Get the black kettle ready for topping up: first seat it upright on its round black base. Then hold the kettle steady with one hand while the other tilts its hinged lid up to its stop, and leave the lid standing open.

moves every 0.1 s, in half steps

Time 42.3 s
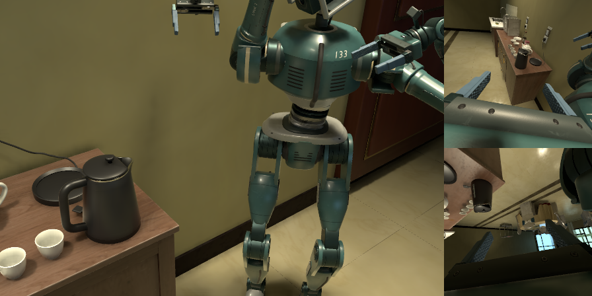C531 R483613598510562422599503515110e535562593 L594610542410534473473507596110e686654548

R500500500500500500460
R491506487502504498460
R476518465508508499460
R462530441512514497460
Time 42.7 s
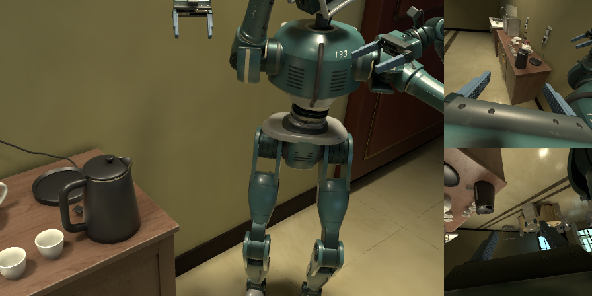C531 R480615593507565424599502511083e534564589 L594610542410534473473507596110e686654548

R452538422515520496461
R445544413517522496500
R442546411517522496500
R440546409517524496500
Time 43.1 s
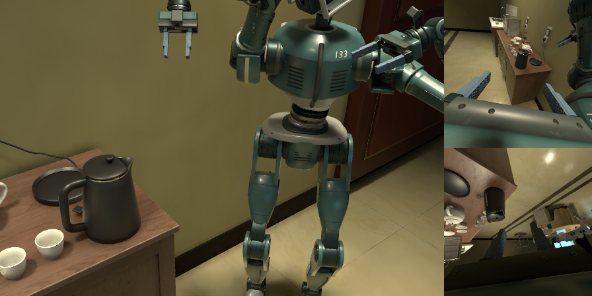C531 R468625574498574432600498495048e531574570 L594610542410534473473507596110e686654548

R438546409516526498500
R438546407514526500500
R440544409514526500500e506564448
R440546409514526500500
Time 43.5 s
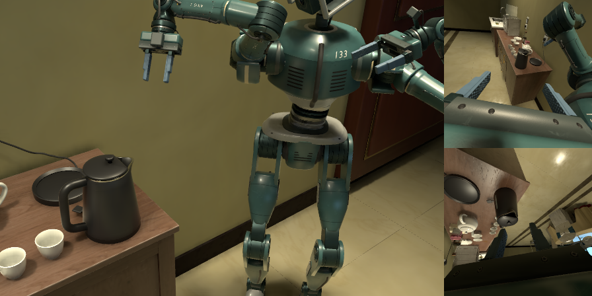C531 R455635554487581443597498476048e531589556 L594610542410534473473507596110e686654548

R440546409512526499500
R440546409512526501500
R441542413512524501500
R443542413510524501500
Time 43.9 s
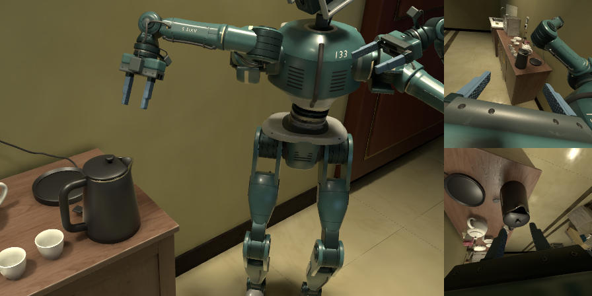C531 R443645535478586455591501458048e530602547 L594610542410534473473507596110e686654548

R441544413510526503500
R440546411512526503500
R440548411511526505500
R437550413509528505500
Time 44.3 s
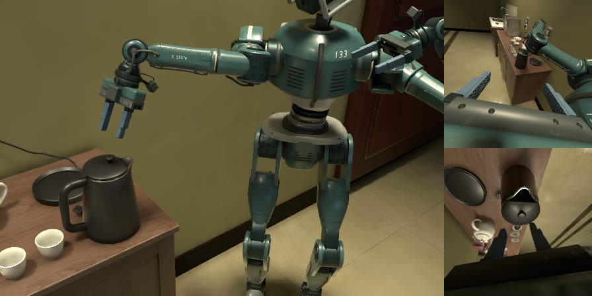C531 R430656516469589468581507442048e523615542 L594610542410534473473507596110e686654548

R437550413509530505500
R441550419509528507500
R445548430507526507500
R456542447505522507500
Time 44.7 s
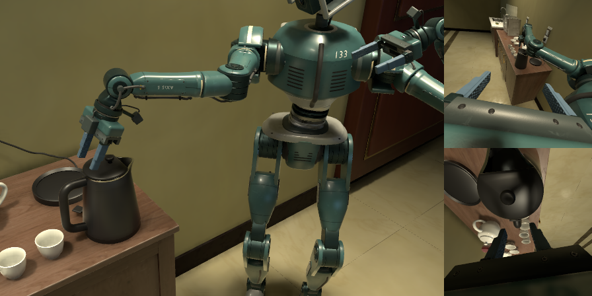C531 R418667500461590481567514427048e510626541 L594610542410534473473507596110e686654548

R466536466505518507500
R480522484504512504500
R493508493
R498498498
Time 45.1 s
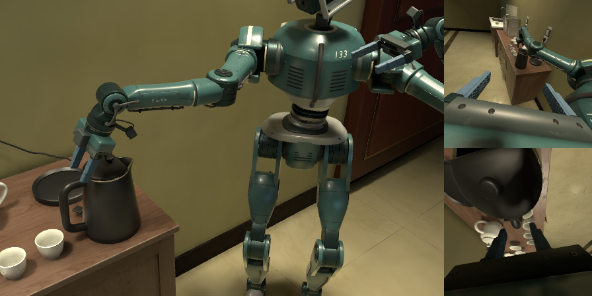C531 R415671496457589486561517423048e503631542 L594610542410534473473507596110e686654548

hold
hold
hold
R492512499
R484524500
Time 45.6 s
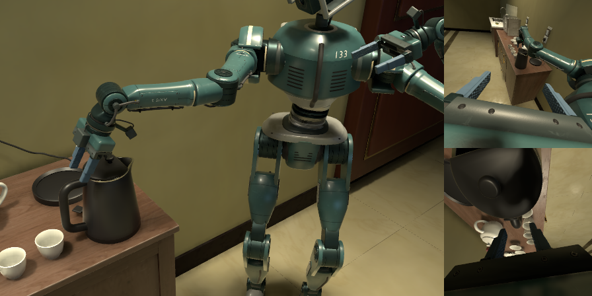C531 R414672496457589486561517423048e502631542 L594610542410534473473507596110e686654548

R480534502
R480536500500502500500
R482534496
R484530496
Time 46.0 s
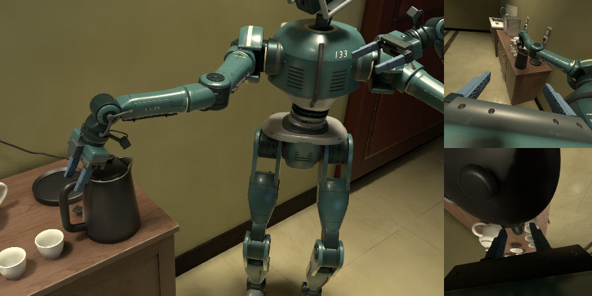C531 R410679496457589487561517422048e497635544 L594610542410534473473507596110e686654548

R488524497
R490516497500500500460
R496510498500500500460
R498504502500500500460
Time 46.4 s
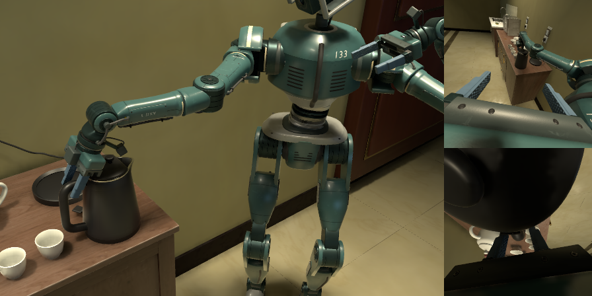C531 R408683495457589487561518422039e494637545 L594610542410534473473507596110e686654548

R500500500500500500462
hold
hold
R502500500500500502500
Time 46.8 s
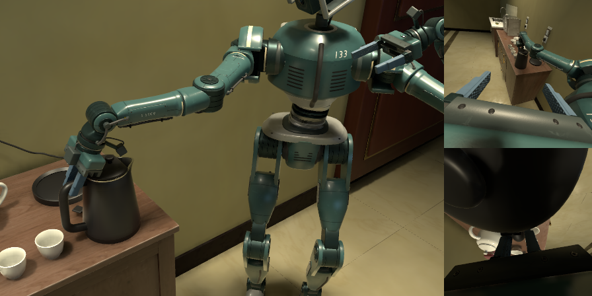C531 R408683496458590486561517423026e494637545 L594610542410534473473507596110e686654548

R506500499500494502500
R512500499500488500500
R523500496500480500500
R531500495502470500500
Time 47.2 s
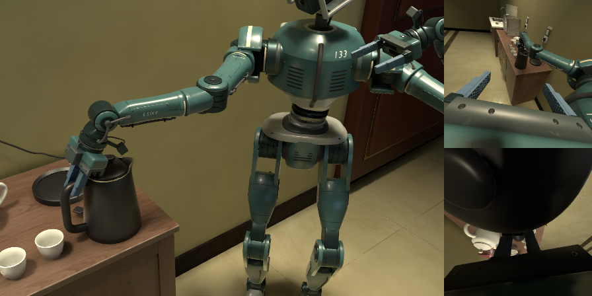C531 R410683495458589481568517428025e498636543 L594610542410534473473506596110e686654548

R534500498502462500500
R536500498502456500500
R539500496502452500500
R541500493502448500500
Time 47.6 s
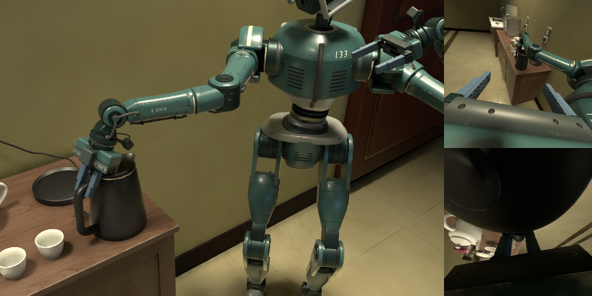C531 R418683493465589470586517452025e506634541 L594610542410534473473506596110e686654548

R543500493502446500500
R543500495502446500500
R545500497502446500500
R546500499502446498500
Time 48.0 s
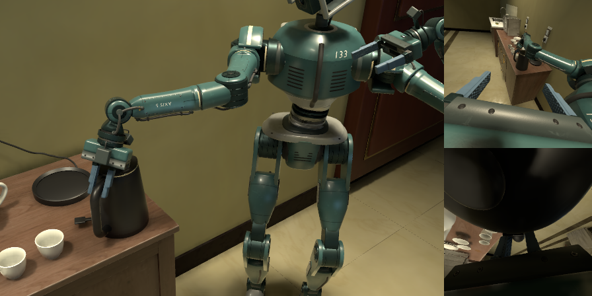C531 R427683492478589460597518487026e510631541 L594610542410534473473507596110e686654548

R546498501502448498500e506480501
R542498503502450498500e502478502
R538498504500456500500e502488500
R530498505500464500500
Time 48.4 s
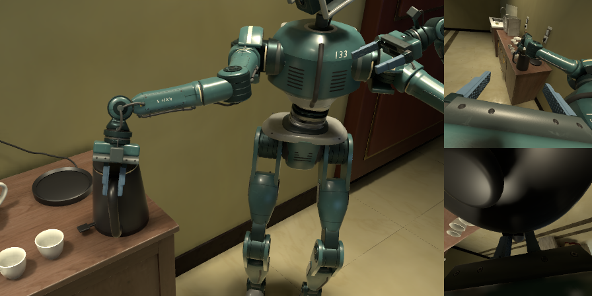C531 R436683492493589455596518520026e512627541 L594610542410534473473507596110e686654548

R524498505502470500500
R517498506500478500500
R510498503500488498500
hold
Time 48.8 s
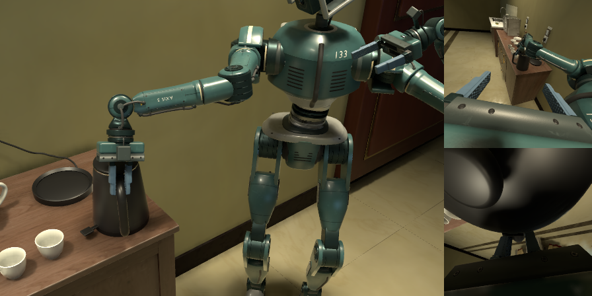C531 R440683493500589455592518535025e512627541 L594610542410534473473507596110e686654548

hold
R500498500500498500520
hold
hold
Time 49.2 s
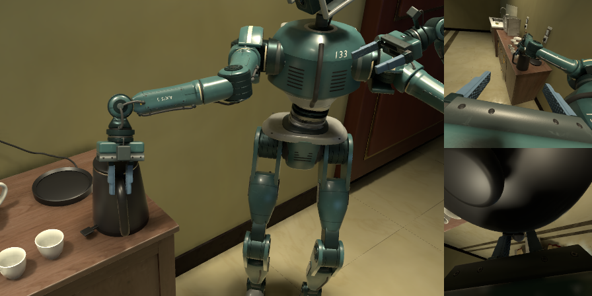C531 R440683493500589454592518535035e512627541 L594610542410534473473507596110e686654548

R500500502502498500500
hold
R500500500
hold
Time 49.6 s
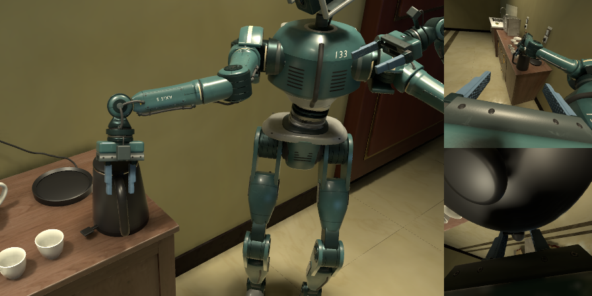C531 R440683493501589455592517536045e512627541 L594610542410534473473507596110e686654548

hold
R500494504
R499470512
R498446514500500504500
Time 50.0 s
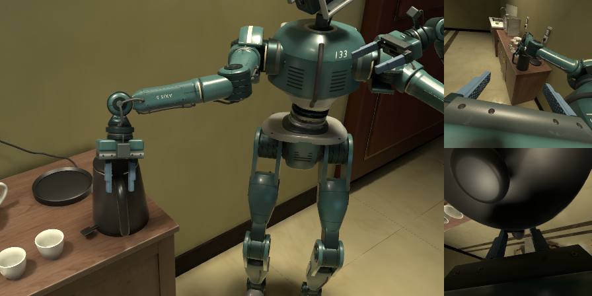C531 R440680494501589455592517536045e512625541 L594610542410534473473506596110e686654548

R492436483501494524500
R484436444505488547500
R478440411507488565500
R476444395502490573521
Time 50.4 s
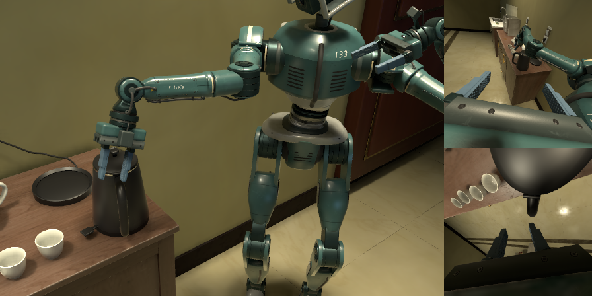C531 R437667484476587457580543542045e518625540 L594610542410534473473507596110e686654548

R476450391498494576500
R478460395492496576500
R483470403488496575500
R485474414484494575500
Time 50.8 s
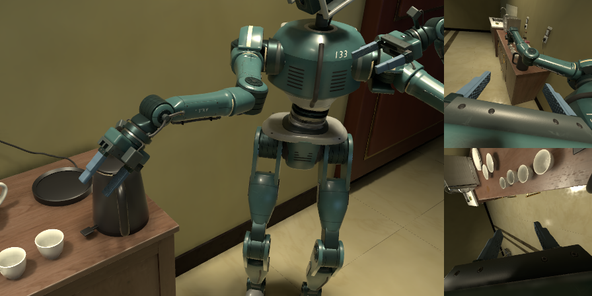C531 R432657462435559452543580542066e522637540 L594610542410534473473507596110e686654548

R492476427480490574500
R497478439480486572500
R507480455482480570500
R518482468485472567500
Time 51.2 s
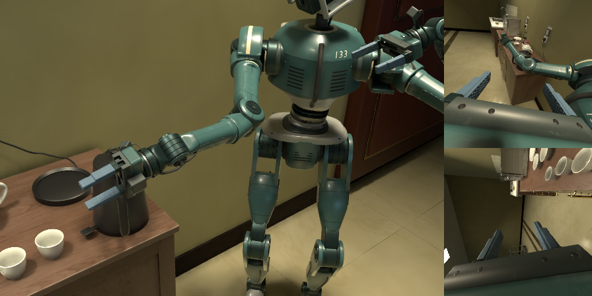C531 R432652449421512439491594531066e520655542 L594610542410534473473507596110e686654548

R530484479489466563500
R539488490496462558500
R538494500501466546500
R533496508504474535500
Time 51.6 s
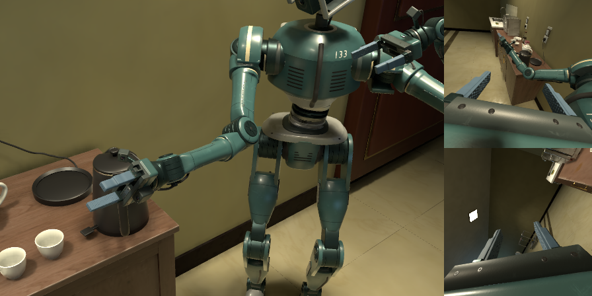C531 R440650446442480421446582519066e518669548 L594610542410534473473507596110e686654548

R537500512511474529500
R548508517519470530500
R558518525528468533500
R567530534542468535500
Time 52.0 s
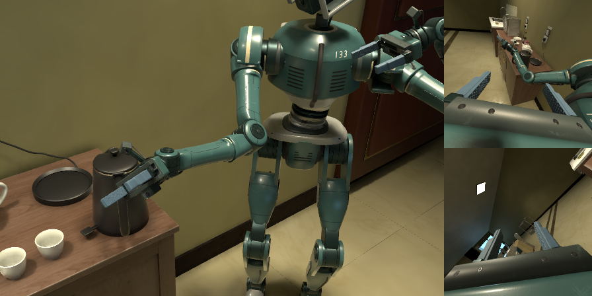C531 R450651450465480408425565514066e525673550 L594610542410534473473507596110e686654548

R572542544555472534500e532534524
R565556551565484529500e518548534
R552566554570496526500e502556540
R532572556570510524500e487554541
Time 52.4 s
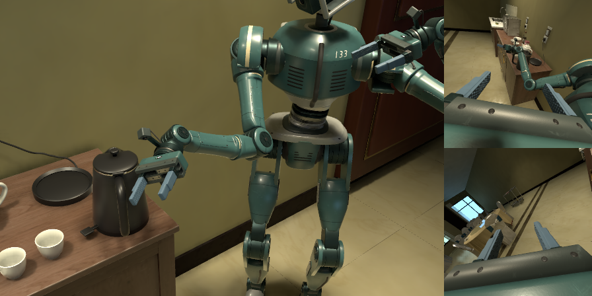C531 R464663461478519404411536527066e529683557 L594610542410534473473507596110e686654548

R514572558568522524500e484544536
R499570560564532525500e485532528
R485568561560538525500e498518518
R473564561555542526500
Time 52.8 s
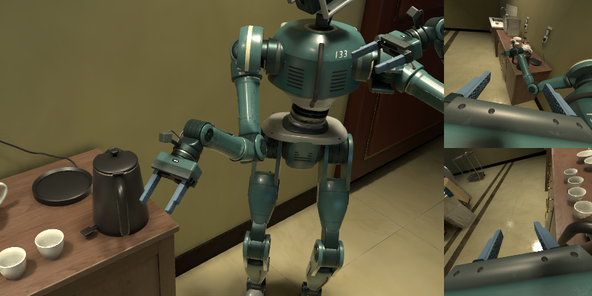C531 R464679474453554430417500556066e527690563 L594610542410534473473507596110e686654548

R467554561551544530500
R463544558547544529500
R464534552539542529500
R469522541530534523500
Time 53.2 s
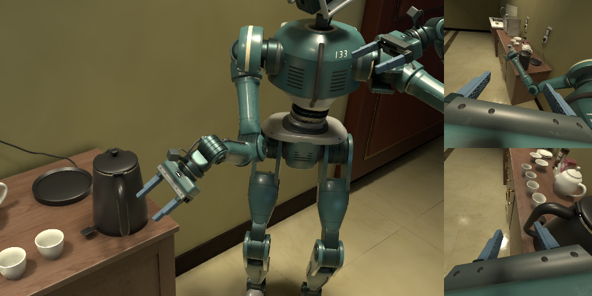C531 R456689486424557470443462573066e527690563 L594610542410534473473507596110e686654548

R479514530522524519500
R488506517511514509500
R497502506504504502500
hold
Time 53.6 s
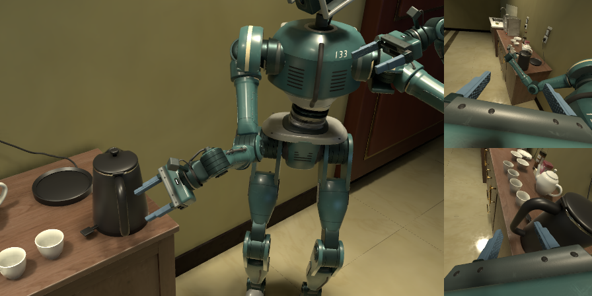C531 R453691490416553486456450574066e525690563 L594610542410534473473507596110e686654548

hold
R482512496
R464524494
R451532492
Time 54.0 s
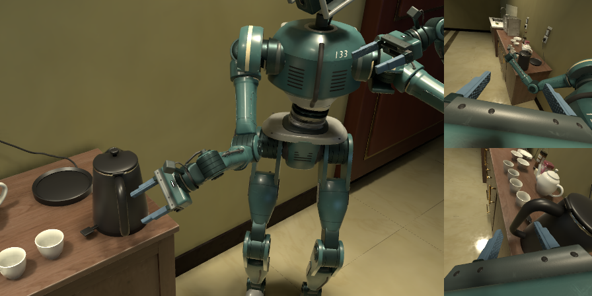C531 R449693490416553485455450574066e523690563 L594610542410534473473507596110e686654548

R451532490
R453530493
R456528493
R464522494
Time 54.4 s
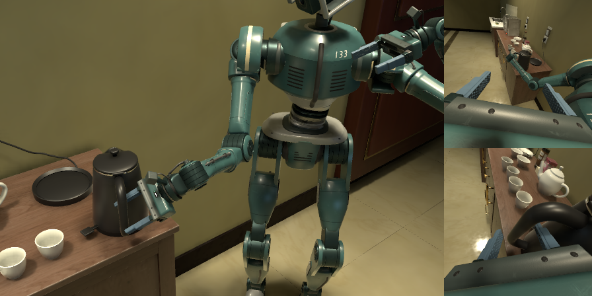C531 R439700488416553486455450574066e516689562 L594610542410534473473507596110e686654548

R474516495500500500460
R488508497500500500460
R496500500500498500460
R500498500500498500460
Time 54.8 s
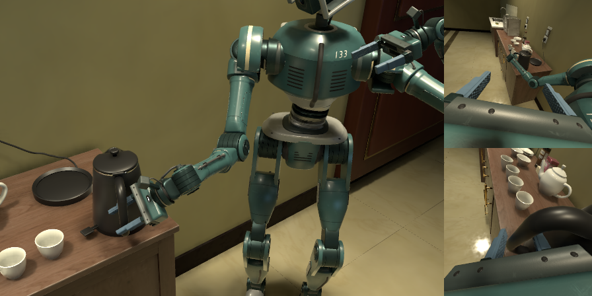C531 R435702487417553485455450574047e513688562 L594610542410534473473507596110e686654548

R502498500500500500490
R502500502504500500490
R500500502506500501490
R502500502506500503490
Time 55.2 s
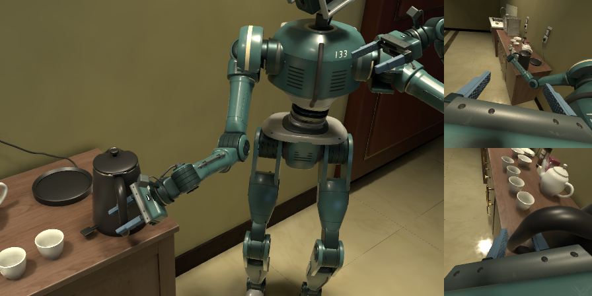C531 R436702487417553483454453575044e514689562 L594610542410534473473507596110e686654548

hold
R500500502
hold
hold
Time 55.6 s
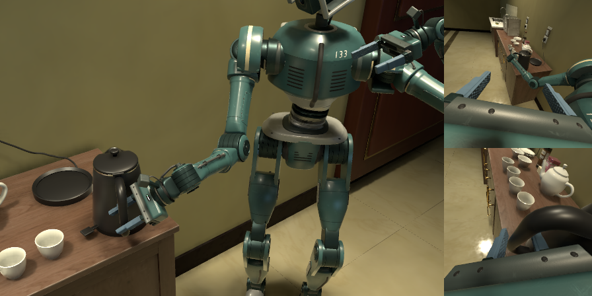C531 R436702487417553483454453576044e514689562 L594610542410534473473507596110e686654548

R500486502
R500470502
R500448504
R497430506509498505500
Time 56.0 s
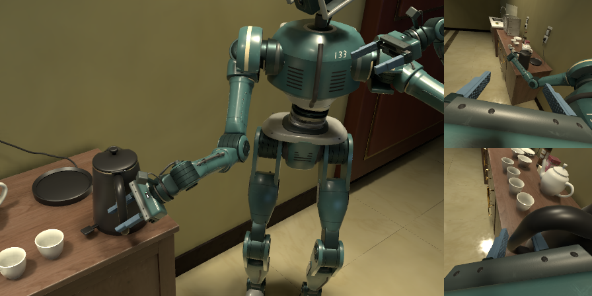C531 R435699487418554482454455577044e514689562 L594610541410534473473506596110e686654548

R488426519513494506500
R472440533511488505500
R454462549509484505500
R445484558508480503500
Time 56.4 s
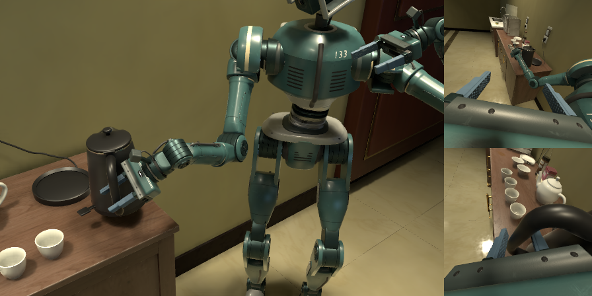C531 R429688493419553476449454573044e512690563 L594610542410534473473506596110e686654548

R441492562508478503500
R443492562509478505500
R445490562513480508500
R445488564515482510500
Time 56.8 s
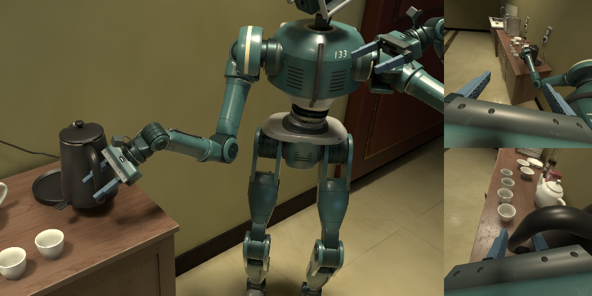C531 R416688505425554462437456564044e504696573 L594610542410534473473506596110e686654548

R445490564515484510500
R447490562513484510500
R451488557511486509500
R458490552511486509500
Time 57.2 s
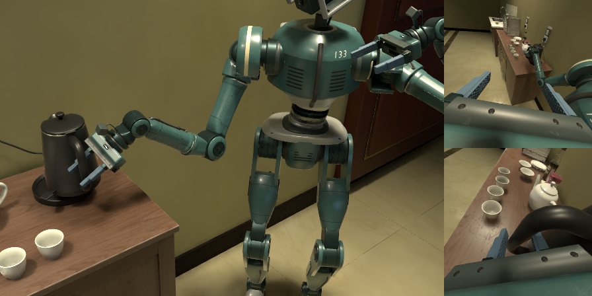C531 R404688518429554454430454555044e495698581 L594610542410534473473507596110e686654548

R465496544511488509500
R472500537511492509500
R483506524511494509500
R492508515
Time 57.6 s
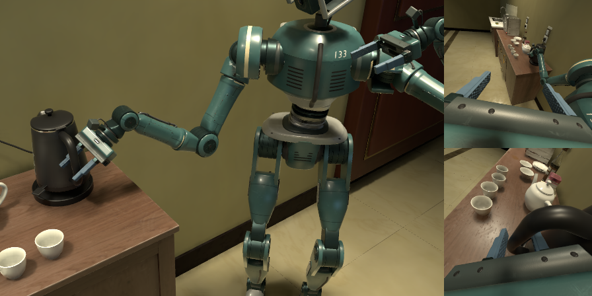C531 R397690525432553449426453549044e489699588 L594610542410534473473507596110e686654548

R499502508
R501492506509500509500
hold
hold
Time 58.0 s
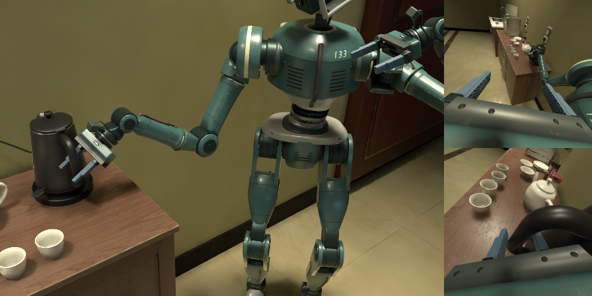C531 R397691525432553449426453549044e489700589 L594610542410534473473506596110e686654548

hold
hold
R504488504
R504486504
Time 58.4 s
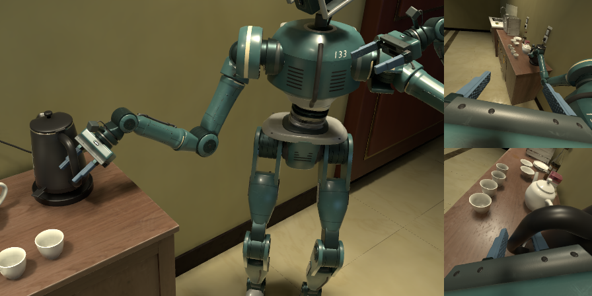C531 R397691525432553449426453549044e489700589 L594610542410534473473507596110e686654548

R504486504
hold
hold
R502496502507500511500
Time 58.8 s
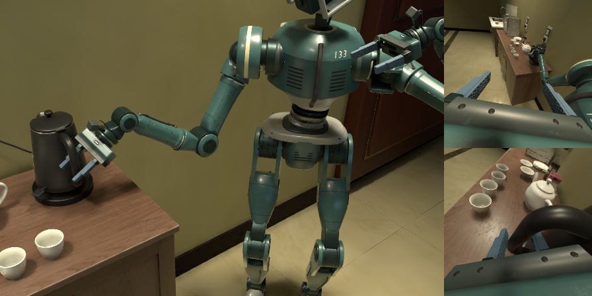C531 R397691525432553449426453549044e489700589 L594610542410534473473507596110e686654548

R502502500
R504508500507498511500
R504506502
R504506504
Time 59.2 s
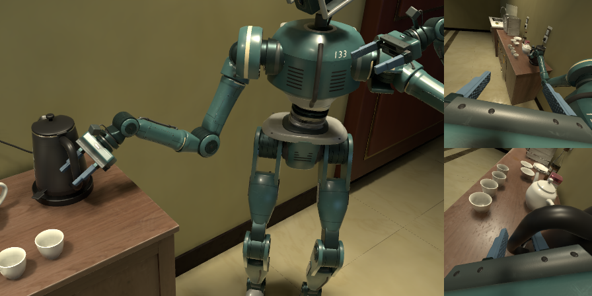C531 R397694525431551448427452549044e491701591 L594610542410534473473507596110e686654548

R502506502
R502502502
R502498504
R504496504
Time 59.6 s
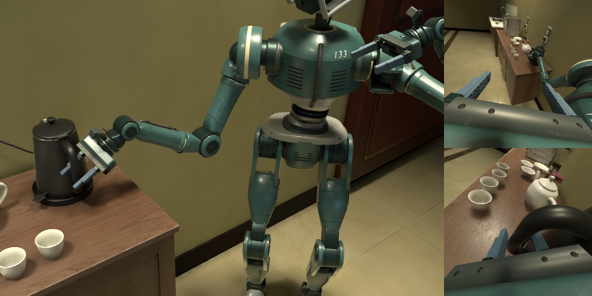C531 R397697525431550448427452549044e492702591 L594610542410534473473507596110e686654548

hold
hold
R500500502500504498522
R500500502502506498500
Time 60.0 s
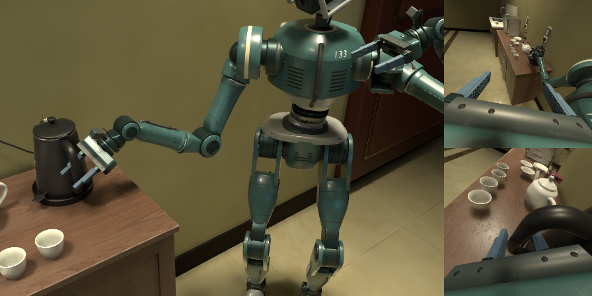C531 R397696525431550448428453551048e492701591 L594610542410534473473507596110e686654548

R504506502508506499500
R502508502508506501500
R500504504506506501500
R502502502506506499500
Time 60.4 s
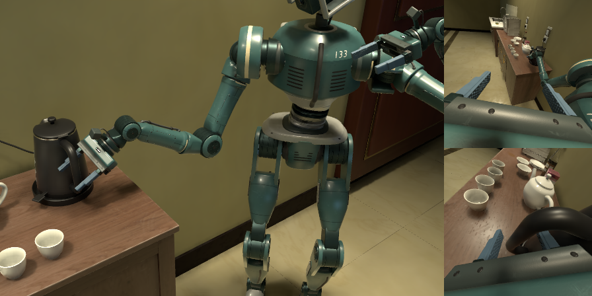C531 R397696526428552453430451552066e492701589 L594610542410534473473507596110e686654548

hold
R500502500
hold
hold
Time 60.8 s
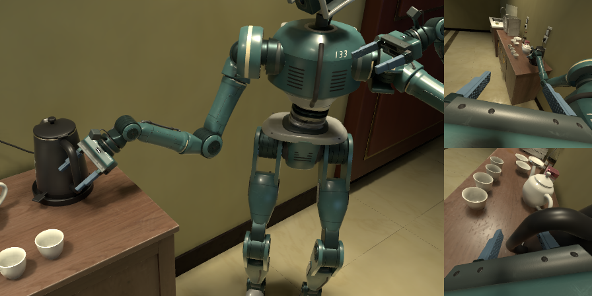C531 R397696526428553455431450552066e492701589 L594610542410534473473507596110e686654548

hold
hold
hold
R498502498
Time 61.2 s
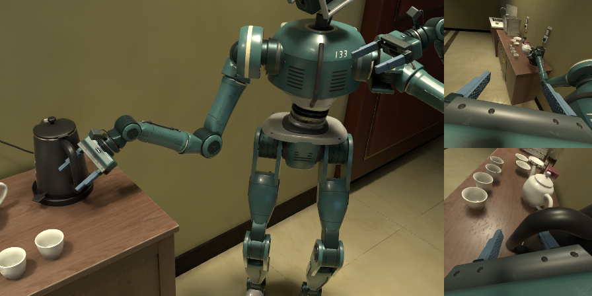C531 R397696526428553455431450552066e492701589 L594610542410534473473507596110e686654548

R498504498
hold
hold
R500500500500502500460
R500498500500502500460
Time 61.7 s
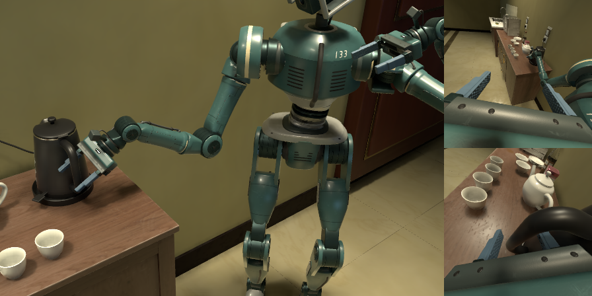C531 R397697526428553456431450553062e492701588 L594610542410534473473507596110e686654548

R500498498500502500460
R500500500500502500460
R500500500500500500460
R498500502504500502490
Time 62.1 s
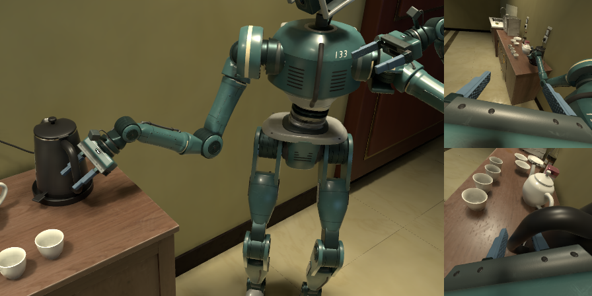C531 R397697525428553455431452554044e493701588 L594610542410534473473507596110e686654548

R498498504506500505490
R500500502506500505490
hold
R500500502
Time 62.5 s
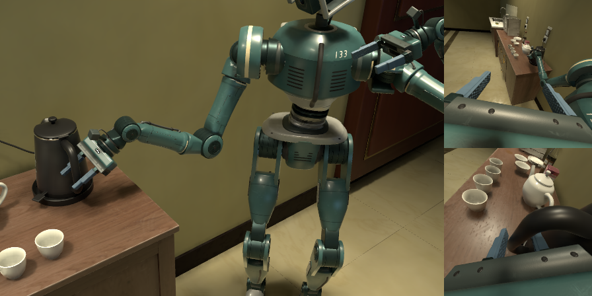C531 R397697525428553455431453555044e493701588 L594610542410534473473507596110e686654548

hold
R500498502
R498490502504496504500
R498478502500492504500
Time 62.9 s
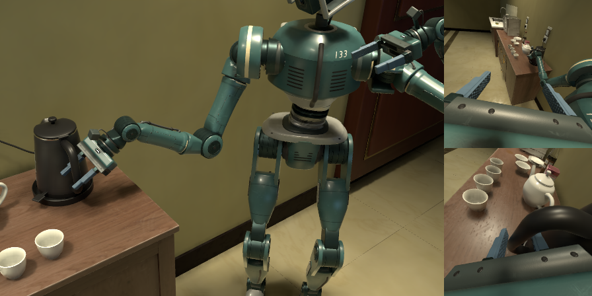C531 R397697525429553453430453554043e492701588 L594610542410534473473507596110e686654548

R500458500499492506500
R508442499501490506500
R528436497505486509500
R555440496509482511500
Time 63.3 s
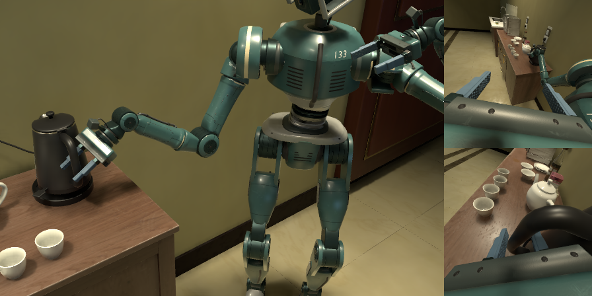C531 R399689524434552445425458550043e490700589 L594610542410534473473506596110e686654548

R576460490507476511500
R586478487507470509500
R594490486507466509500
R592488488505466511500e525520529
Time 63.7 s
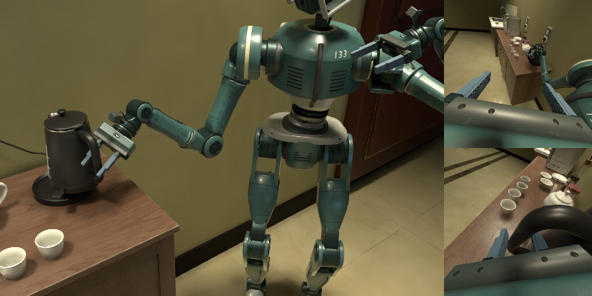C531 R417685522447551432416457533043e494704594 L594610542410534473473506596110e686654548

R594490490505466511500
R594490490505466511500
R593490492507464511500
R591488494505462511500
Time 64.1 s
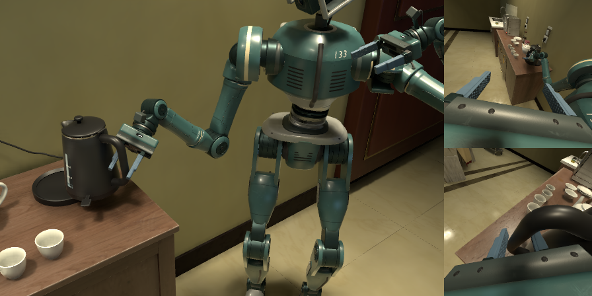C531 R437686519467551421410457510043e499707600 L594610542410534473473506596110e686654548

R589488496503464512500e511510527
R589490498503464512500e513508524
R585490497503464512500e507506523
R581488499501464512500e502504522
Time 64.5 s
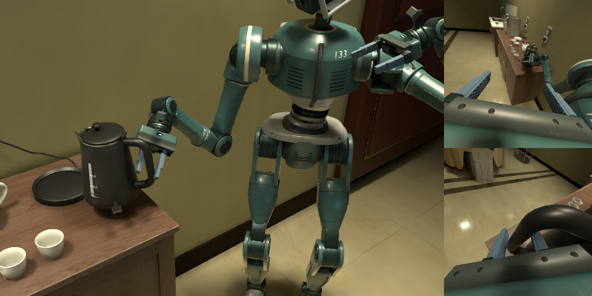C531 R456686518489551415411457486043e501709604 L594610542410534473473506596110e686654548

R578490501501464512500e498504520
R574490500499464512500e498504518
R564498501499468512500
R554508502499472512500
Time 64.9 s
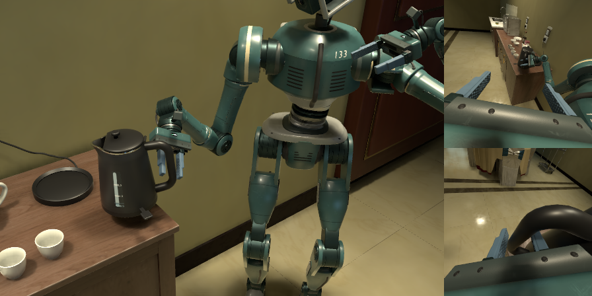C531 R472686518511551415418457463043e502709607 L594610542410534473473506596110e686654548

R534522502499482512500
R516530502497492512500
R506526503497496512500
R502516504
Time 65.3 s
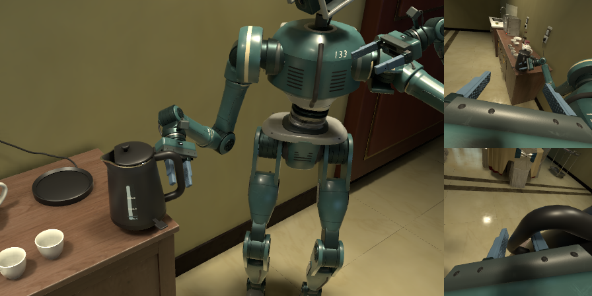C531 R477694518520551416421457456043e504710611 L594610542410534473473506596110e686654548

R498504504
hold
hold
R500490502
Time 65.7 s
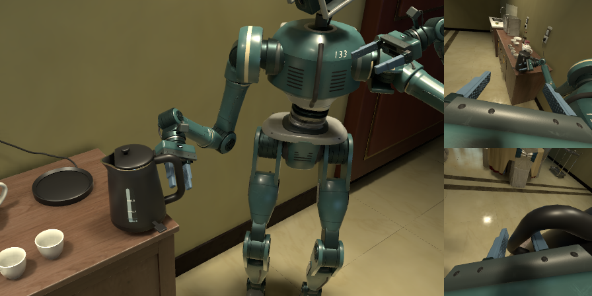C531 R477695518520551416421457456043e505711612 L594610542410534473473506596110e686654548

hold
hold
R500490504
R502488504
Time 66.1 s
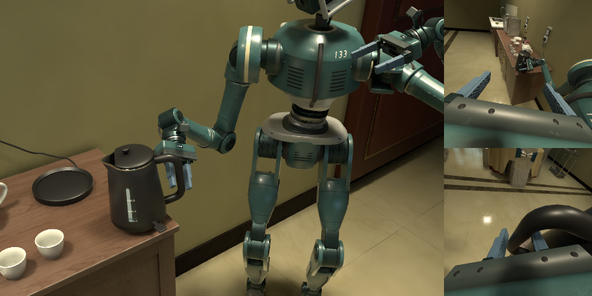C531 R477695518520551416421457456043e505711612 L594610542410534473473506596110e686654548

hold
R500490502
hold
hold
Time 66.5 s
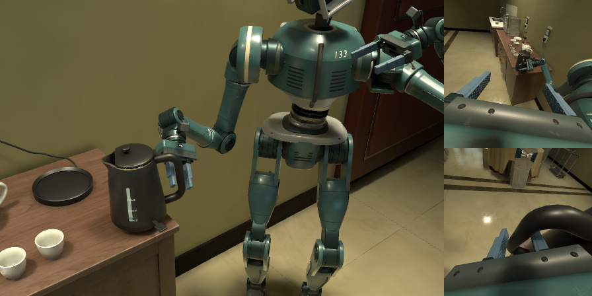C531 R477695518520551416421457456043e505711612 L594610542410534473473506596110e686654548

R500498504496498514500
R502506504496496516500e509504511
R502512504496494520500
R500512504496494520500
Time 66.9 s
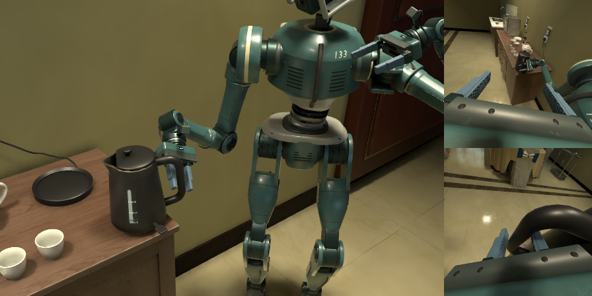C531 R477698518520551416424454454043e506711613 L594610542410534473473506596110e686654548

R500510504496496518500
R500508504496498514500
R500504502
R500500502
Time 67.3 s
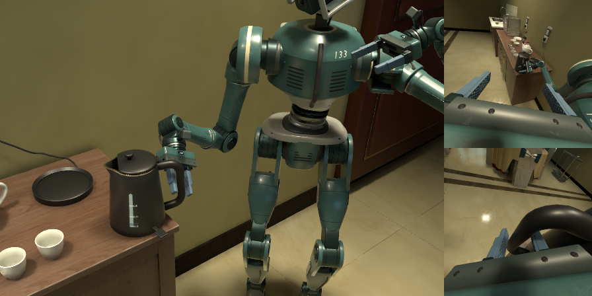C531 R477701518521550416426452453043e507711615 L594610542410534473473506596110e686654548

R500498502496500514500
hold
hold
hold
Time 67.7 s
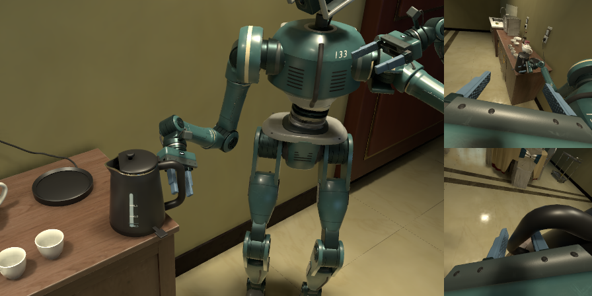C531 R478701518520550416427451453043e507711616 L594610542410534473473506596110e686654548

R500494502499500506500
hold
R502494502
hold
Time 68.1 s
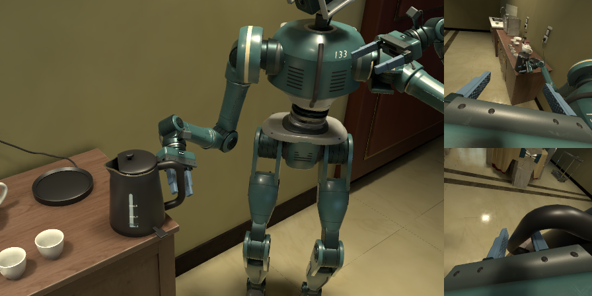C531 R478701518521550416426452453043e507711616 L594610542410534473473506596110e686654548

R502500500498500502516 L502498502500500500460
R500500500498500504500 L482490500500500500460
R500502504499500508500 L454478495500500500460
R498508504501500508500 L422472491502502502460
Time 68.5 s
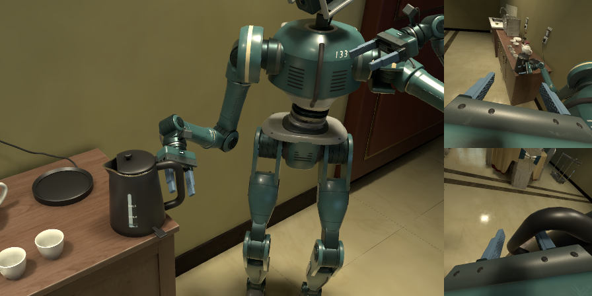C531 R478701518520550415427450453059e507711616 L590608541410534473473506596090e682650544

R498504504 L399472489502502502461
R494492519 L385484487
R489476545 L379498488502500502500e397472452
R479452560498504496500 L379514488
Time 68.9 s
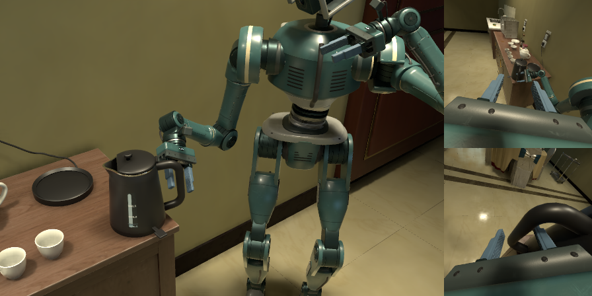C531 R476699523519550416428449453059e506711619 L565605538410534474474505596054e663641532

R469428565495508489500e478494514 L381528487502502504500
R456408553490510479500e465492490 L385542485
R444396534485514472500e453488469 L389556486502500502500
R433392525481516468500e444484460 L393566486504500502500
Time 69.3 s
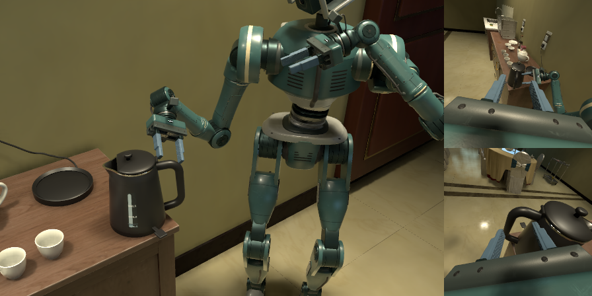C531 R467680534518542411418457463059e499709618 L540614535409533475475504597051e644644527

R427394524480516464500e440478457 L399574487
R415404519480516460500e441474455 L405580487502500502500
R407418508479516457500 L409586488502500502500
R418462481478512459500 L415590486502502502500
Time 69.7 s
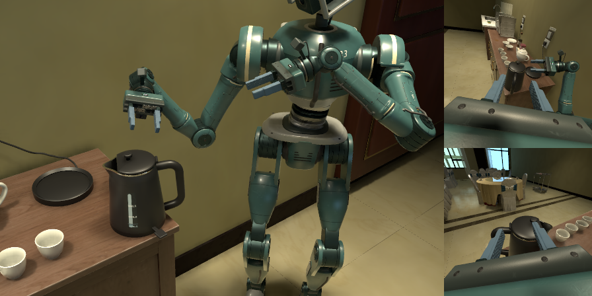C531 R449659538517523404405479478059e486703608 L519631532409533476475502597051e630654529

R441514451480510462500 L419594485502502502500
R470542442485508470500 L423600485502500502500
R493544451490506483500 L429604488502500502500
R501530470495502493500 L433606488502500502500
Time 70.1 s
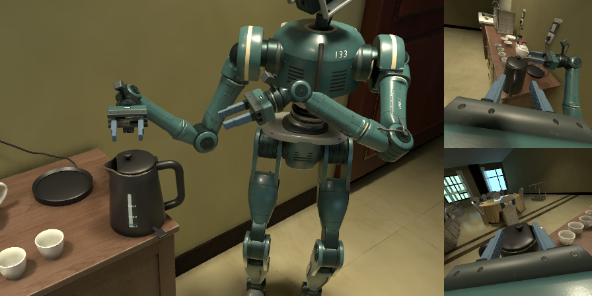C531 R440664528515508401401499485059e490704601 L502653529408532477476502597051e621666534

L437608487502500502500
L443608488502500502500
R502502500 L449604490e470536531
L461586492
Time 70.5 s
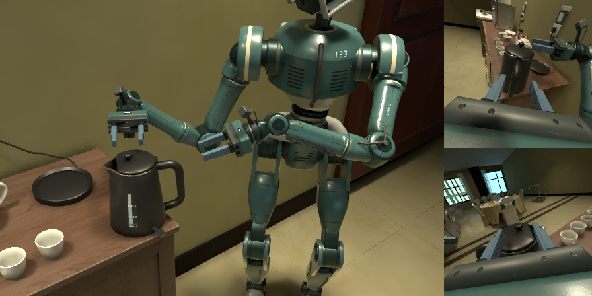C531 R441665526515507401401500485059e491705601 L489676526408531477477501597051e613675541

L473566493502500500500
L487540494
L494516497
hold
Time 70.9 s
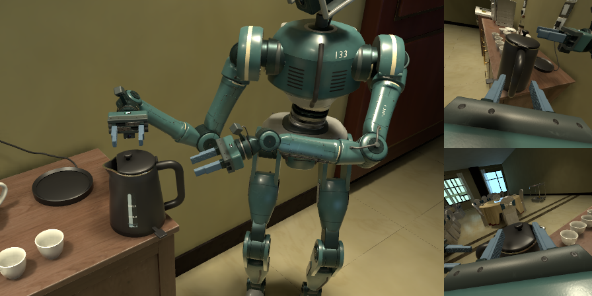C531 R441665526515507401401500485059e492705601 L485685525408531478477501597051e610677544

hold
L502500500
hold
hold
R498502500
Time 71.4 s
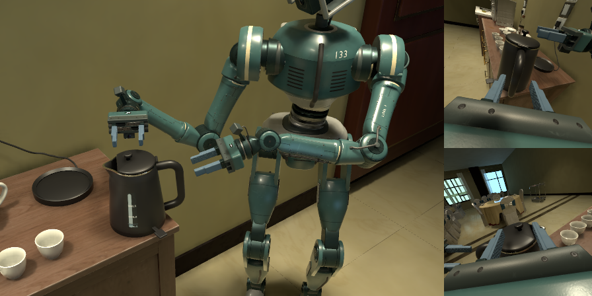C531 R441665526515507401401500485059e491705601 L485685525408531478477500597051e610678544

hold
R498502500
hold
hold
R504506484500502498487 L489508495
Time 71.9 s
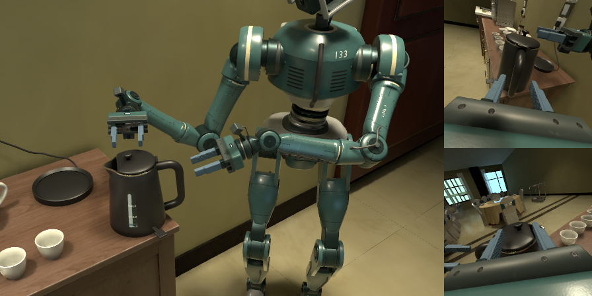C531 R440666526515507401401499485059e491705601 L485685525408531478477500597051e610678544

R506514466500504498500 L477518491500502500500
R507516456500504500500 L469520492500504500500
R505512456500504500500e517498476 L467518492500504500500
R504508464e513498477 L466516494
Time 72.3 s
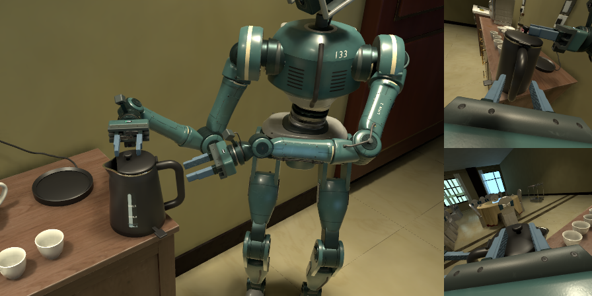C531 R442669518512507401401500488046e495705597 L479689523407531480479500598051e605674545

R503506474 L470512495
R502504486 L474508495
L482506496
L492504499
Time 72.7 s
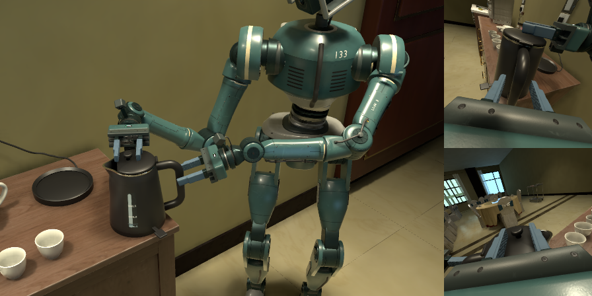C531 R442670514512507401401500488046e495705595 L474691522407531480479500598051e599672546

L498500500
hold
R500500500500500500460 L500500500500500500460
R500500500500500500460 L500500500500500500460
R500500500500500500460 L500500500500500500460
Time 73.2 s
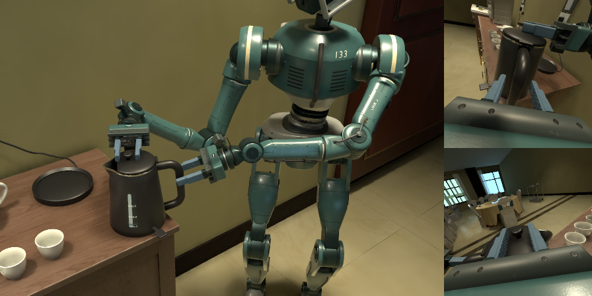C531 R442670514512507401401500488037e495705595 L474691522407531480479500598051e598671546

R500500500500500500463
hold
R498500500 L500500500500500500460
L500500500500500500465
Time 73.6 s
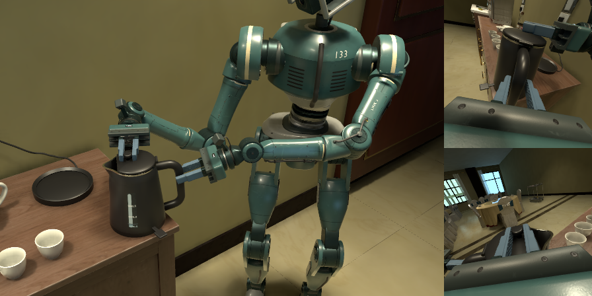C531 R443670514512507401401500488023e495705595 L474691522407531480479500598026e598671546

hold
hold
hold
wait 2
R494492499497500508500 L502502500502502496500
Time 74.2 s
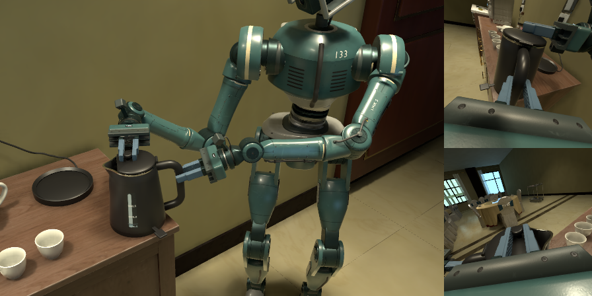C531 R443669514512507401401500488023e495705595 L474691522407531480479501598023e599671546

R490486499496500516500 L504502502503502494500
R488478499496502522500 L506504503503500492500
R490472499493502523500 L508504503501500492500
R494466499491504525500 L510506501
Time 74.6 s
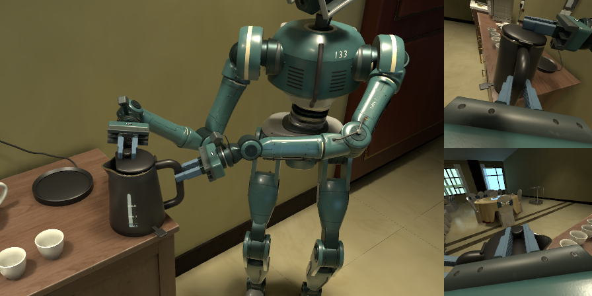C531 R442667514513507401402485486023e493704596 L473691522408534480479500598023e598670545

R498470502491504525500
R502470502491504527500
R508470503489504531500 L508506499500500498500
R516470504488504539500 L506506499500500502500
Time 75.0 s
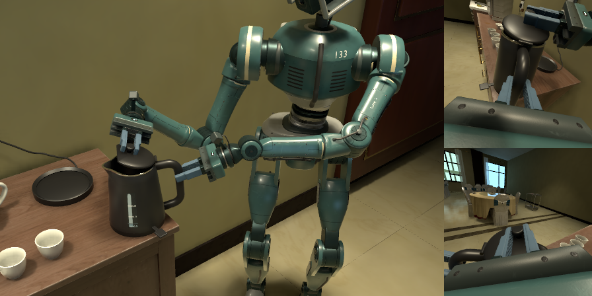C531 R445663515511504401408462488023e493705597 L474691522408533481480501598023e598670545

R522470504487502545500e516506504 L504504498500500504500
R525472507487502547500e516508504
R530476505487500549500e515508510 L500502498502498504500
R531480508488500551500e514508516
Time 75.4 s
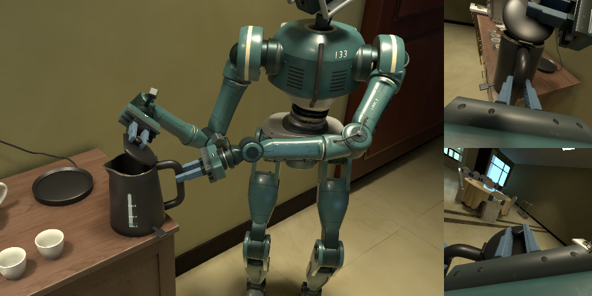C531 R450658516510499400429430494023e496706599 L474691522407532480479501598023e599671546

R533484508488500549500e514508516
R533488508490500549500e514510518
R534492506490500549500e514510518
R534498506491498547500e514508518
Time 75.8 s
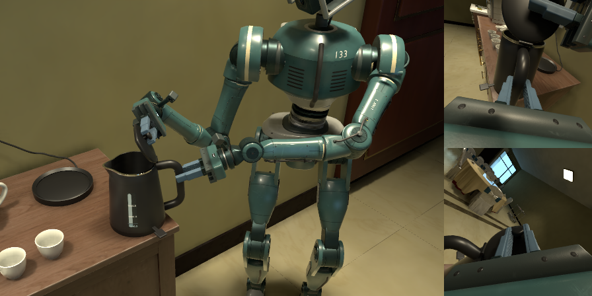C531 R457655518510494401460409501023e499708603 L474691522407531480479501598023e599671546

R532500506491498545500e516508520
R528504505494498540500e514506518
R522506504494500532500
R516508504497500524500
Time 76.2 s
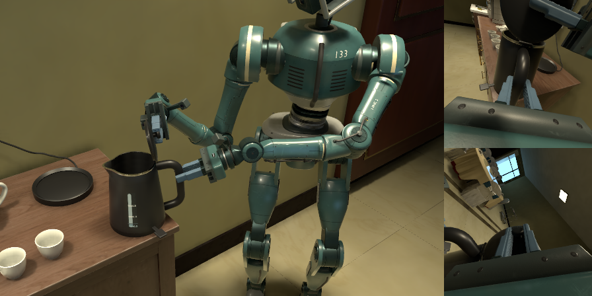C531 R463655519513491401487401507023e502709606 L474691522407531480479501598023e598671546

R512508501498500516500
hold
hold
R500506500502498502500
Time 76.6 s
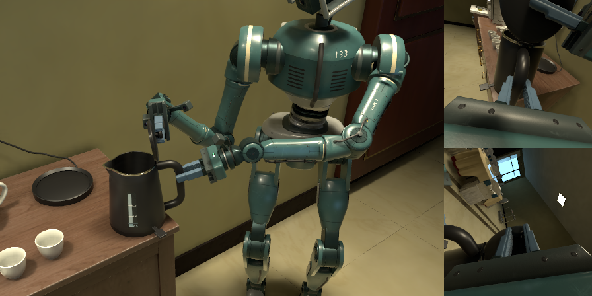C531 R464655519513490401491401509023e503709607 L474691522407531480479501598023e599671546

hold
hold
R500500500500500500500
hold
hold
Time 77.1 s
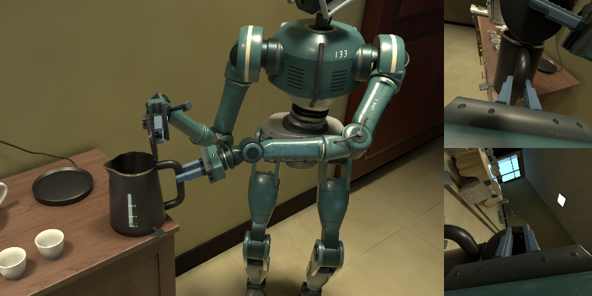C531 R463655519513490401491401509023e502709607 L474691522407531480479501598023e599671546

hold
R500500500
hold
hold
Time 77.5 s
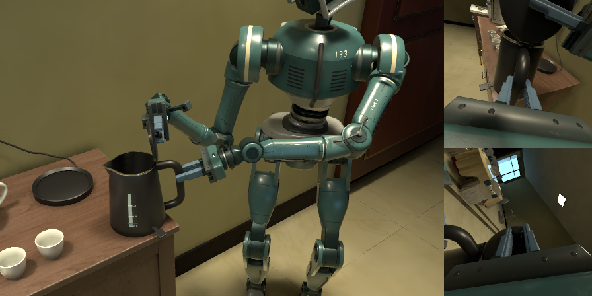C531 R463655519513490401491401509023e502709607 L474691522407531480479501598023e599671546

hold
R500500500500500500500
hold
hold
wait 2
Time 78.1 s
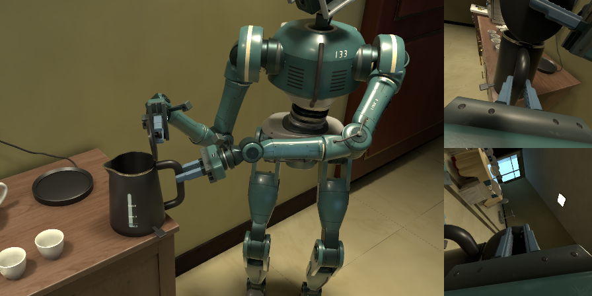C531 R463655519513490401491401509023e502709607 L474691522407531480479501598023e599671546

R502502500500500500522
R502504502502500502500
R504506502
hold
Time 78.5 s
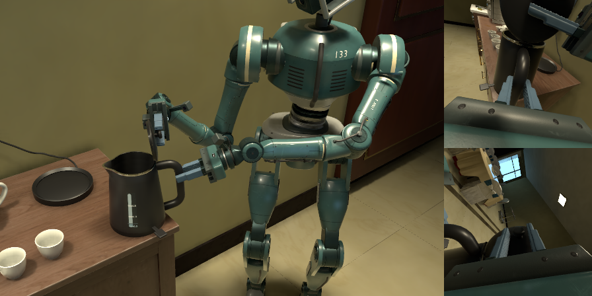C531 R464655519513491401492401508041e502709608 L474691522407531480479501598023e598671546

hold
hold
L500502498502500500529
R500502500
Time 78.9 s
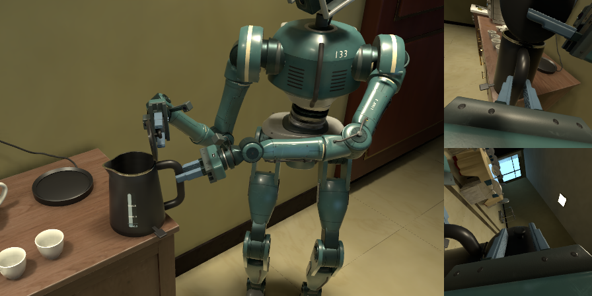C531 R464656519513491401492401508045e503710608 L474691522407531480479500598027e598671546

R500502502 L500498500
R500500502
hold
hold
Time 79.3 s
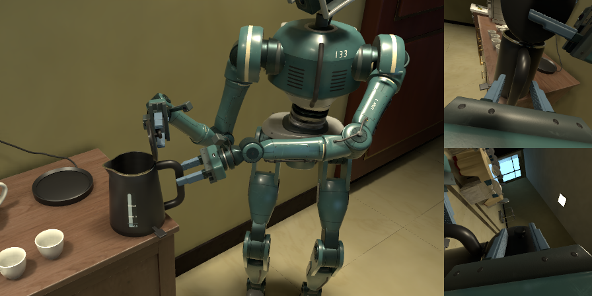C531 R464656520513491401492401508045e503710608 L474691522407531480479500598052e599671546

R499502512 L502500500
R494504536 L504500500
R496510556505500494500 L506498501
R501522563511500487500 L508496501
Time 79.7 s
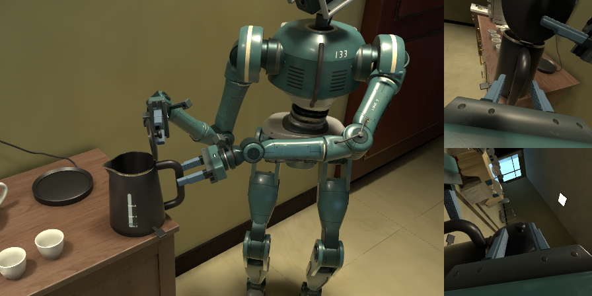C531 R463657526513492401491401506045e503710613 L475691522407531480479500598052e599672546

R510536555523500476521e515504546 L510496501
R520552538534502464500 L510496503
R525562525539506456500 L514496504
R528564519539508454500 L518496502
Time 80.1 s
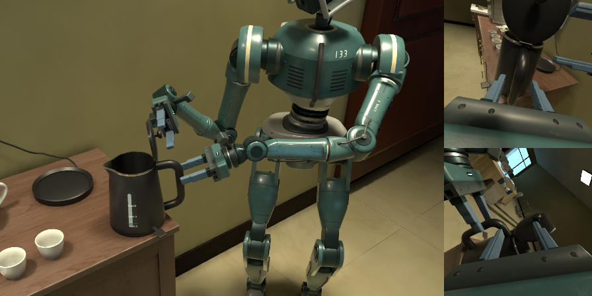C531 R466667536511512401467407485066e506711623 L477690523407531480479500598052e602673545

R530566517541512454500 L532490504
R529568513541516456500e516502516 L557480508
R525564507539518460500e516504502 L583472509
R523556496534518464500 L600468505
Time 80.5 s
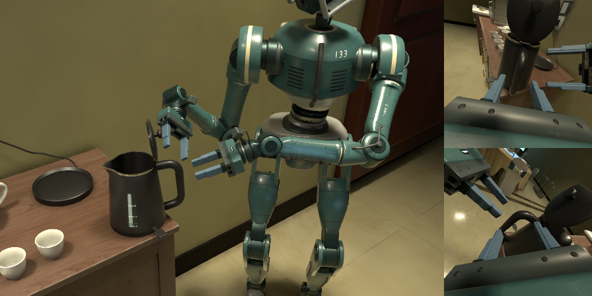C531 R472682539508538408437430465066e510711627 L489686524407531480479500598052e614677543

R517548488530516469500 L607464500
R510536481523514478500 L607464494e605490476
R504522482514510485500 L604466489e603478477
L600466485498502500500e598472485
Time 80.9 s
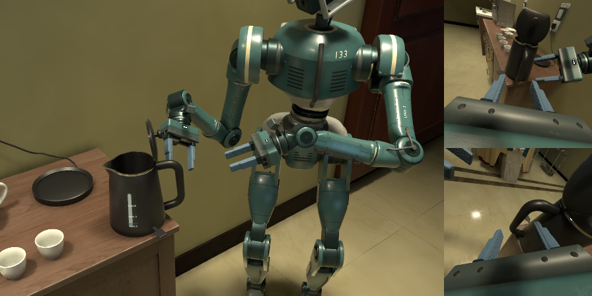C531 R475690536507552415422449462066e510712623 L512679524407531480479499598052e636676538

R500502498 L588470486e588468490
L570476490e571472494
L545484493e547480497
L519492496e520490500
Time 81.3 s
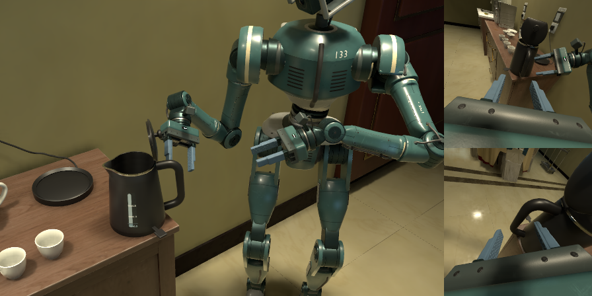C531 R475690535507553415422450462066e510712623 L528673521407531480479500598052e652671537

L504498498e504496500
hold
hold
L500500500
R500500498
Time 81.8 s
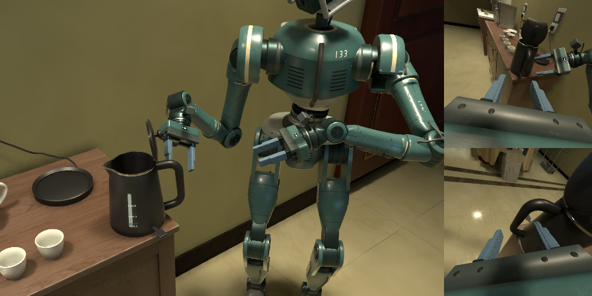C531 R475690535507553415422450462066e510711623 L528673521407531481480500598052e652671538

R502510484
R502522468
R501530456
R504532450
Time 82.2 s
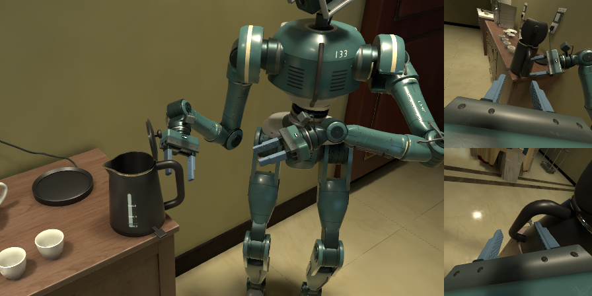C531 R475695528507553415422450462066e511712621 L528673521407531481480500598052e652671538

R504530450
R503528454e507502473
R504522464e507502477
R503514474500498500460e504500482
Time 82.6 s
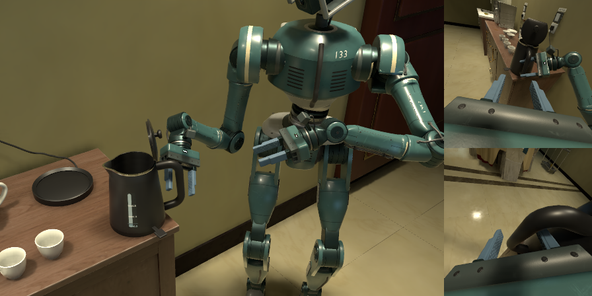C531 R476701519507553415422450462065e512712615 L528673521407531481480500598052e652671537

R502506486500500500460
R500502496500500500460
R500500502500500500460
R502500502500500500490
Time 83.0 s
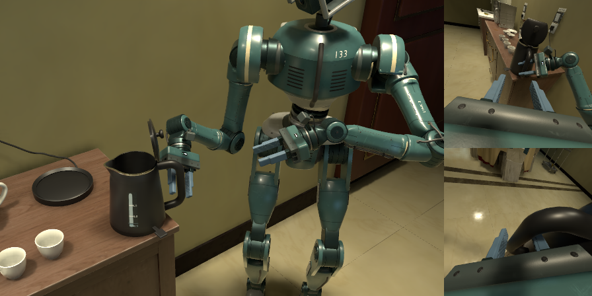C531 R477701518509553416421452462044e513712614 L528673521407531481480500598052e652671537

R498498502500500504490
R498498500500500504490
R498498500499500506490
hold
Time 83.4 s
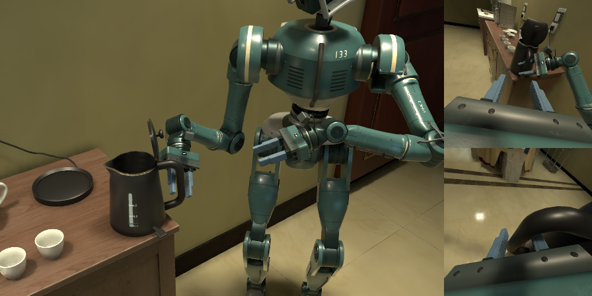C531 R477701518510553416421453461043e512712613 L528673521407531481480500598052e652671537

hold
R498488500497496506500
R500478500496492504500
R500460500496492504500
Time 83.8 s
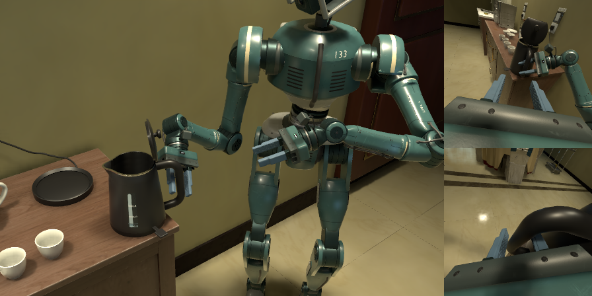C531 R477700518515553416420456458043e510712613 L528673521407531481480500598052e652671537

R500444500495496506500
R486432502495504511500
R467428506494512513500
R441448509496522514500e480494484
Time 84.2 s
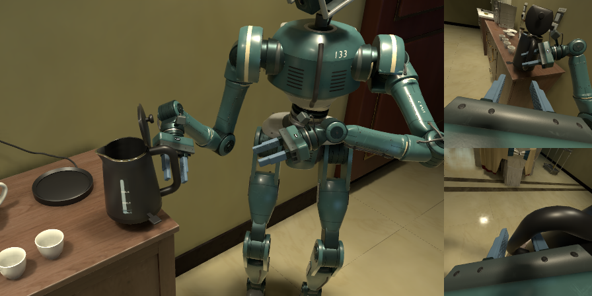C531 R472688518512551415417457463043e504710608 L528673521407531481480500598052e652671537

R420476511498532514500e491498491
R412492512499536510500e494498495
R408492514499536510500e491498495
R408492514501534512500e487496492
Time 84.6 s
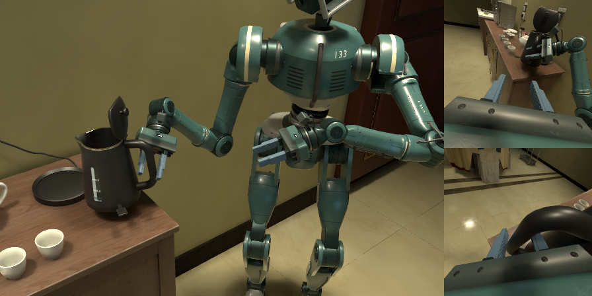C531 R453687519489551415410458486043e502709604 L528673521407531481480500598052e652671537

R410492512502532514500
R410490514503532512500
R410490516503532512500
R410490516505532513500e482490484
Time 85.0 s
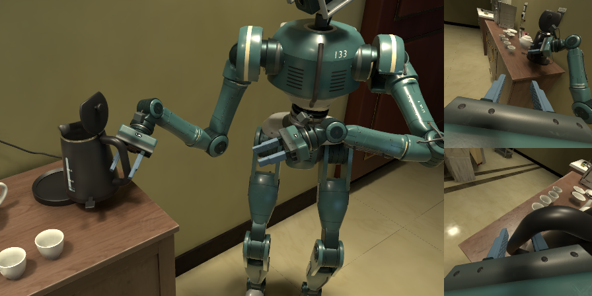C531 R433688522469551420410458508043e498707601 L528673521407531481480500598052e652671537

R412492516507532513500
R414490517507530513500
R417490519507528511500
R424490518507526511500
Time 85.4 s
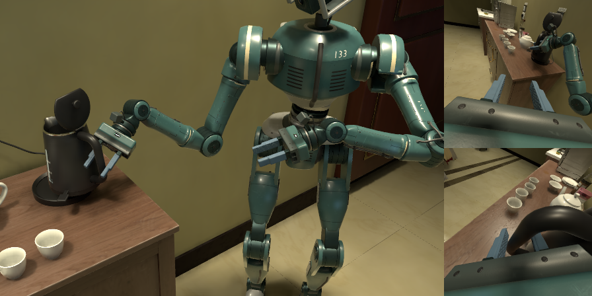C531 R414688524452551429414458527043e493704596 L528673521407531481480500598052e652671538

R432492517507522511500
R446494514507518511500e485490488
R458500513509514511500e491494491
R473504509509510511500
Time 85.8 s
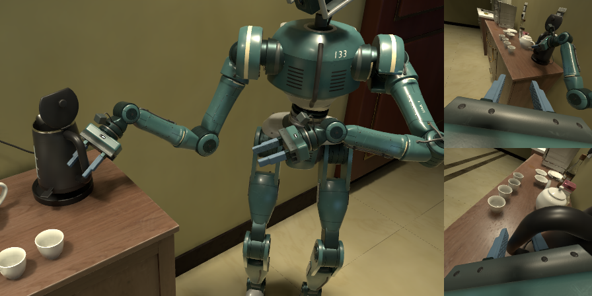C531 R402689526444551435418457538043e490701593 L528673521407531481480500598052e652671537

R485506508
R495500506
hold
hold
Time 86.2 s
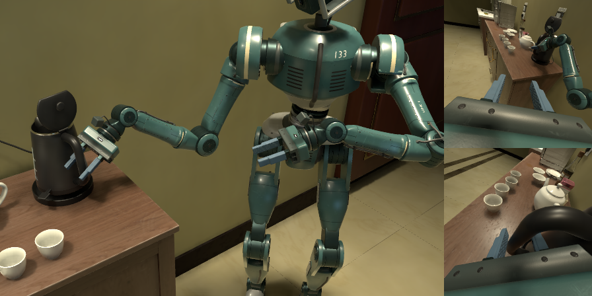C531 R401691526443551436418457539043e490701593 L528673521407531481480500598052e652671537

R504490504511500511500
R504490504513500513500
hold
R502488502509500511500
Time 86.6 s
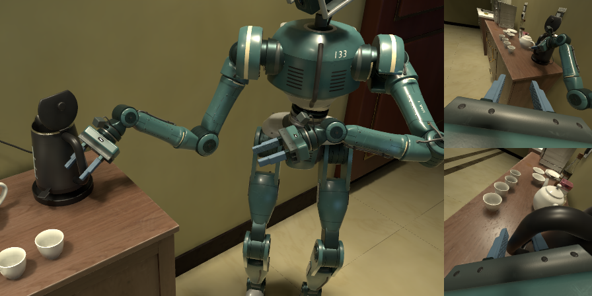C531 R401691527441551437419454538043e490702593 L528673521407531481480500598052e652671537

R502490502509500511500
hold
R504490504509500511500
R502496504509500511500
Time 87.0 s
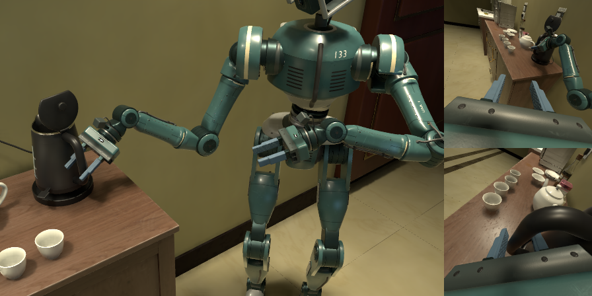C531 R401691526441551438420453538043e490702594 L528673521407531481480500598052e652671537

R498502502509500513500
R498506502509500513500
R500506502509500513500
R502506502
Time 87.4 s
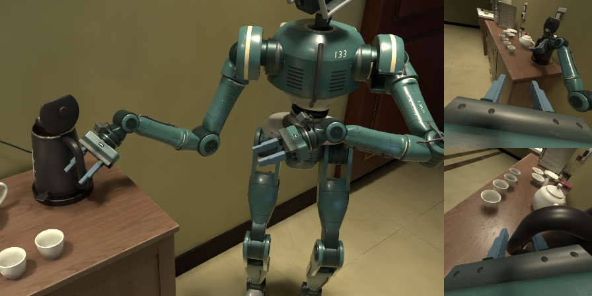C531 R400695526439549438421451537043e491703595 L528673521407531481480500598052e652671537

R502506502
R502504504
R502500504
hold
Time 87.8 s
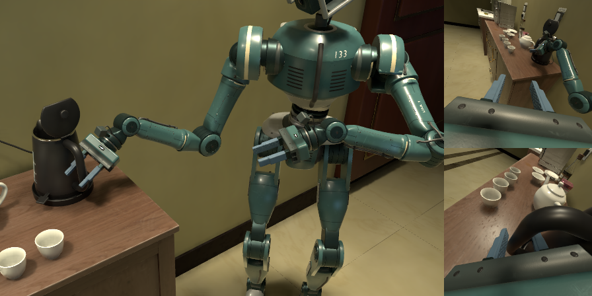C531 R400697526439549438422450537043e492703596 L528673521407531481480500598052e652671537

hold
R504492502
hold
hold
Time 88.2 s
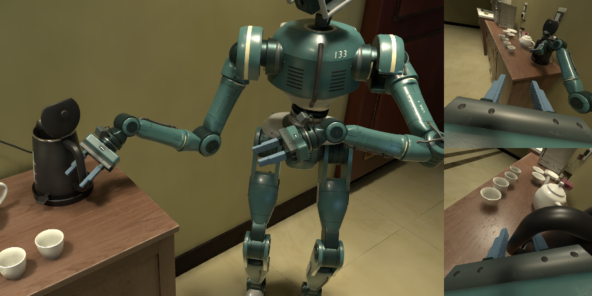C531 R400697526439549438422450537043e492703596 L528673521407531481480500598052e652671537

hold
R504492502509500509500
hold
hold
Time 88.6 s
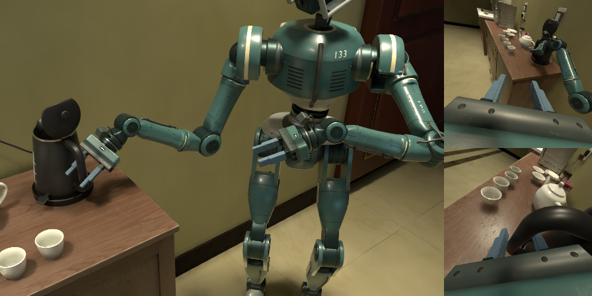C531 R401697526439550438422449537043e492703596 L528673521407531481480500598052e652671537

hold
R502490504507500507523
R498498504498504498500
R500510502501506494500
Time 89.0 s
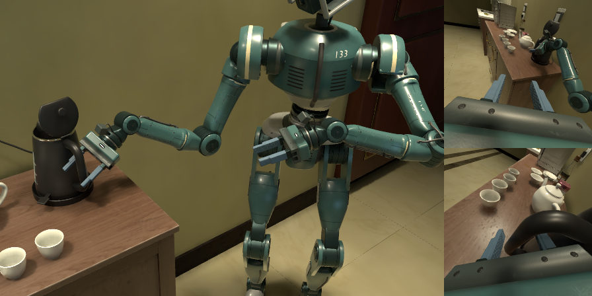C531 R400696526438549439422451539063e491703595 L528673521407531481480500598052e652671537

R500514502504508496500
R502504504506508499500
R513492513506506499500
R526482523504504498500
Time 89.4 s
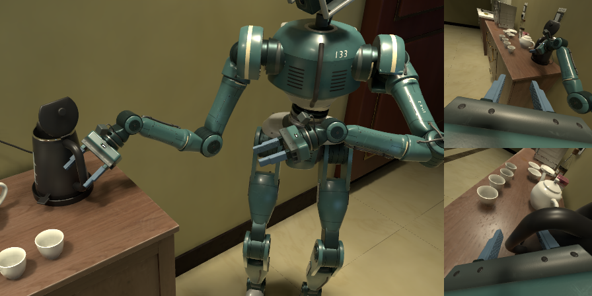C531 R402695528436552444424450541066e493703594 L528673521407531481480500598052e652671538

R538472534502504498500
R550460542
R557450545
R564446543
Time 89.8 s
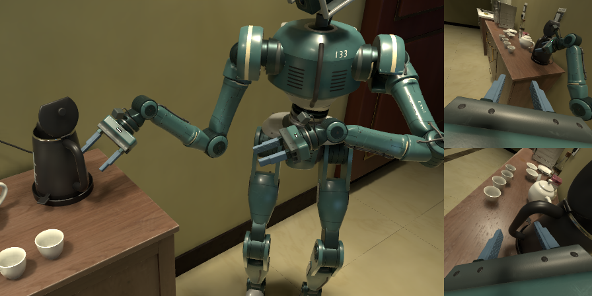C531 R413686537435552445424450541066e497706597 L528673521407531481480500598052e652671537

R564446539
R560450537
R549460530500500498500e509502495
R536470520
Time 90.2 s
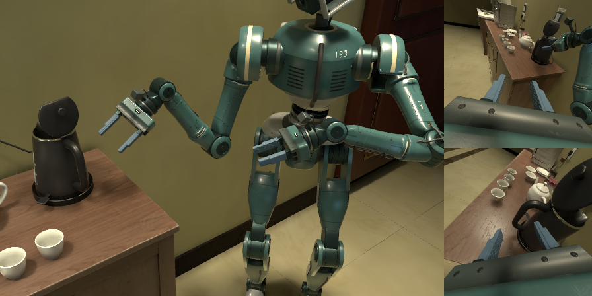C531 R425676545435553445424450542066e500707598 L528673521407531481480500598052e652671537

R519484510
R506494503
hold
hold
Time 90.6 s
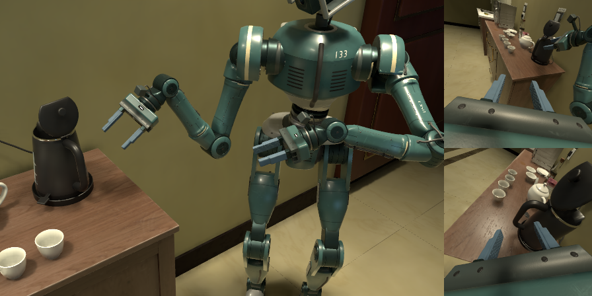C531 R426674546435553445424450541066e500707598 L528673521407531481480500598052e652671537

hold
hold
hold
hold
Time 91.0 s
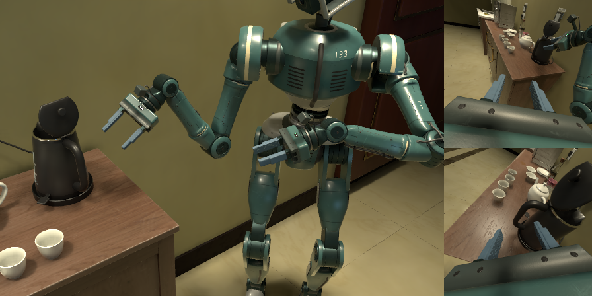C531 R426674546435553445424450541066e500707598 L528673521407531481480500598052e652671537

hold
hold
hold
hold
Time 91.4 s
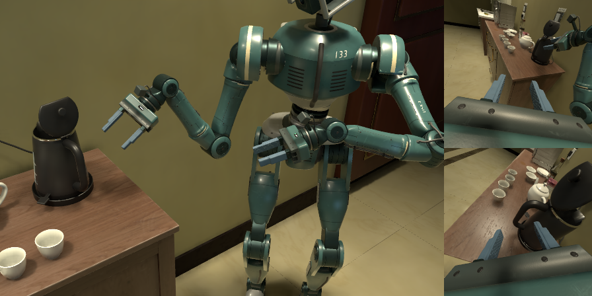C531 R426674546435553445424450541066e500707598 L528673521407531481480500598052e652671537

done
